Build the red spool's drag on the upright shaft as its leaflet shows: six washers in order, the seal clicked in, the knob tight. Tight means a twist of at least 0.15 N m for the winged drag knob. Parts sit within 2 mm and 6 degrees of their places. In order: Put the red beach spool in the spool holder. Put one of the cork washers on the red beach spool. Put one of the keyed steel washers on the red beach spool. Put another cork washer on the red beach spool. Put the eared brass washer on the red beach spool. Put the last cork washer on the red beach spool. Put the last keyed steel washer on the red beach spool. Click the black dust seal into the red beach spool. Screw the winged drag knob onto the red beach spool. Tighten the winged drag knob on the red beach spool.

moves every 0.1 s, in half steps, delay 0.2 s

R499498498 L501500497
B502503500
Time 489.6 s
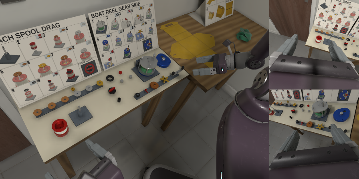C552 R593640395423557527541512591094e637538376 L478610277434545560568502574094e553525238

L499498498 B507510500
R499498496 B514520500
B521531500
B526539500
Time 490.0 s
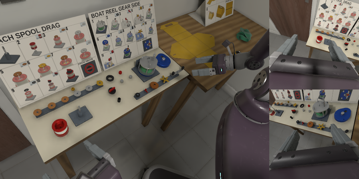C552 R591640393423557527541512591094e635538375 L477609276434545560568502574094e551525237

B531545500
B534550500
B535552500
B535552501
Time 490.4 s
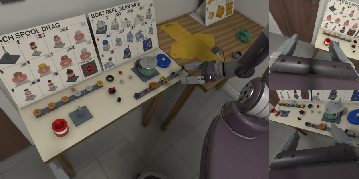C552 R573640379423557527541512591094e620538362 L459610261434545560568502574094e536525225

B534550501
B531546500
B527540500
B522533500
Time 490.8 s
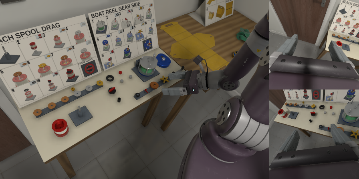C552 R552640362423558527541512591094e599538345 L438610244434546560568502574094e515525207

B516523500
L508496504 B509513500
hold
hold
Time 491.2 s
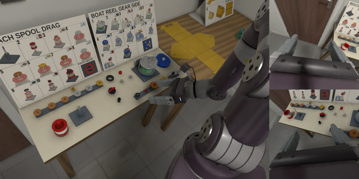C552 R539640351423558527541511591094e585538334 L425610233434545560568501574094e501525196

hold
hold
hold
hold
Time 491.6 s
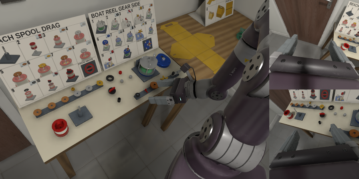C552 R540640352423557527541512591094e584538333 L426610234434545560568502574094e500525195

hold
hold
hold
R499498498500498500500
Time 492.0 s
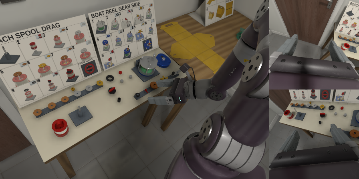C552 R540640352423558527541512591094e584538333 L426610234434545560568502574094e500525195

R497500492501494497500
R497502486502486495500
R497504480502476493500
R499508475503468490500
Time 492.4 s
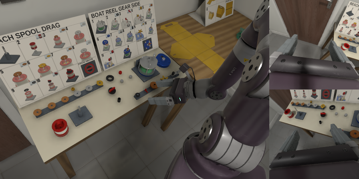C552 R539640351423558525537511592094e584538333 L426610234434545560568502574094e500525195

R504512469506462487500
R509514467506456483500
R520518467509448478500
R532522471512442474500
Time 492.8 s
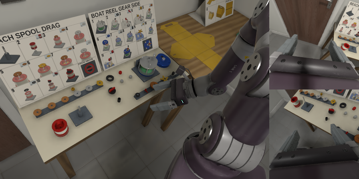C552 R540643345424564507513506599094e582537334 L426610234434545560568502574094e500525195

R544524480515436471500
R557528492522428466500
R567532509531416463500
R568540535544392463500
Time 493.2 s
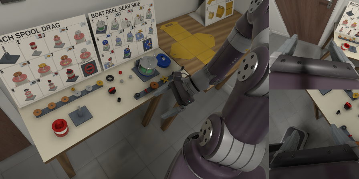C552 R548648340441579483468497595094e579535336 L426610234434545560568502574094e500525195

R553548568561356463500
R515550605574320469500
R461542631576296474500
R399524637577288478500
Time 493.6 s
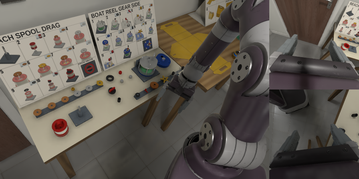C552 R561658351483597483404488525094e571535339 L426610234434545560568502574094e500525195

R334504623579284482500
R278488586580282486500
R236472529584286491500
R213460456587290500500
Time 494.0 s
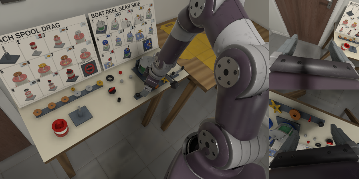C552 R535663379490596528481526405094e549541340 L426610234434546560568502574094e500525195

R221452389591298509500
R270450348588312519500
R348452358581338524500
R428460403571370525500
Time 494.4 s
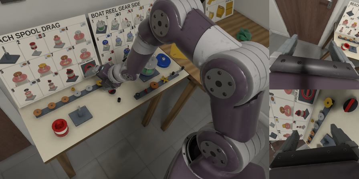C552 R475655367437573527576564504094e529548333 L425610234434546560568502574094e500525195

R484470446562396524500
R516480473554412521500
R532488482549424516500
R541496485542432515500
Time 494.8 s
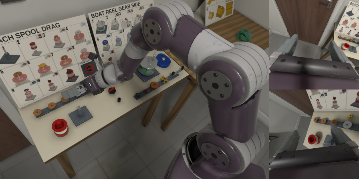C552 R461648349418557490522546586094e526552331 L426610234434545560568502574094e500525195

R546500485536438512500
R548504487531446510500
R545504490526454507500
R540504494522462507500
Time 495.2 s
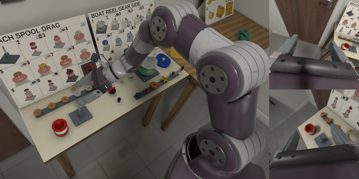C552 R470648346423556467472517595094e531554337 L426610234434545560568502574094e500525195

R535504496517470505500
R526504497510480503500
R516502496504490501500
R508498497502496499500
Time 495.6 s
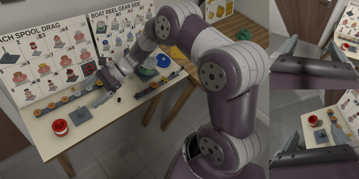C552 R478649345431558457448501585094e534555340 L426610234434545560568502574094e500525195

hold
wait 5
R503498497
hold
hold
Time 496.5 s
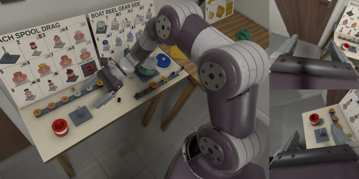C552 R479649345432558455445501584094e534555340 L426610234434546560568502574094e500525195

hold
R481514483501500502478
R459532468
R442546457
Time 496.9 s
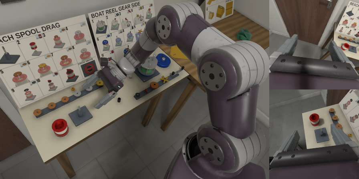C552 R479649344432558455445500584094e534555340 L426610234434545560568502574094e500525195

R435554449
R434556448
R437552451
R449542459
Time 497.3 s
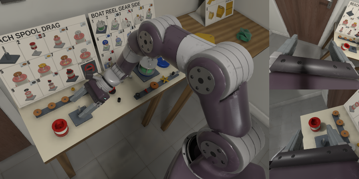C552 R465660335432558455445500583072e525564337 L426610234434546560568502574094e500525195

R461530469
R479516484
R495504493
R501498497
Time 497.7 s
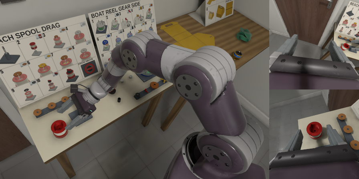C552 R455669328432558455445500583072e516573333 L426610234434546560568502574094e500525195

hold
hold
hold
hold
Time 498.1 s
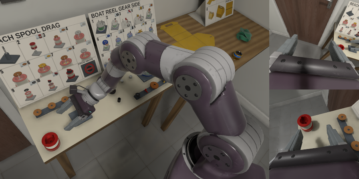C552 R455669328432558455445500584072e516573332 L426610234434545560568502574094e500525195

R485496471
R468496441
R458500420
R456506414
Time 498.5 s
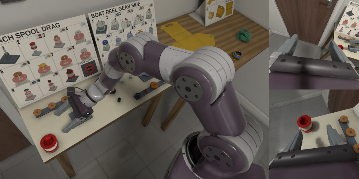C552 R452669324432558455445500584072e514573330 L426610234434546560568502574094e500525195

R467520433
R482532462
R493524486
R501512496500500500500
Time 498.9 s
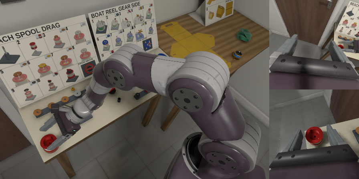C552 R444673309432559455445500583072e507575320 L425610234434545560568502574094e500525195

hold
hold
R502498499500500500475
hold
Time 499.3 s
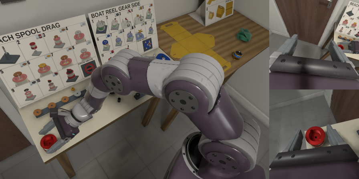C552 R443675307432559455445500583072e506578319 L426610234434545560568502574094e500525195

hold
hold
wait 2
R502486499
R505470502500502500500
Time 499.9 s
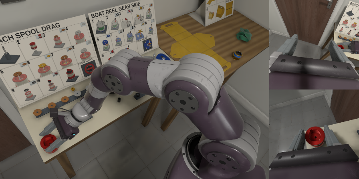C552 R443675307432559455445500583057e506578319 L426610234434545560568502574094e500525195

R529456515500512500500
R555450529500524500500
R569446537501530502500
R573444537500532500500
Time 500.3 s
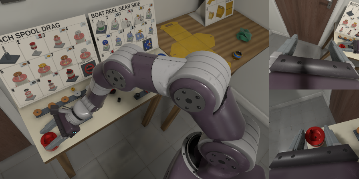C552 R445670309431559458449500586057e508572319 L425610234434546560568502574094e500525195

R573444537498534501500
R571446536498532501500
R556456531500524500500e552456490
R540468522500518500500e540470487
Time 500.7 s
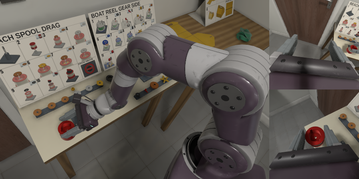C552 R461658317422559477471500596057e520558319 L426610234434545560568502574094e500525195

R523482511e521484492
R508494504500504500500e506494498
Re499500498
hold
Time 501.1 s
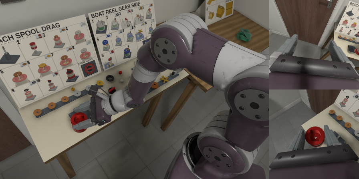C552 R470651322420559488484500599057e529550317 L426610234434545560568502574094e500525195

hold
hold
R504496499
hold
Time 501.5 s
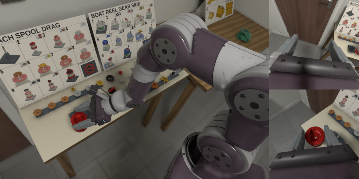C552 R470651322420559488485500599057e529550317 L426610234434546560568502574094e500525195

R502496499
hold
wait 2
R491502539
R483504581
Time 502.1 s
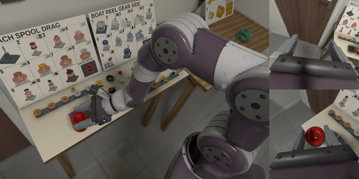C552 R470651322420559488485500599057e529550317 L426610234434546560568502574094e500525195

R480506597
R482508592500500500500
R491518557
R498526518
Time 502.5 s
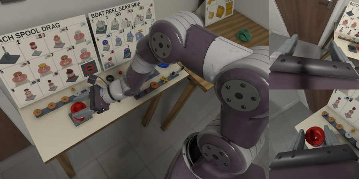C552 R467652336420559487485500599057e529553325 L426610234434546560568502574094e500525195

R502518499
R502504495
hold
hold
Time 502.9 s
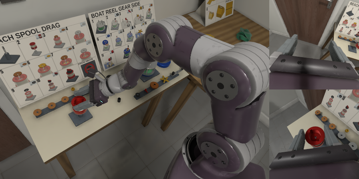C552 R466657343420558487485500599057e528559330 L426610234434546560568502574094e500525195

hold
hold
hold
R499498498
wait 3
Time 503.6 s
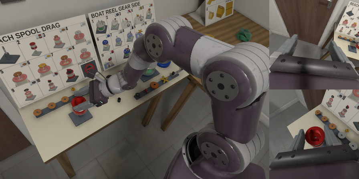C552 R465657343420559488485500599057e528559329 L426610234434546560568502574094e500525195

R504498499
hold
R502500499
R502504499
R502508499
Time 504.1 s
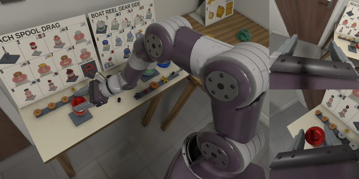C552 R466657343420559488485500599057e528559330 L426610234434546560568502574094e500525195

R504512499
R502498499500500500500
R502498499499500498500
hold
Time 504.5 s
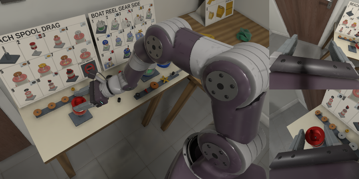C552 R466658343419558488485500599057e528560330 L426610234434545560568502574094e500525195

R501498497
hold
hold
hold
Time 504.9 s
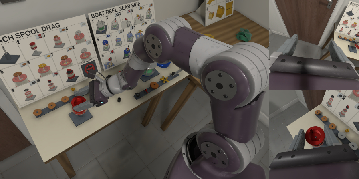C552 R465658343420558487485500599057e528560330 L426610234434546560568502574094e500525195

R502500499
R501502497
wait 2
R502504499499500498500
hold
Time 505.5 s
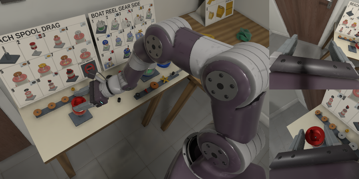C552 R465658343419558488485500599057e528560330 L426610234434545560568502574094e500525195

R503504497
hold
hold
R501504496
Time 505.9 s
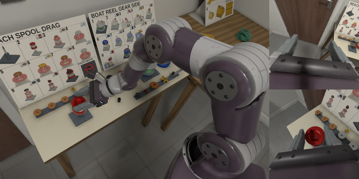C552 R465658343419558488485500599057e528560330 L426610234434545560568502574094e500525195

hold
R499502498
R502504499
hold
R503504501
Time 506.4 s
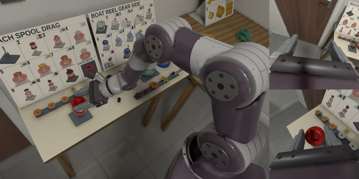C552 R465658343420558488485500599057e528560330 L426610234434545560568502574094e500525195

R504502501
hold
R506504500
hold
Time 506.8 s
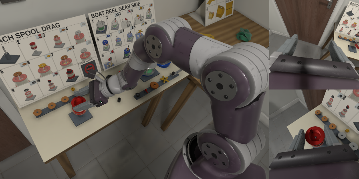C552 R466658343420558487485500599057e528560330 L426610234434545560568502574094e500525195

hold
R502502495
hold
R498504494
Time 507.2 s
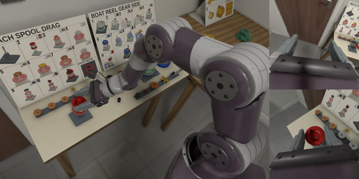C552 R466658343419558487485500599057e528560330 L426610234434545560568502574094e500525195

R498504494
R500504494
R497504492
hold
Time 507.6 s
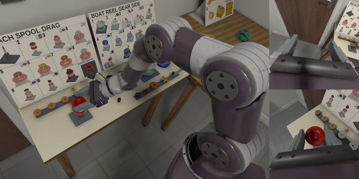C552 R466658343420558488485500599057e528560330 L426610234434545560568502574094e500525195

R499504496
R499502498
R500504500
R501504502
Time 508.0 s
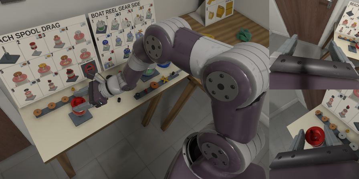C552 R465658343420558488485500599057e528560329 L426610234434545560568502574094e500525195

R503504503
R502502506
R503504508
R505504507
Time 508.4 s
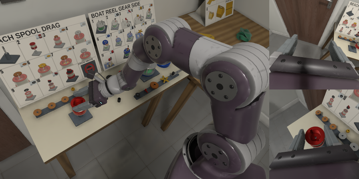C552 R465658343420558487484500599057e528560330 L426610234434545560568502574094e500525195

R507502502
R501498497
R499498496
R501500497
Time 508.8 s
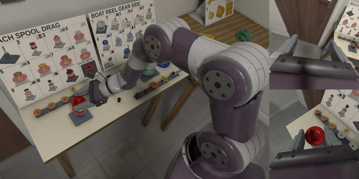C552 R465659344420558487485500599057e528561330 L425610234434546560568502574094e500525195

R501502497
R501504497
R501504497
R501504497
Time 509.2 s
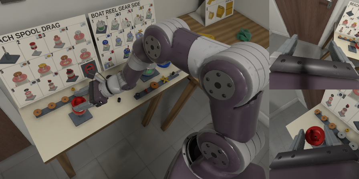C552 R465659344420559487485500599057e528561330 L426610234434545560568502574094e500525195

R502502499
R502502499
R502504499
R501504497
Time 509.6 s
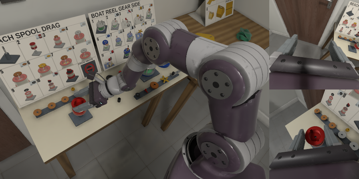C552 R465660344420559487485500599057e528562331 L426610234434546560568502574094e500525195

R501504497
R501502497
R502502499
R502504499
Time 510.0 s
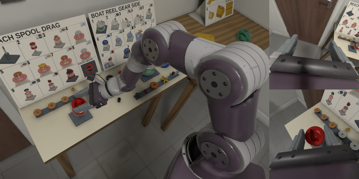C552 R465662344420559487485500599057e527563331 L426610234434546560568502574094e500525195

R502504499
R501502497
R503502497
R503504497
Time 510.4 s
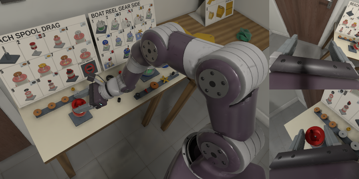C552 R465663344420558487485500599057e527565331 L426610234434546560568502574094e500525195

R502504499
R502502499499498498500
R502502499
R501502497
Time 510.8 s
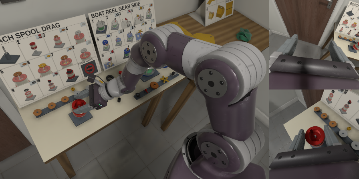C552 R465664344420558487485500599057e527566331 L426610234434546560568502574094e500525195

R501502497
R502504499
R502504499
R502502499
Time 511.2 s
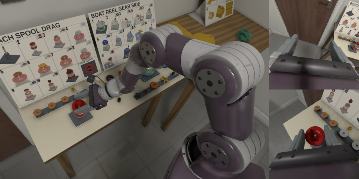C552 R465665344420559487484501599057e527566332 L426610234434546560568502574094e500525195

R503502497
R503502497
R501504497
R502504499
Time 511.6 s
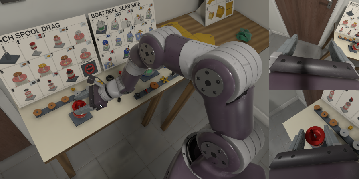C552 R465666344420559487484501599057e526568332 L426610234434546560568502574094e500525195

R502502499
R501502497
R501502497
R502502499
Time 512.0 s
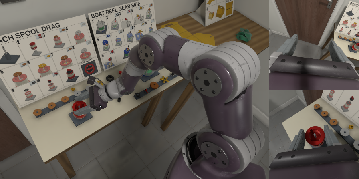C552 R465668344420559487484501599057e526569332 L426610234434546560568502574094e500525195

R502504499
hold
R501502497
R503504497
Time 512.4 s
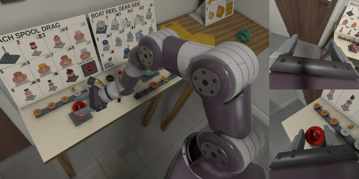C552 R465669344420559487484501599057e526570333 L426610234434546560568502574094e500525195

R503504497
R504506499
hold
hold
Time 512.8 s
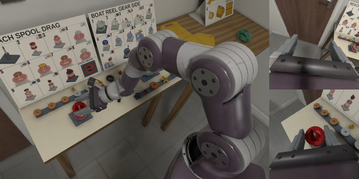C552 R465669344420558487484500599057e526571333 L426610234434545560568502574094e500525195

R501506497500500500500
R501504497
R503504497497500499500
R502498499500500500500
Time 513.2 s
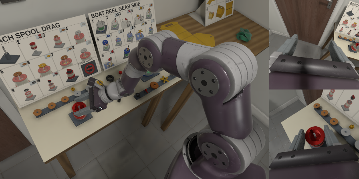C552 R465669344420558487484500599057e526571333 L426610234434545560568502574094e500525195

hold
hold
hold
hold
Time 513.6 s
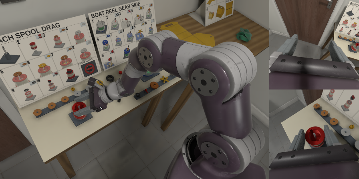C552 R465669344419558487484501599057e526571333 L426610234434546560568502574094e500525195

R502498499500500500517
hold
hold
hold
hold
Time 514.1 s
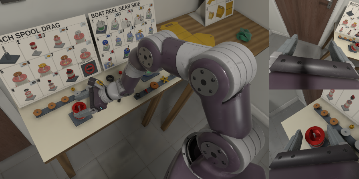C552 R465669344420558486484501599074e526571333 L426610234434546560568502574094e500525195

hold
R499470498501498502500
R492444496501496502500
R466446493500494500500
R436464494501490502472
R417496494499490503500
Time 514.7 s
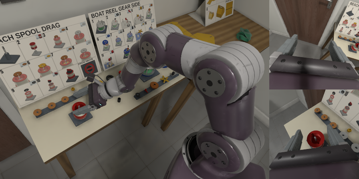C552 R463662344419557485482500598074e527566332 L426610234434545560568502574094e500525195

R411528494499492503500
R411540494501492502500
R413540496501492502500
R415540495501494504500
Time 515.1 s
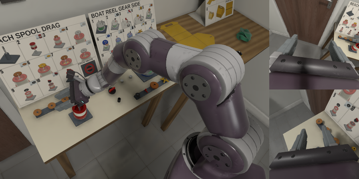C552 R444664343420556479475501597046e518570330 L425610234434546560568502574094e500525195

R421540493501494504500
R440538494501496502500
R461534497501498502500
R483518500
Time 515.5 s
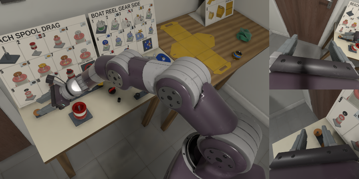C552 R426673342421555474469500595046e508587329 L426610234434546560568502574094e500525195

hold
R502498499
R502500499
hold
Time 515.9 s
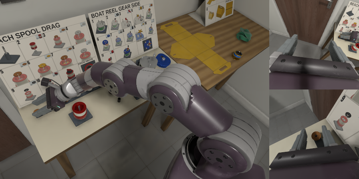C552 R422677343421555474469500595046e506595328 L426610234434545560568502574094e500525195

R502502499
R496514499
R491528499
R493524498
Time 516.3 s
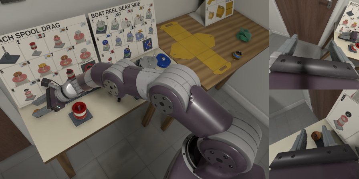C552 R422678343421555474469500595046e506595328 L426610234434546560568502574094e500525195

R500510500
R502502499
hold
hold
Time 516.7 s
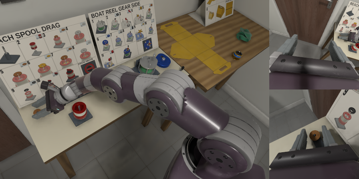C552 R421682343421555474469500595046e505601328 L426610234434546560568502574094e500525195

R502498499500500500475
hold
hold
hold
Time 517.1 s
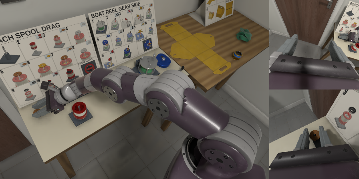C552 R421682343421555474469500595032e506602328 L426610234434545560568502574094e500525195

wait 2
R502484499
R508468499
R533452498
R559444500
R584446501
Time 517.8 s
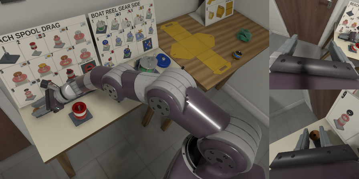C552 R421679343421555474469500595032e506598328 L426610234434546560568502574094e500525195

R597454503
R601460501
R601462501
R601464503
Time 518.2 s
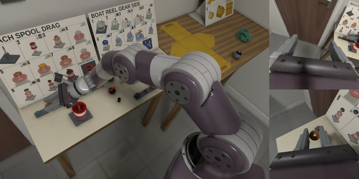C552 R438668343420555475470499595032e513580331 L426610234434545560568502574094e500525195

R596472501
R575498500500498500500
R547520500
R521518499
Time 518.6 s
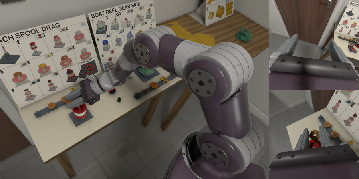C552 R459661344420555475469500595032e525568334 L426610234434545560568502574094e500525195

hold
hold
hold
R504498499
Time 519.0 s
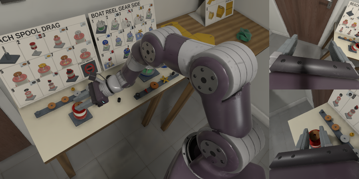C552 R465664344420555474469500595032e528569335 L425610234434546560568502574094e500525195

hold
hold
R502498499
hold
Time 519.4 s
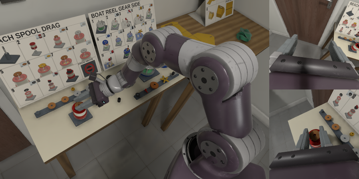C552 R465664344420555474469500595032e528569335 L426610234434545560568502574094e500525195

R502498499
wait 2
R501500497
R501502497
R501506497
R501508497
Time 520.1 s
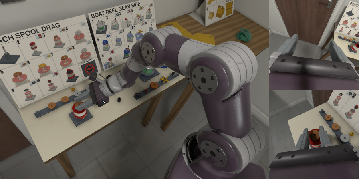C552 R465664344421555474469500595032e528570335 L426610234434546560568502574094e500525195

R501508497
R502506499
hold
hold
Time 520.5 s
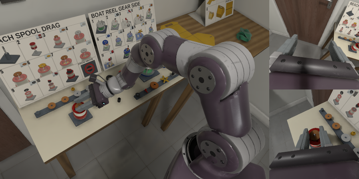C552 R465666344420555474469500595032e528571336 L426610234434546560568502574094e500525195

R501498497500500500514
hold
hold
hold
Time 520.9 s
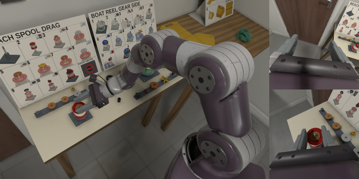C552 R465666344420555474469500595046e528572336 L426610234434545560568502574094e500525195

R502498499
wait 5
R499498498
hold
hold
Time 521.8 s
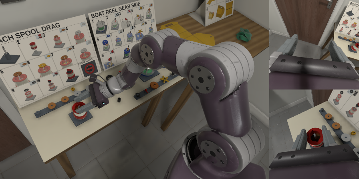C552 R465666344420555474469500595046e528572336 L426610234434546560568502574094e500525195

R504476511
R506460528502500499500
R510480556501500497500
R512512581
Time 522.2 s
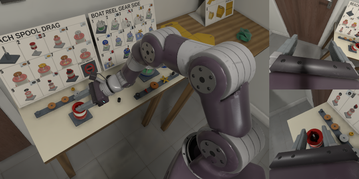C552 R465663346420555474469500595046e528570336 L426610234434546560568502574094e500525195

R514532591
R514538591501500497500
R515540588
R515540582
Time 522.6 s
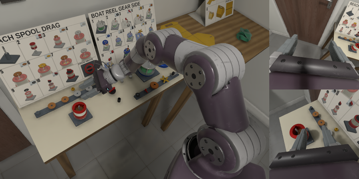C552 R468667363421556473468500595046e531575343 L426610234434546560568502574094e500525195

R512536562502502499500
R507530538
R502518518
hold
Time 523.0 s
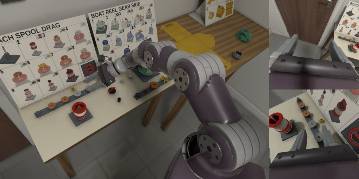C552 R471676379422557473468501595046e535591351 L426610234434546560568502574094e500525195

hold
R501496497
hold
hold
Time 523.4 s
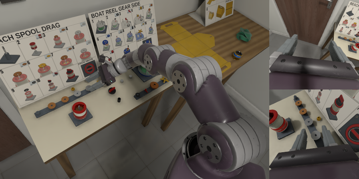C552 R471677381422557474468500595046e535595351 L426610234434546560568502574094e500525195

R495512498
R489526498
R492522496
R499510496
hold
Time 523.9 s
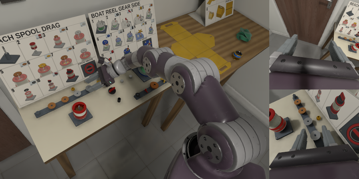C552 R470680381422557474468500595046e535599351 L426610234434546560568502574094e500525195

hold
hold
R502498499500500500475
hold
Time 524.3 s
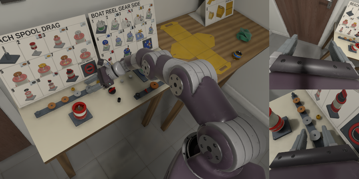C552 R469682380422557474468500595046e534600350 L426610234434546560568502574094e500525195

hold
hold
hold
hold
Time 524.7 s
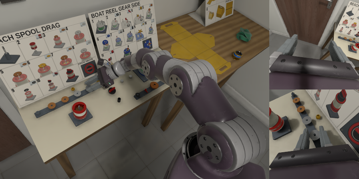C552 R469682381422557474468500595031e534601351 L426610234434546560568502574094e500525195

R501484497
R500468494
R497452474500498500500
R497444450500496500500
R495446429500494500500
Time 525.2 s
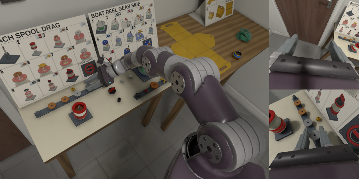C552 R469678380422557474469500595031e534597351 L426610234434546560568502574094e500525195

R492452415500492500500
R491458412500492500500
R493460411498492501500
R493464411498492501500
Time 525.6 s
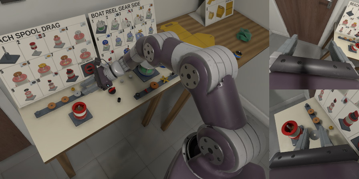C552 R467667364423557473466499594031e532580346 L426610234434545560568502574094e500525195

R492472415498492501500
R494496436
R497518463500496500500
R500516483
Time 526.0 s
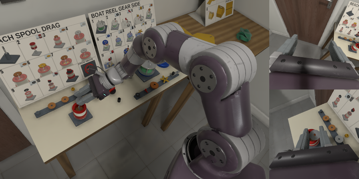C552 R466661347424557469462499592031e529568338 L426610234434545560568502574094e500525195

R502504495
hold
hold
R501498497
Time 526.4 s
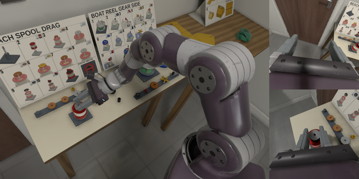C552 R465664344424557468460499592031e527570336 L426610234434546560568502574094e500525195

R501500497
R502504499
R502506499
R502508499
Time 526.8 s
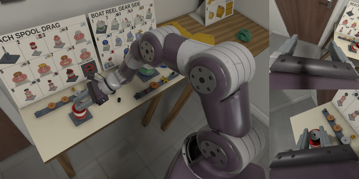C552 R465664343424557468460499592031e527570336 L426610234434546560568502574094e500525195

R502508499
R501504497
hold
R501498497
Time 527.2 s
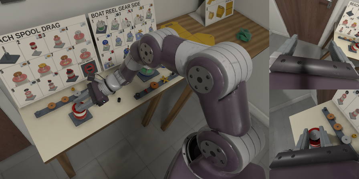C552 R465666344424557468460499592031e527572337 L426610234434546560568502574094e500525195

hold
R501498497500500500514
hold
hold
hold
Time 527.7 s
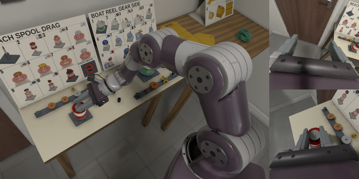C552 R465666344424557468460499592045e527572336 L426610234434546560568502574094e500525195

R502498499
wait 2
R489474510500502500500
R473454525498504501500
R450474544498506501500
R433510561500506500500
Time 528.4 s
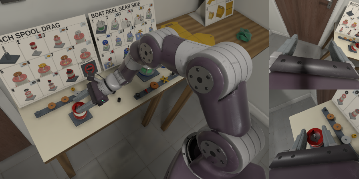C552 R464665345424557468461499592045e527570336 L426610234434546560568502574094e500525195

R432542563501508502500
R443560555501508502500
R467562533501508502500
R488552513
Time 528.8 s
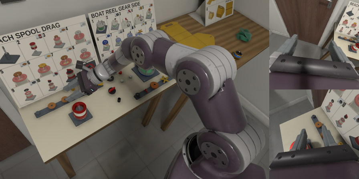C552 R451666357423557471465500594045e522578340 L426610234434546560568502574094e500525195

R499530503
hold
R501500497
R499500498500502500500
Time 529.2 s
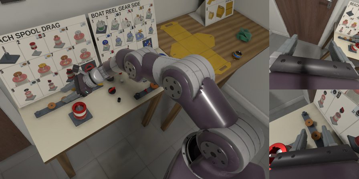C552 R447677362422556473467500595045e520592341 L426610234434546560568502574094e500525195

hold
R499500498
R497514497
R492528496
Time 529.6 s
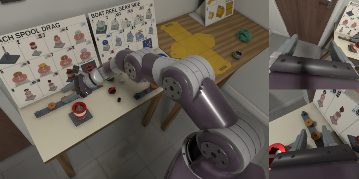C552 R447677362422556474468500595045e520593341 L426610234434546560568502574094e500525195

R492524496
R497510499
hold
hold
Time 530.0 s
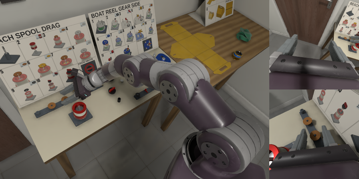C552 R445682361422556474468500595045e519598340 L426610234434546560568502574094e500525195

hold
R501498497500500500475
hold
hold
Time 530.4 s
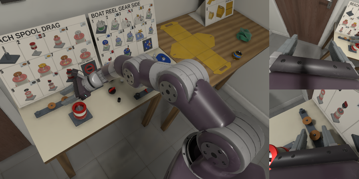C552 R445682361422556474469500595045e519598340 L426610234434545560568502574094e500525195

hold
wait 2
R502484499
R505466496
R519444482500502500500
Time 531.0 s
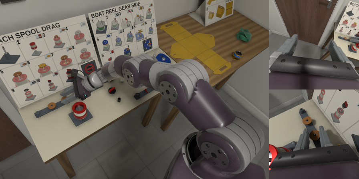C552 R445682361422556474469500595032e519598340 L426610234434546560568502574094e500525195

R537428467500504500500
R554422455500506500500
R563426445498506501500e527396480 Le500500500
R567440439498504501500
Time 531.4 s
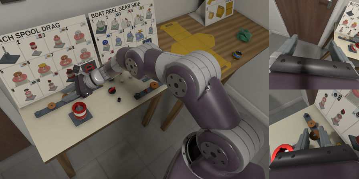C552 R449672358421556476471499596032e521584339 L426610234434546560568502574094e500525195

R564460442499502498500
R543500461497502499500
R521532482498502501500
R508530493
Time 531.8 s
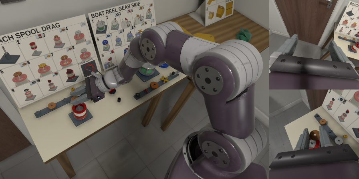C552 R463659346420556481476499597032e527564333 L426610234434545560568502574094e500525195

hold
R503500497
hold
hold
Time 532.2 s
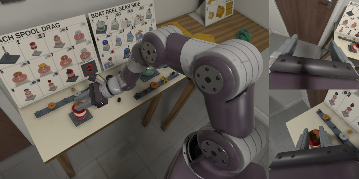C552 R465664344419556481477500597032e528568333 L425610234434546560568502574094e500525195

R501500497
R499504498
R499508498
R502508499
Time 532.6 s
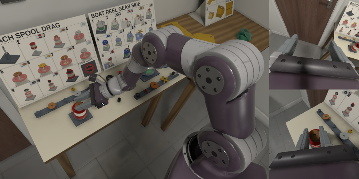C552 R465664344419556481477500597032e528568333 L426610234434545560568502574094e500525195

R502506499
R501504497
hold
hold
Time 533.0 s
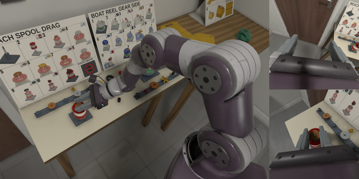C552 R465666344419556481477500597032e528570334 L426610234434546560568502574094e500525195

hold
R502498499500500500514
hold
hold
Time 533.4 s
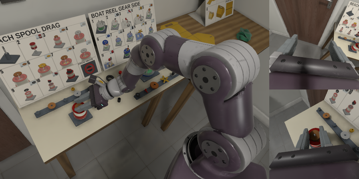C552 R465666344419556481477500597037e528570334 L426610234434546560568502574094e500525195

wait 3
R507476512500510500504
R513458529500522500500
R521476556500530500500
R529506579500534500500
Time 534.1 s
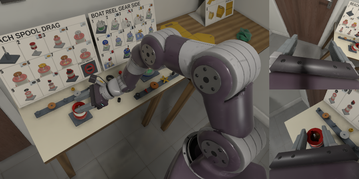C552 R466665345419556483480500598050e528568333 L426610234434546560568502574094e500525195

R534524588500534500500
R534532588499534498500
R534534588501536497500
R536534587502536499500
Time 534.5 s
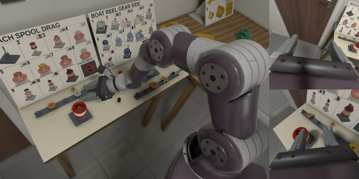C552 R471664360417556503503500600050e533568336 L426610234434545560568502574094e500525195

R537534584502536499500
R536532581502536499500
R530526570502530499500
R523518551500522500500
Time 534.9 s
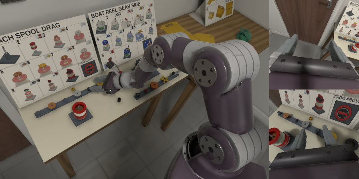C552 R479672379421557523529501596050e537576340 L426610234434545560568502574094e500525195

R514508527500514500500
R505500509502506499500
hold
hold
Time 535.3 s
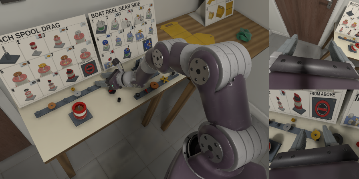C552 R484677391426557536544501590050e539582342 L426610234434546560568502574094e500525195

R494516500
R487530500
R490524502
R497512499
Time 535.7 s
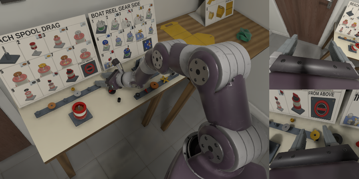C552 R483678391427557537545500589050e538583342 L426610234434545560568502574094e500525195

hold
hold
hold
R501498497500500500471
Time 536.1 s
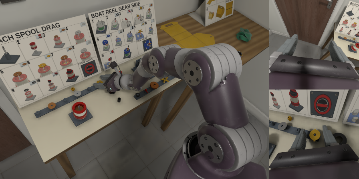C552 R482682391427557537545500589050e537587342 L426610234434546560568502574094e500525195

hold
hold
hold
hold
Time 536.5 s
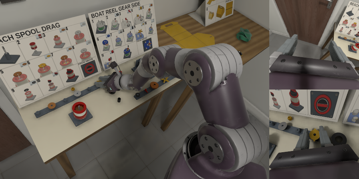C552 R482682391427557537545500589032e537587342 L426610234434546560568502574094e500525195

R500496500
hold
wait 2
R501484497
R500470494500498500500
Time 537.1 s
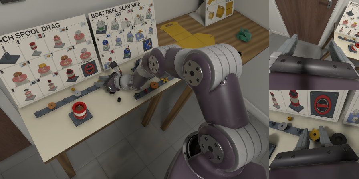C552 R482682391427557537545500589032e537587342 L426610234434546560568502574094e500525195

R493470475500484500500
R485474454500470500500
R481476447500462500500
R481476447500460500500
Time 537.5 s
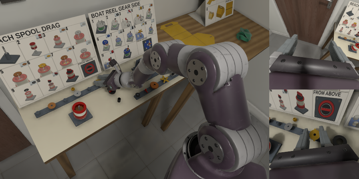C552 R480677388424557531538500592032e537583342 L426610234434545560568502574094e500525195

R483476447500460500500
R484476444500460500500
R482474445498460501500
R483476442498462501500
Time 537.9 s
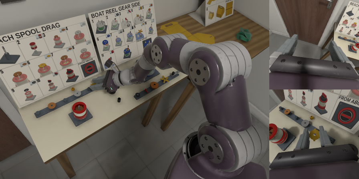C552 R476672377419557509510499599032e537578343 L426610234434546560568502574094e500525195

R484476444500462500500
R485474446500460500500
R486476445498460501500
R486476445498462501500
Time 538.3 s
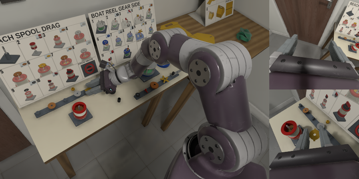C552 R472667366420558486482499598032e535575343 L426610234434546560568502574094e500525195

R486476445500462500500
R486476445500460500500
R486480445500460500500
R488488445500462500500
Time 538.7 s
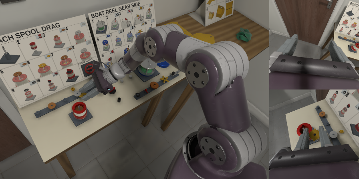C552 R469663354427558464455500589032e531572342 L426610234434546560568502574094e500525195

R492504454498464501500
R496518465498468501500
R499516481500480500500
hold
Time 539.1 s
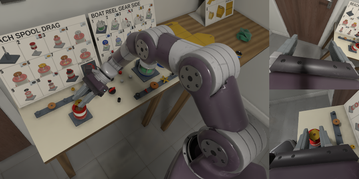C552 R466662344440557444432500573032e525573341 L426610234434545560568502574094e500525195

hold
R503498497
hold
hold
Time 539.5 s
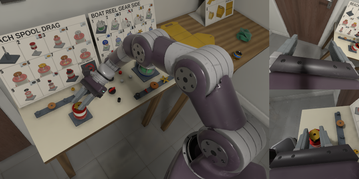C552 R466664343443557441428500569032e523577342 L426610234434546560568502574094e500525195

R500500500
R502502499500498500500
R504506499500496500500
R502508499
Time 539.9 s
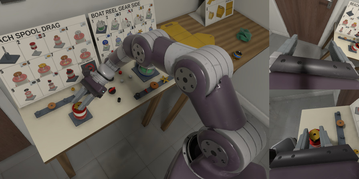C552 R466664343443557441428500569032e523577342 L426610234434546560568502574094e500525195

R500508500
R501506497
hold
hold
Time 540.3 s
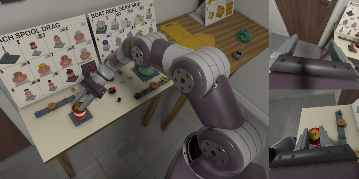C552 R466666343444557440427500568032e523579342 L426610234434546560568502574094e500525195

R502498499500500500514
hold
hold
R501498497
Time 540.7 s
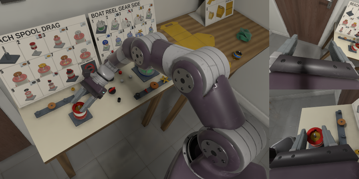C552 R466667343444557440427500568046e523580342 L426610234434546560568502574094e500525195

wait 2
R490478502500506500500
R476462504500512500500
R451480512501516502500
R429508515499520503500
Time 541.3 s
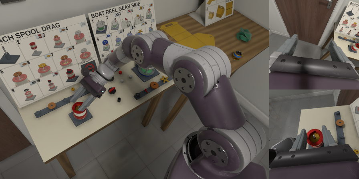C552 R464664344442557442429500570046e523578342 L426610234434546560568502574094e500525195

R420528519499522503500
R420538521499522503500
R424542519501522502500
R432540517501522502500
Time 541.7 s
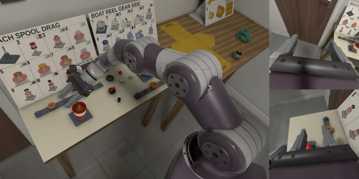C552 R449667348434557450440500580046e518582340 L426610234434546560568502574094e500525195

R449536512501518502500
R467530510501514502500
R484516504
R496504501
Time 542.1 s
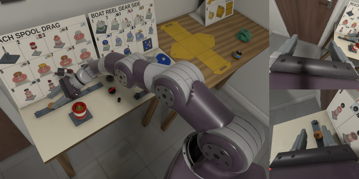C552 R436675351428556459450501587046e513596338 L426610234434546560568502574094e500525195

hold
hold
R497516497
R492530496
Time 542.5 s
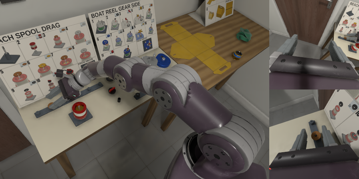C552 R434677352427556460452500588046e513600337 L426610234434545560568502574094e500525195

R492524496
R497510499
R501502497
hold
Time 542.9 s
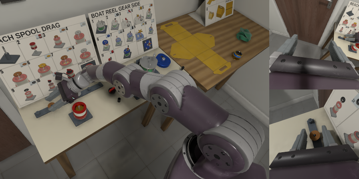C552 R433682352427556460452500588046e513606336 L426610234434546560568502574094e500525195

hold
R502498499501500502475
hold
hold
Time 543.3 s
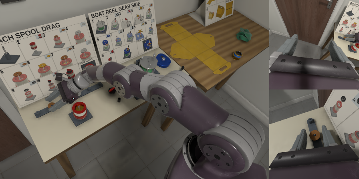C552 R433682352427556461452500588046e513607336 L426610234434545560568502574094e500525195

hold
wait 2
R501484497
R505468496500502500500
R521454494500504500500
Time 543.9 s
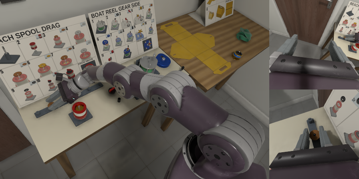C552 R433682352427555461452500588031e513607336 L426610234434546560568502574094e500525195

R543446489499506498500
R562446484499508498500
R574452481499510498500
R577456478498508501500
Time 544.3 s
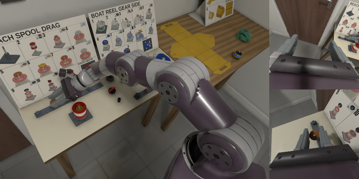C552 R439672351425556465457499590031e514592336 L426610234434546560568502574094e500525195

R578458480498508501500
R576464481499508498500
R572474480499508498500
R552498485500506500500
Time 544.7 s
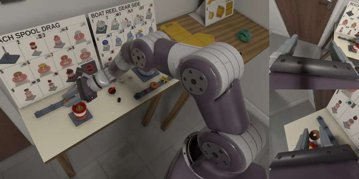C552 R456663346422555471465499593031e522574335 L426610234434545560568502574094e500525195

R531518493498504501500
R514516497
hold
hold
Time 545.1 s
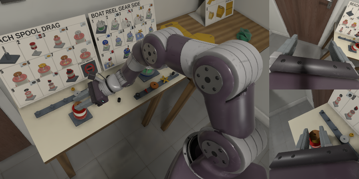C552 R465664344421555474469500595031e528569334 L426610234434545560568502574094e500525195

hold
hold
hold
R502500499
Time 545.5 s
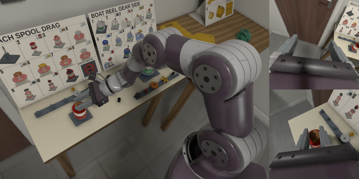C552 R465664344421555474469500595031e529570334 L426610234434545560568502574094e500525195

R501504497
R501508497
R501508497
R502508499
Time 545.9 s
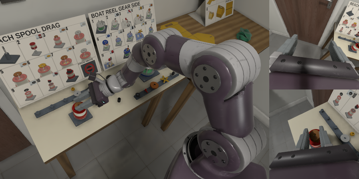C552 R465665344421555474469500595031e529570334 L426610234434546560568502574094e500525195

R502506499
hold
R501498497
hold
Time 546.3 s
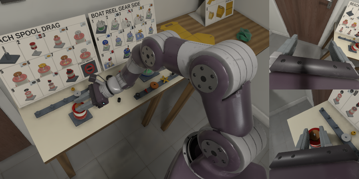C552 R465667344421555474469500595031e528572335 L426610234434546560568502574094e500525195

R501498497502500499514
hold
R502498499500500500500
hold
hold
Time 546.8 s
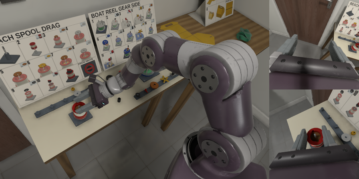C552 R465667344421556474469500595045e528572334 L426610234434545560568502574094e500525195

hold
R498476507501500497500
R495458521502500495500
R489470546503500490500
R482492573504500488500
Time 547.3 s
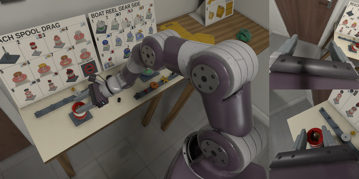C552 R465665345421556474469500595045e528570334 L426610234434546560568502574094e500525195

R480514584504500488500
R479528582505500490500
R482546568505500490500
R489558551505502490500
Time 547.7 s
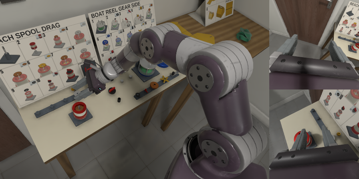C552 R462663359426563475468500595045e527570339 L426610234434545560568502574094e500525195

R495556527505502492500
R500544511504502494500
R501524502
hold
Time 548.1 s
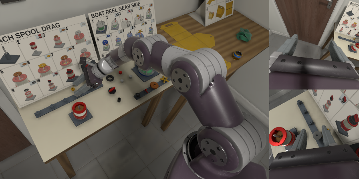C552 R459674371432569477468500595045e524584344 L426610234434546560568502574094e500525195

hold
hold
R497514497
R490528497
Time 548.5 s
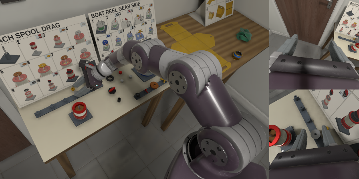C552 R459678371432570478469500595045e524587344 L426610234434546560568502574094e500525195

R492522496
R499508498
R502500499
R501498497
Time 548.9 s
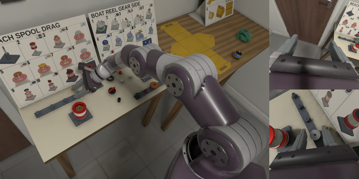C552 R457682371432570477469500595045e523591344 L426610234434546560568502574094e500525195

hold
R501498497500500500475
hold
hold
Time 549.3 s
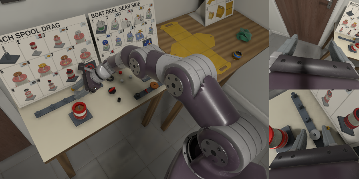C552 R457683371432570478469500595045e523592344 L426610234434545560568502574094e500525195

hold
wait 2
R501484497
R501466496500502500500
R505448483500514500500
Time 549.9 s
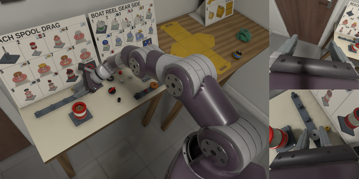C552 R457683371432570478469500595031e523592344 L426610234434546560568502574094e500525195

R510436464500526500500
R515436448500532500500
R518440438500534500500
R522444437498534501500
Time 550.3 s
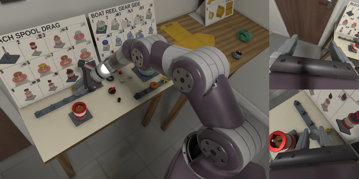C552 R458673368430570486479499598031e524578340 L426610234434546560568502574094e500525195

R521450435498534501500
R520466433498534501500
R521486435498532501500e511472430 Le502500499
R514514457500528500500
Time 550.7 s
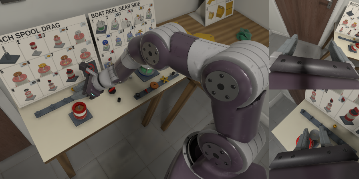C552 R462661354428570505506499600031e527561325 L426610234434546560568502574094e500525195

R508536482499520498500
R503528497500510500500
R503508501500504500500
hold
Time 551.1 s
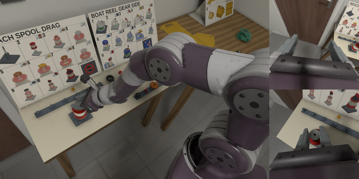C552 R465663345431570519526500597031e528560314 L426610234434545560568502574094e500525195

hold
hold
hold
R502500499
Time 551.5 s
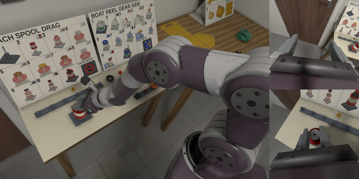C552 R465664345432570520528500596031e528561314 L426610234434545560568502574094e500525195

R504502499
R504506499
R502508499
R502508499
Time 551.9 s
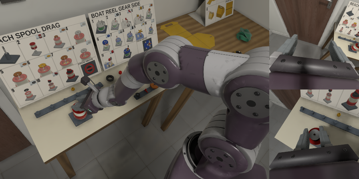C552 R465665345432570520528500596031e528561314 L426610234434546560568502574094e500525195

R502506499
hold
hold
hold
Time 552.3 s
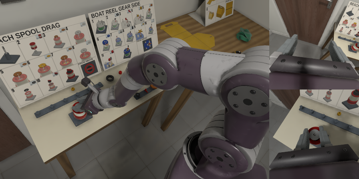C552 R466667345432570520528500596031e527563314 L426610234434545560568502574094e500525195

R501498497500500500515
hold
hold
hold
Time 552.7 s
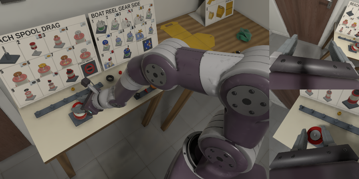C552 R465667345432570520528500596046e527563314 L426610234434545560568502574094e500525195

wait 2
R509474514501502504511
R520454531502506506500
R537472555502510506500
R550504578502512506500
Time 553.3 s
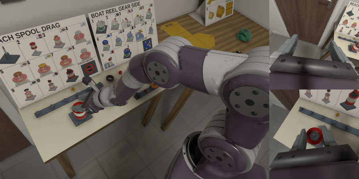C552 R467663347431569521529500596057e528562314 L425610234434546560568502574094e500525195

R556524588502512506500
R556530590505512507500
R556530590505512507500
R558528588505512507500
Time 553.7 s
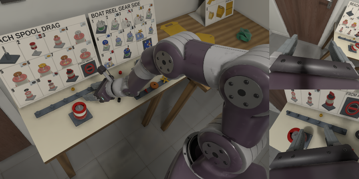C552 R477665363430566528537500593057e534563322 L426610234434545560568502574094e500525195

R558528588505514507500
R557530586504514505500
R557530586504512505500
R556528582505512507500
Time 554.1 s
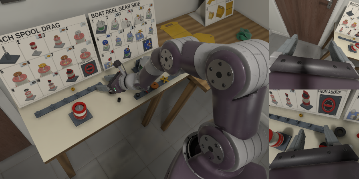C552 R489672383429561536545500589057e541573333 L426610234434545560568502574094e500525195

R546522566504512505500
R534514547501508504500
R520506525
R507500508502502499500
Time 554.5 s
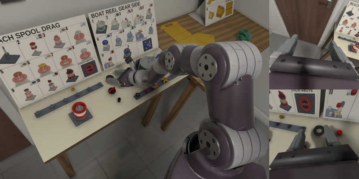C552 R499678399429557542551500586057e548583341 L426610234434546560568502574094e500525195

hold
hold
R487510505
R473522512
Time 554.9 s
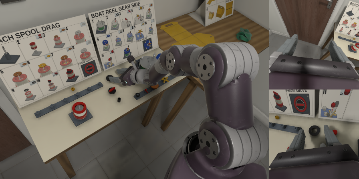C552 R500678401430557543552500585057e549585343 L426610234434546560568502574094e500525195

R471526513500502500500
R474522510
R486512503
R497506499
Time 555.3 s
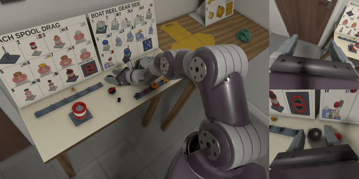C552 R495683404430557543553500585057e546591344 L426610234434546560568502574094e500525195

hold
hold
hold
R502498499500500500474
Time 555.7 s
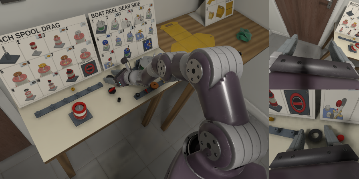C552 R494685404430557543553500585057e545593344 L426610234434545560568502574094e500525195

hold
R501496497
hold
hold
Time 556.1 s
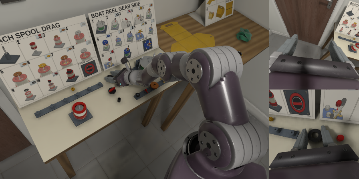C552 R494685404430557543553500585041e545594344 L426610234434546560568502574094e500525195

hold
R501484497
R497470492500498500500
R485464465500486500500
R470466434500476500500
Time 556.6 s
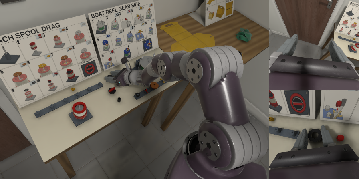C552 R494684404430557543553500585041e545592344 L426610234434546560568502574094e500525195

R461464416500470500500
R459462411501466502500
R458462409501466502500
R458462409500466500500
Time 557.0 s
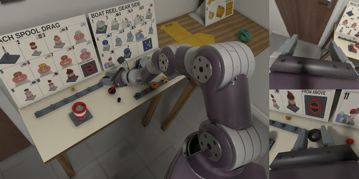C552 R488677392425557533540500592041e543583341 L426610234434546560568502574094e500525195

R459462406498464501500
R459462406498464501500
R459462406498466501500
R460464408500466500500
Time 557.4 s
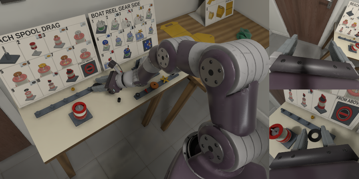C552 R479669373419557514516499599041e539574336 L426610234434546560568502574094e500525195

R460468408500466500500
R464476413498468501500
R474498435498472501500
R486518461498480501500
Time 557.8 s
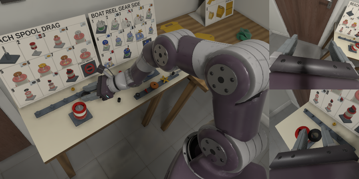C552 R470662354418558494492499600041e534567330 L426610234434546560568502574094e500525195

R496516482501490502500
R500506494501496502500
R503498497
hold
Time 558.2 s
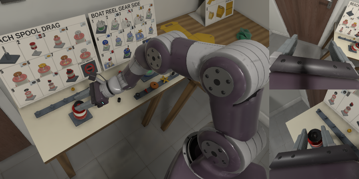C552 R466663344420557482478500597041e531569330 L426610234434546560568502574094e500525195

R501498497
R499504498
R499508498
R499510498
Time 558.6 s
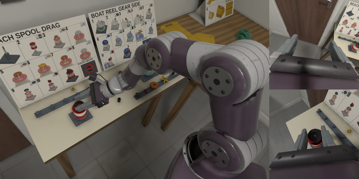C552 R466663344420557481477500597041e531569330 L426610234434545560568502574094e500525195

R502508499
R502508499
R501510497
R501510497
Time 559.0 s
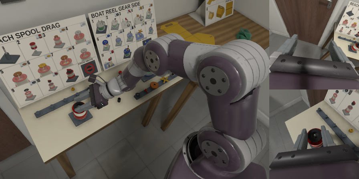C552 R465666344420557481477500597041e530571330 L426610234434546560568502574094e500525195

R502512499
R502518499 L500500500
R501522497
R499500503500500500500
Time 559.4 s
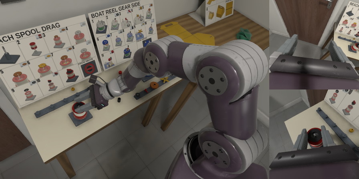C552 R465666344419556481477499597041e530573331 L426610234434545560568502574094e500525195

R500500500501500497500
hold
hold
hold
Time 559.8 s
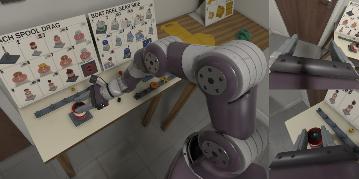C552 R465667344419555481477500597041e530573331 L426610234434546560568502574094e500525195

hold
R502500499501502497500
R501500497501500497511
hold
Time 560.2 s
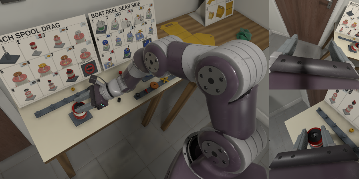C552 R465667344419556481477500597041e530573331 L426610234434545560568502574094e500525195

R502500499
hold
R502496499
R501470497
R501442497
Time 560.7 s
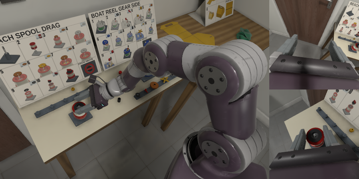C552 R465667344420557481477500597052e530572330 L426610234434545560568502574094e500525195

R503430497
R503434497500500500500
R501458497
R499484498
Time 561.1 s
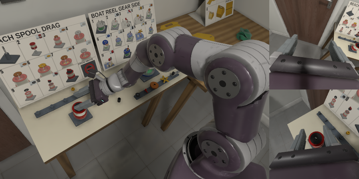C552 R465657344420557481477499597052e531563328 L426610234434546560568502574094e500525195

hold
hold
hold
R502500510499506498500
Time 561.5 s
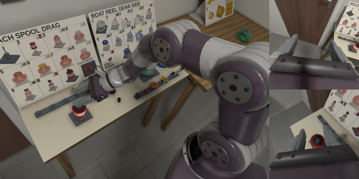C552 R465652344420557481477500597052e532559327 L426610234434546560568502574094e500525195

R496506536497522492500
R491512569493542488500
R495520602487564483500
R510526626482586479500
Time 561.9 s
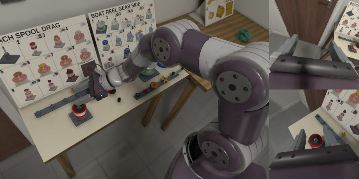C552 R465653348420559486484501599052e532559327 L426610234434545560568502574094e500525195

R529528636475604477500
R551530628465620479500
R575532605457630482500
R597534578456632484500
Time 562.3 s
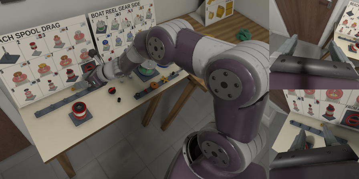C552 R467659374433571522544514589052e529561329 L426610234434546560568502574094e500525195

R610534549454628485500e496514512
R607528518450618486500e500516517
R588522485447604490500e506520517 Le498502501
R560514461449590495500e504516518
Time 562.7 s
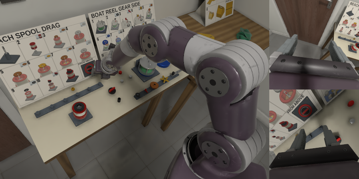C552 R486667391476588540597523508052e526562333 L426610234434546560568502574094e500525195

R533506452454572498500e504514516 Le496500501
R518500455463552499500e500512513
R507498468474534499500e500508511
R501498480485518501500e498504507
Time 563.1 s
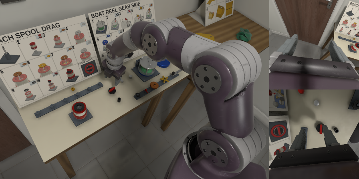C552 R500670385499599512579508439052e528565336 L426610234434545560568502574094e500525195

Re499502503
hold
hold
R501516497
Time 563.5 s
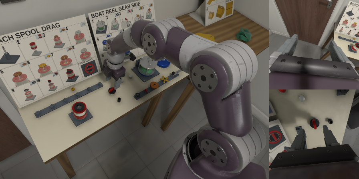C552 R500670381500600500568500427052e528565338 L426610234434546560568502574094e500525195

R501536497
R501548497
R503554497
R501546497500500500500
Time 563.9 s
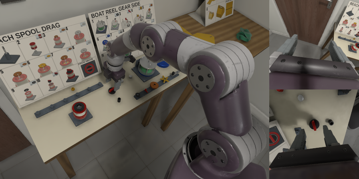C552 R500674381500600500568500427052e527569339 L426610234434545560568502574094e500525195

R502532499
R501514497
hold
hold
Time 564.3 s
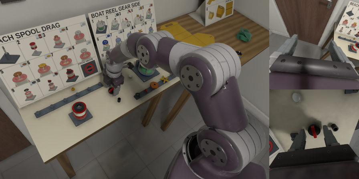C552 R500685381500600499568499427052e526577340 L426610234434546560568502574094e500525195

R502498499500500500474
hold
hold
R501498497
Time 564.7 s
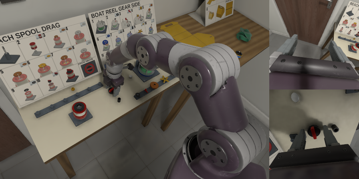C552 R500685381500600500568500427040e526577340 L426610234434545560568502574094e500525195

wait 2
R501484497
R498470494500498500500
R480460473500484500500
R458456449500470500500
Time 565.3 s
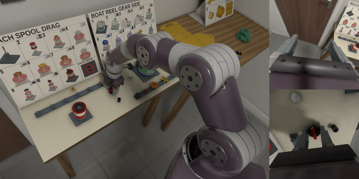C552 R500684381500600500568500427037e526576340 L426610234434546560568502574094e500525195

R448454438500466500500
R446454434500464500500
R447454436500462500500
R447454436498462501500
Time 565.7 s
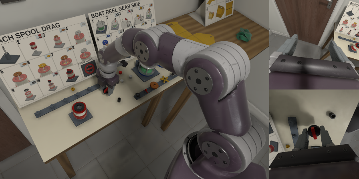C552 R493675372500600500580500440037e523568334 L426610234434546560568502574094e500525195

R447454436498462501500
R446454435498462501500e480478456 Le496500501
R444458435497462499500
R447464436500464500500
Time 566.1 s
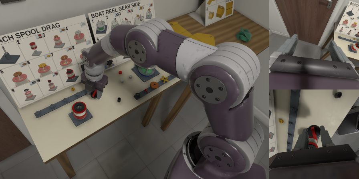C552 R481666359500600501594500465037e517560325 L426610234434546560568502574094e500525195

R458490449500468500500
R473514467498476501500
R487514483498488501500
R496504495
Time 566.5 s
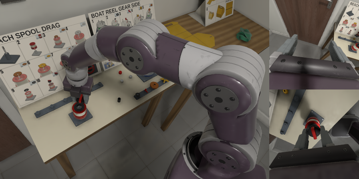C552 R469660346501600501600499491037e513557317 L426610234434545560568502574094e500525195

R502498499
hold
hold
hold
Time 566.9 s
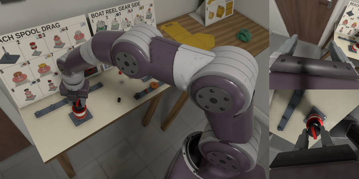C552 R468662345500600500600500497037e511559316 L426610234434546560568502574094e500525195

R502500499
R503502501
R503504501
R503508501
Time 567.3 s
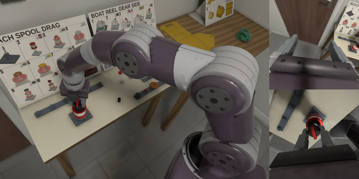C552 R468662344500600500600500497037e511559316 L426610234434545560568502574094e500525195

R502510499
R502508499501498502500
R502508499
R502510499
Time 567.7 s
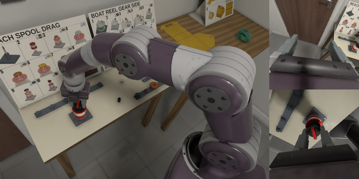C552 R468664345500600500600500497037e511560317 L426610234434546560568502574094e500525195

R501510497
R501508497
R502508499
R502510499
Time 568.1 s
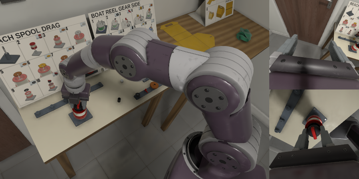C552 R468667345500600500600500498037e511562317 L426610234434545560568502574094e500525195

R502498499
hold
hold
hold
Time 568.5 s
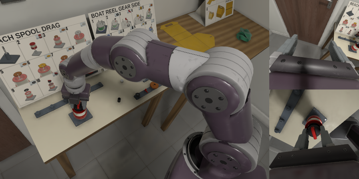C552 R468667345500600500600500498037e510562317 L425610234434546560568502574094e500525195

hold
hold
R499498498500544500500
R499498498498588501500
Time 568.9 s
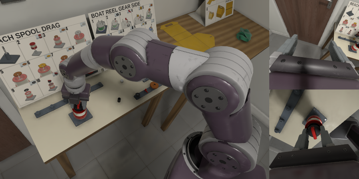C552 R468667345500600500600500498037e511562317 L426610234434545560568502574094e500525195

R500498500498600501500
R500498500498602501500
R500498500499602503500
R500498500498602501500
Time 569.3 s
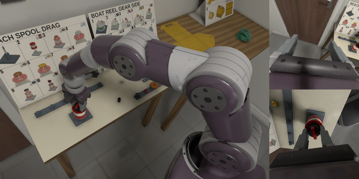C552 R468667345500600500580500440037e510562317 L426610234434545560568502574094e500525195

R502498499498602501500
R502498499498600501500
R502498499498600501500
R502498499498602501500
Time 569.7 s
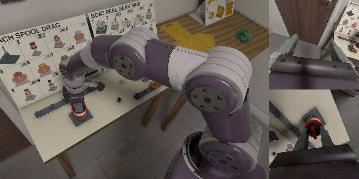C552 R468667345500600500515500401037e510561317 L426610234434545560568502574094e500525195

R502498499498602501500e502508499 Le496500501
R502498499496602501500
R502498499496602501500
R502498499497602503500
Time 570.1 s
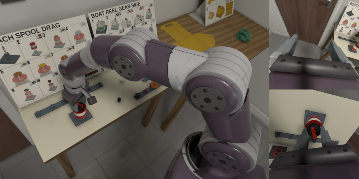C552 R468667345501600501442501419037e510562317 L426610234434546560568502574094e500525195

R502498499497600503500
R503498497497600503500
R503498497499602503500
R503498497499602503500
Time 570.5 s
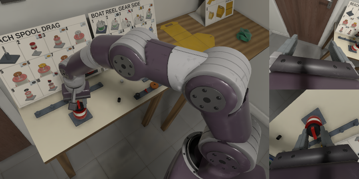C552 R468667345501600500402501483037e510562317 L426610234434546560568502574094e500525195

R503498497499602503500
R503498497499602503500
R501498497499602503500e503506497 Le496502501
R501498497499602503500
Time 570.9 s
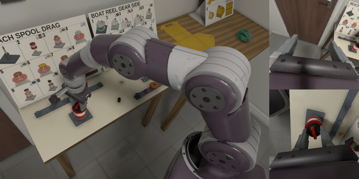C552 R468667345500600500418500557037e510561317 L426610234434546560568502574094e500525195

R501498497498600501500
R501498497498600501500
R501498497498602501500
R501498496500596500510
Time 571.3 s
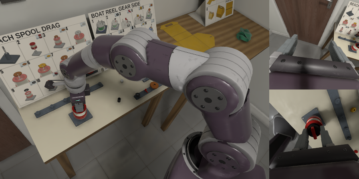C552 R468667345500600500481500598037e511562317 L426610234434545560568502574094e500525195

R501498497500560500500
hold
R501498497498502501500
R501498497500492500500
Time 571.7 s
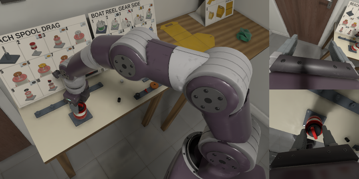C552 R468667345500600501536499593047e510561317 L426610234434546560568502574094e500525195

R502498499500454500500
R502498499500414500500
R502500499502396499500
R502498499502392499500
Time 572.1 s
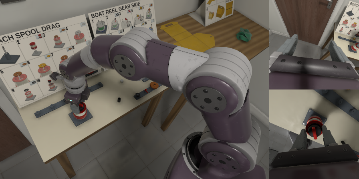C552 R468667345500600500513500599047e510561317 L426610234434545560568502574094e500525195

R502498499502390499500
R502498499500390500500e504506499 Le496500501
R502498499500392500500
R502498499502392499500
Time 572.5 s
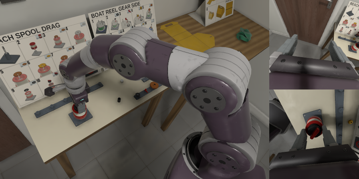C552 R468667345500600500435500576047e510561317 L426610234434545560568502574094e500525195

R500498500502392499500
R502498499502392499500
R502498499500392500500
R502498499500392500500
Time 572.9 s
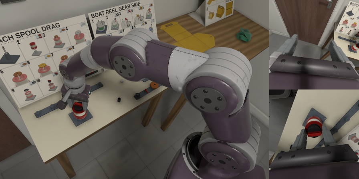C552 R468667345500600500400500505047e510562317 L426610234434546560568502574094e499524196

R502498499502392499500
R502498499502392499500
R501498497502392499500
R502498499502392499500
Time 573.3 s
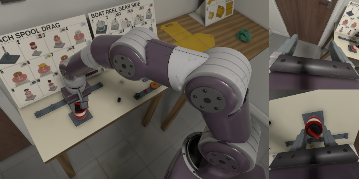C552 R468667345500600500429500429047e510562317 L426610234434545560568502574094e499524195

R502498499502392499500
R502498499502392499500e504506499 Le496500501
R502498499502392499500
R502498499502392499500
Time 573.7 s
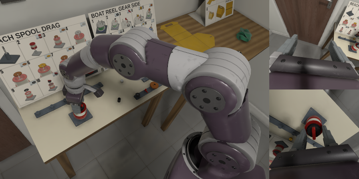C552 R468667345500600500504500400047e510561317 L426610234434545560568502574094e499524196

R502498499500392500500
R502498499500392500500
R502498499502392499500
R502498499502392499500
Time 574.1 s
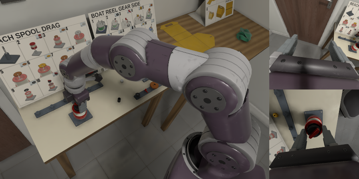C552 R468667345500600500576500435047e510562317 L426610234434545560568502574094e499524196

R501498497502392499500
R502498499503400501500
R502498499501438502500
R502498499500478500500
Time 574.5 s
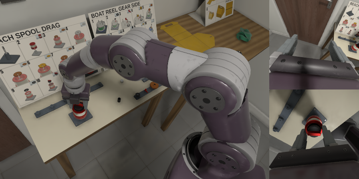C552 R468667345500600500599500511047e510562317 L426610234434545560568502574094e499524196

hold
R502498499500500500479
hold
hold
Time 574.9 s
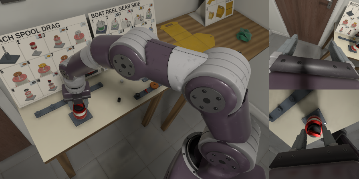C552 R468667345500600500595500530047e510562317 L426610234434545560568502574094e499524196

hold
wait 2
R501498497500546500500
R501498497498592501500
R502498499498608501500
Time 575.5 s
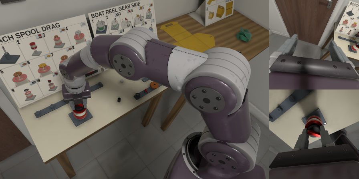C552 R468667345500600500597500525036e510562317 L426610234434545560568502574094e499524196

R502498499498610501500
R502498499500608500500
R502498499500608500500
R502498499498608501500
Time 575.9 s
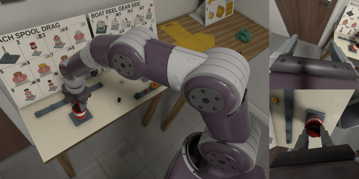C552 R468667345500600500585500447036e510561318 L426610234434545560568502574094e499524196

R501498497499608503500
R501498497498608501500
R501498497498608501500
R501498497498608501500
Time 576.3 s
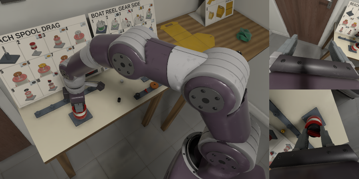C552 R468667345500600500518500402036e510561318 L426610234434545560568502574094e499524196

R501498497498608501500
R501498497498608501500
R501498497497608503500
R501498497497610503500
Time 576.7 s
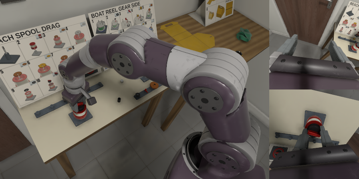C552 R468667345501600501440501420036e509561317 L426610234434545560568502574094e499524196

R501498497497610503500
R501498497499608503500
R501498497499608503500
R501498497499608503500
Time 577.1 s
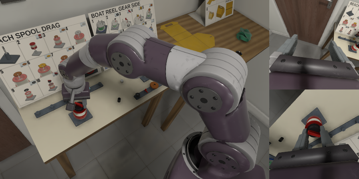C552 R468667345501600500400501491036e509561318 L426610234434546560568502574094e499524196

R501498497499608503500
R501498497499608503500
R501498497499608503500
R501498497501608502500
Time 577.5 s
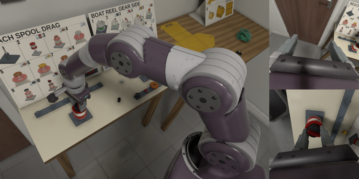C552 R468667345501600500425501567036e509561318 L426610234434546560568502574094e499524196

R501498497501608502500
R501498497501608502500
R501498497500602500510
R501498497500564500500
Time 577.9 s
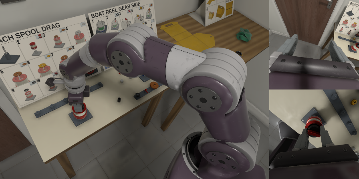C552 R468667345500600500498500600036e509560318 L426610234434545560568502574094e499524196

hold
hold
R502498499500492500500
R502498499500454500500
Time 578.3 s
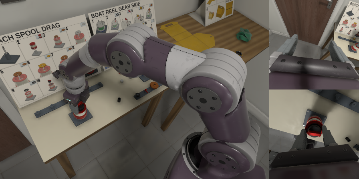C552 R468667345500600500536500593046e509560318 L426610234434545560568502574094e499524196

R502498499500412500500
R502498499500394500500
R502498499503392501500
R502498499503392501500
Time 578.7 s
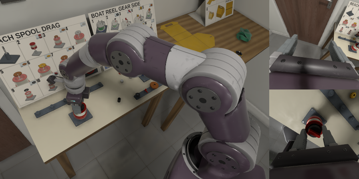C552 R468667345500600500492500600046e509560318 L426610234434545560568502574094e499524196

R502496499500392500500
R500498500500392500500
R502498499502392499500
R502498499502392499500
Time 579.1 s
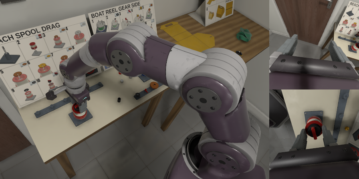C552 R468667345500600500422500562046e509560318 L426610234434545560568502574094e499524196

R501498497502392499500
R504498499502392499500
R502498499502392499500
R502498499502392499500
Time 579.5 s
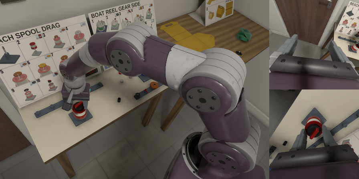C552 R468667345500600500401500484046e509560318 L426610234434545560568502574094e499524196

R502498499501392497500
R502498499502392499500
R501498497500392500500
R502498499500392500500
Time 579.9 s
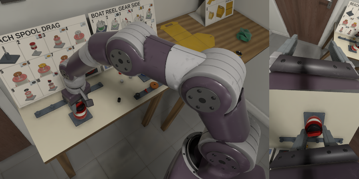C552 R468667345500600500445500417046e508559318 L426610234434545560568502574094e499524196

R500498500502392499500
R502498499502392499500
R502498499502390499500
R502498499502392499500
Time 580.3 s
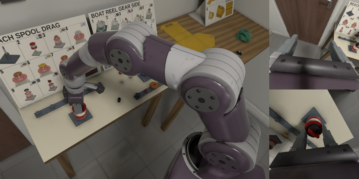C552 R468667345500600500524500403046e508559319 L426610234434545560568502574094e499524196

R501498497502392499500
R502498499502392499500
R502498499500392500500
R502498499500392500500
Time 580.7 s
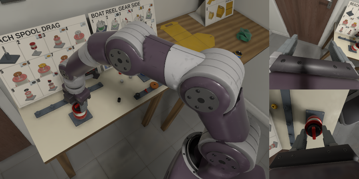C552 R468667345500600500588500452046e508559318 L426610234434545560568502574094e499524196

R502498499503400501500
R502498499501438502500
R502498499500478500500
hold
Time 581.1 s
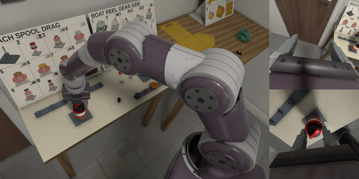C552 R468667345500600500597500525046e508559319 L426610234434545560568502574094e499524196

R501498497500500500480
hold
hold
hold
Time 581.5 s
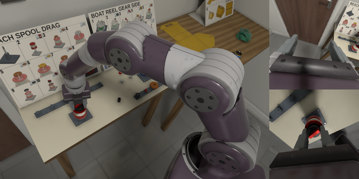C552 R468667345500600500595500530036e508559319 L426610234434545560568502574094e499524196

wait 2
R502498499500546500500
R502498499500592500500
R502498499498608501500
R502498499498608501500
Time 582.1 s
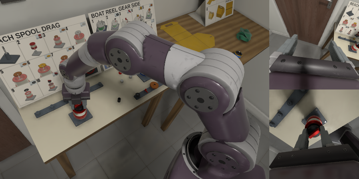C552 R468667345500600500600500506036e508559319 L426610234434545560568502574094e499524196

R502498499499608503500
R502498499501608502500
R502498499500608500500
R502498499498608501500
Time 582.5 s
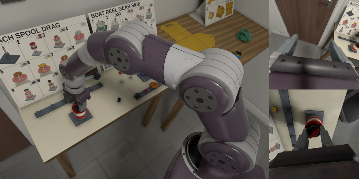C552 R468667345500600500572500431036e508559319 L426610234434546560568502574094e499524196

R502498499499610503500
R502498499498610501500
R501498497498608501500
R501498497498608501500
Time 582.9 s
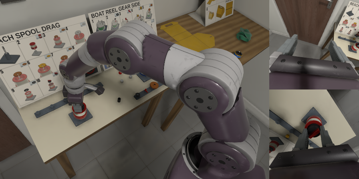C552 R468667345500600500497500400036e508559319 L426610234434545560568502574094e499524196

R503498497498608501500
R503498497496608501500
R503498497497608503500
R501498497499608503500
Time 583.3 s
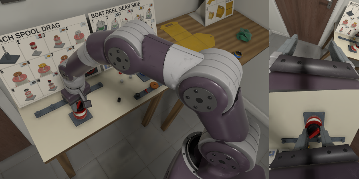C552 R468668345501600501425501434036e507559319 L426610234434546560568502574094e499524196

R501498497499608503500
R501498497497608503500
R501498497497608503500
R501498497499608503500
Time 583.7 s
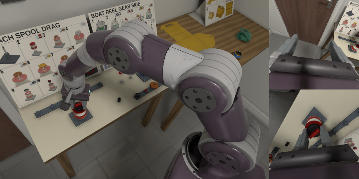C552 R468668345501600501401501511036e507559319 L426610234434545560568502574094e499524196

R501498497499608503500
R501498497499608503500e505504496 Le496500501
R501498497501608502500
R501498497501610502500
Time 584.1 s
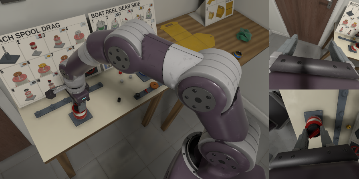C552 R468668345501600500440501580036e507559319 L426610234434545560568502574094e499524196

R501498497501608502500
R501498497500600500510
R501498497500562500500
R499498498501522502500
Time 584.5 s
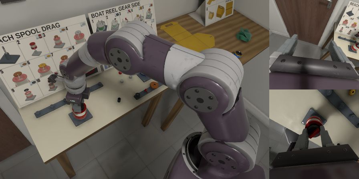C552 R468668345500600500518500598036e508559319 L426610234434545560568502574094e499524196

hold
R502496499500492500500
R502496499500454500500
R502498499500412500500
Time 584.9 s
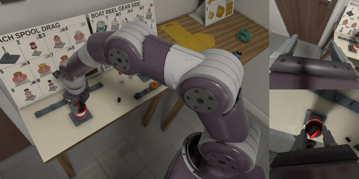C552 R468668345500600500536500593046e508559319 L426610234434545560568502574094e499524196

R502498499502394499500
R502498499502392499500
R502498499500392500500
R502498499500392500500
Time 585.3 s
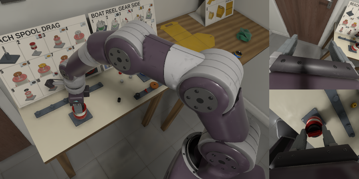C552 R468667345500600500472500596046e508559319 L426610234434545560568502574094e499524196

R502498499502392499500
R502498499502392499500
R502498499500392500500
R502498499500392500500
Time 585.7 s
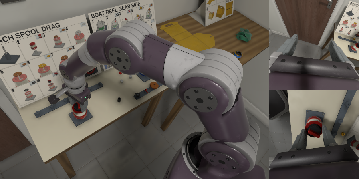C552 R468667345500600500410500545046e508559319 L426610234434545560568502574094e499524196

R502498499502392499500
R502498499502392499500
R501498497502392499500
R501498497502392499500
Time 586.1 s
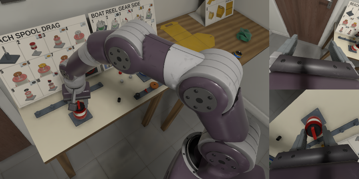C552 R468667345500600500407500464046e508559319 L426610234434545560568502574094e499524196

R502498499502390499500
R502498499500392500500
R502498499500392500500
R502498499502392499500
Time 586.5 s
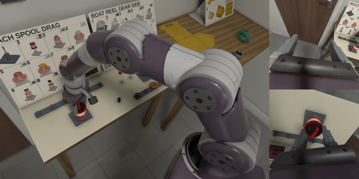C552 R468667345500600500463500407046e507559319 L426610234434545560568502574094e499524196

R504498499502392499500
R502498499502392499500
R502498499502392499500
R502498499502392499500e503506497 Le496500501
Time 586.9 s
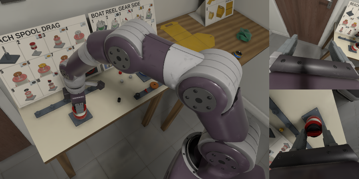C552 R468667345500600500543500410046e507559319 L426610234434545560568502574094e499524196

R502498499502392499500
R501498497500392500500
R501498497500392500500
R502498499503398501500
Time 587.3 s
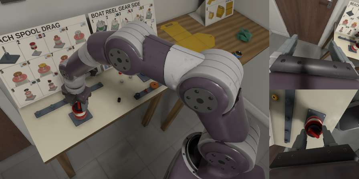C552 R468667345501600500596499471046e508559319 L426610234434546560568502574094e498524196

R502498499501438502500
R502498499500480500500
hold
R502498499500500500480
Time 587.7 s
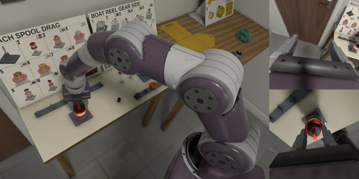C552 R468667345500600500596500529046e508559319 L426610234434545560568502574094e498524196

hold
hold
hold
hold
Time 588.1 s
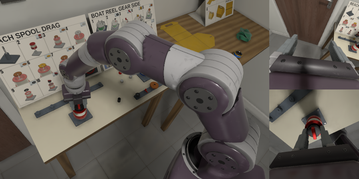C552 R468667345500600500596500529037e508559319 L426610234434545560568502574094e498524196

hold
R502498499500544500500
R502498499500590500500
R502498499498604501500
R502498499499604503500
R502498499501604502500
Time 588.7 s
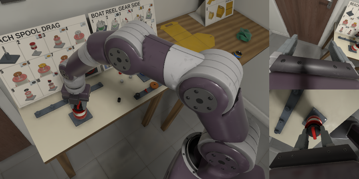C552 R468667345500600500599500486037e508559319 L426610234434545560568502574094e499524196

R502498499500604500500
R502498499498604501500
R502498499499604503500
R502498499498606501500
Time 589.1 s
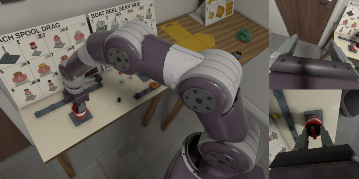C552 R468668345500600500560500420037e508559319 L426610234434545560568502574094e499524196

R502498499498606501500
R504498499498604501500
R503498497498604501500
R503498497498604501500
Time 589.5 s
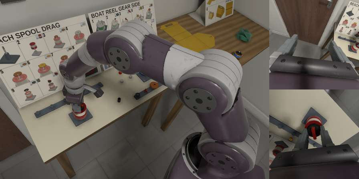C552 R468668345500600501484500401037e508559319 L426610234434545560568502574094e499524196

R503498497496604501500
R503498497496604501500
R503498497496606501500
R501498497497606503500
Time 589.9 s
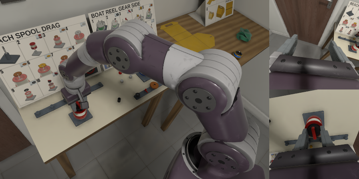C552 R468668345501600501418501443037e507559319 L426610234434546560568502574094e499524196

R501498497499604503500e506506498 Le496502501
R501498497499604503500
R501498497499604503500
R501498497499604503500
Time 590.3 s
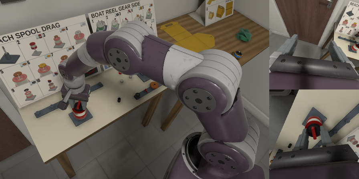C552 R468668345501600500402501519037e507559319 L426610234434545560568502574094e498524196

R501498497499602504500
R501498497501588502500
R501498497501572502500
R501498497501554502500
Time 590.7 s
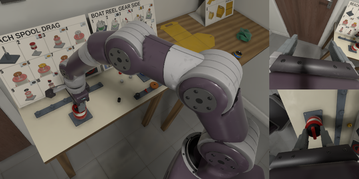C552 R468668345500600499443501582037e508559319 L426610234434545560568502574094e498524196

R501498497501538502500
R501498497500520500500
R501498497500510500500
hold
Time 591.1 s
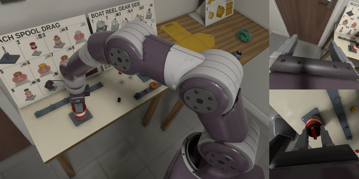C552 R468668345500600500475500597037e508559319 L426610234434545560568502574094e498524196

hold
R501498497500500500519
hold
R502498499
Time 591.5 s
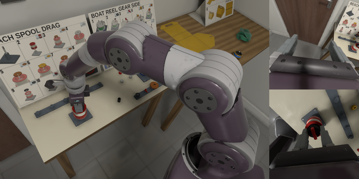C552 R468668345500600500477500597036e508559319 L426610234434546560568502574094e498524196

hold
R502492499
R504458494
R510424488
R520406478
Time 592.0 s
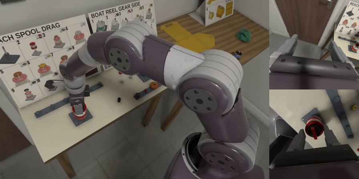C552 R468667345500600500477500597055e508559319 L426610234434545560568502574094e498524196

R527408469
R526426467
R522448473
R513472484
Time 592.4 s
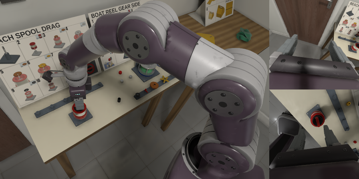C552 R471650341499600501477499597055e514544313 L426610234434545560568502574094e498524196

hold
hold
hold
hold
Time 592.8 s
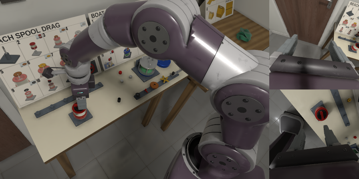C552 R474643337500600500477500597055e518538310 L426610234434545560568502574094e498524196

hold
hold
hold
hold
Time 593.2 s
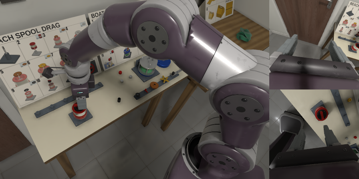C552 R474643337500600500477500597055e518538310 L426610234434545560568502574094e498524196

hold
hold
hold
hold
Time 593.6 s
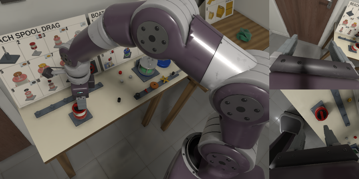C552 R474643337500600500477500597055e518538310 L426610234434545560568502574094e498524196

done
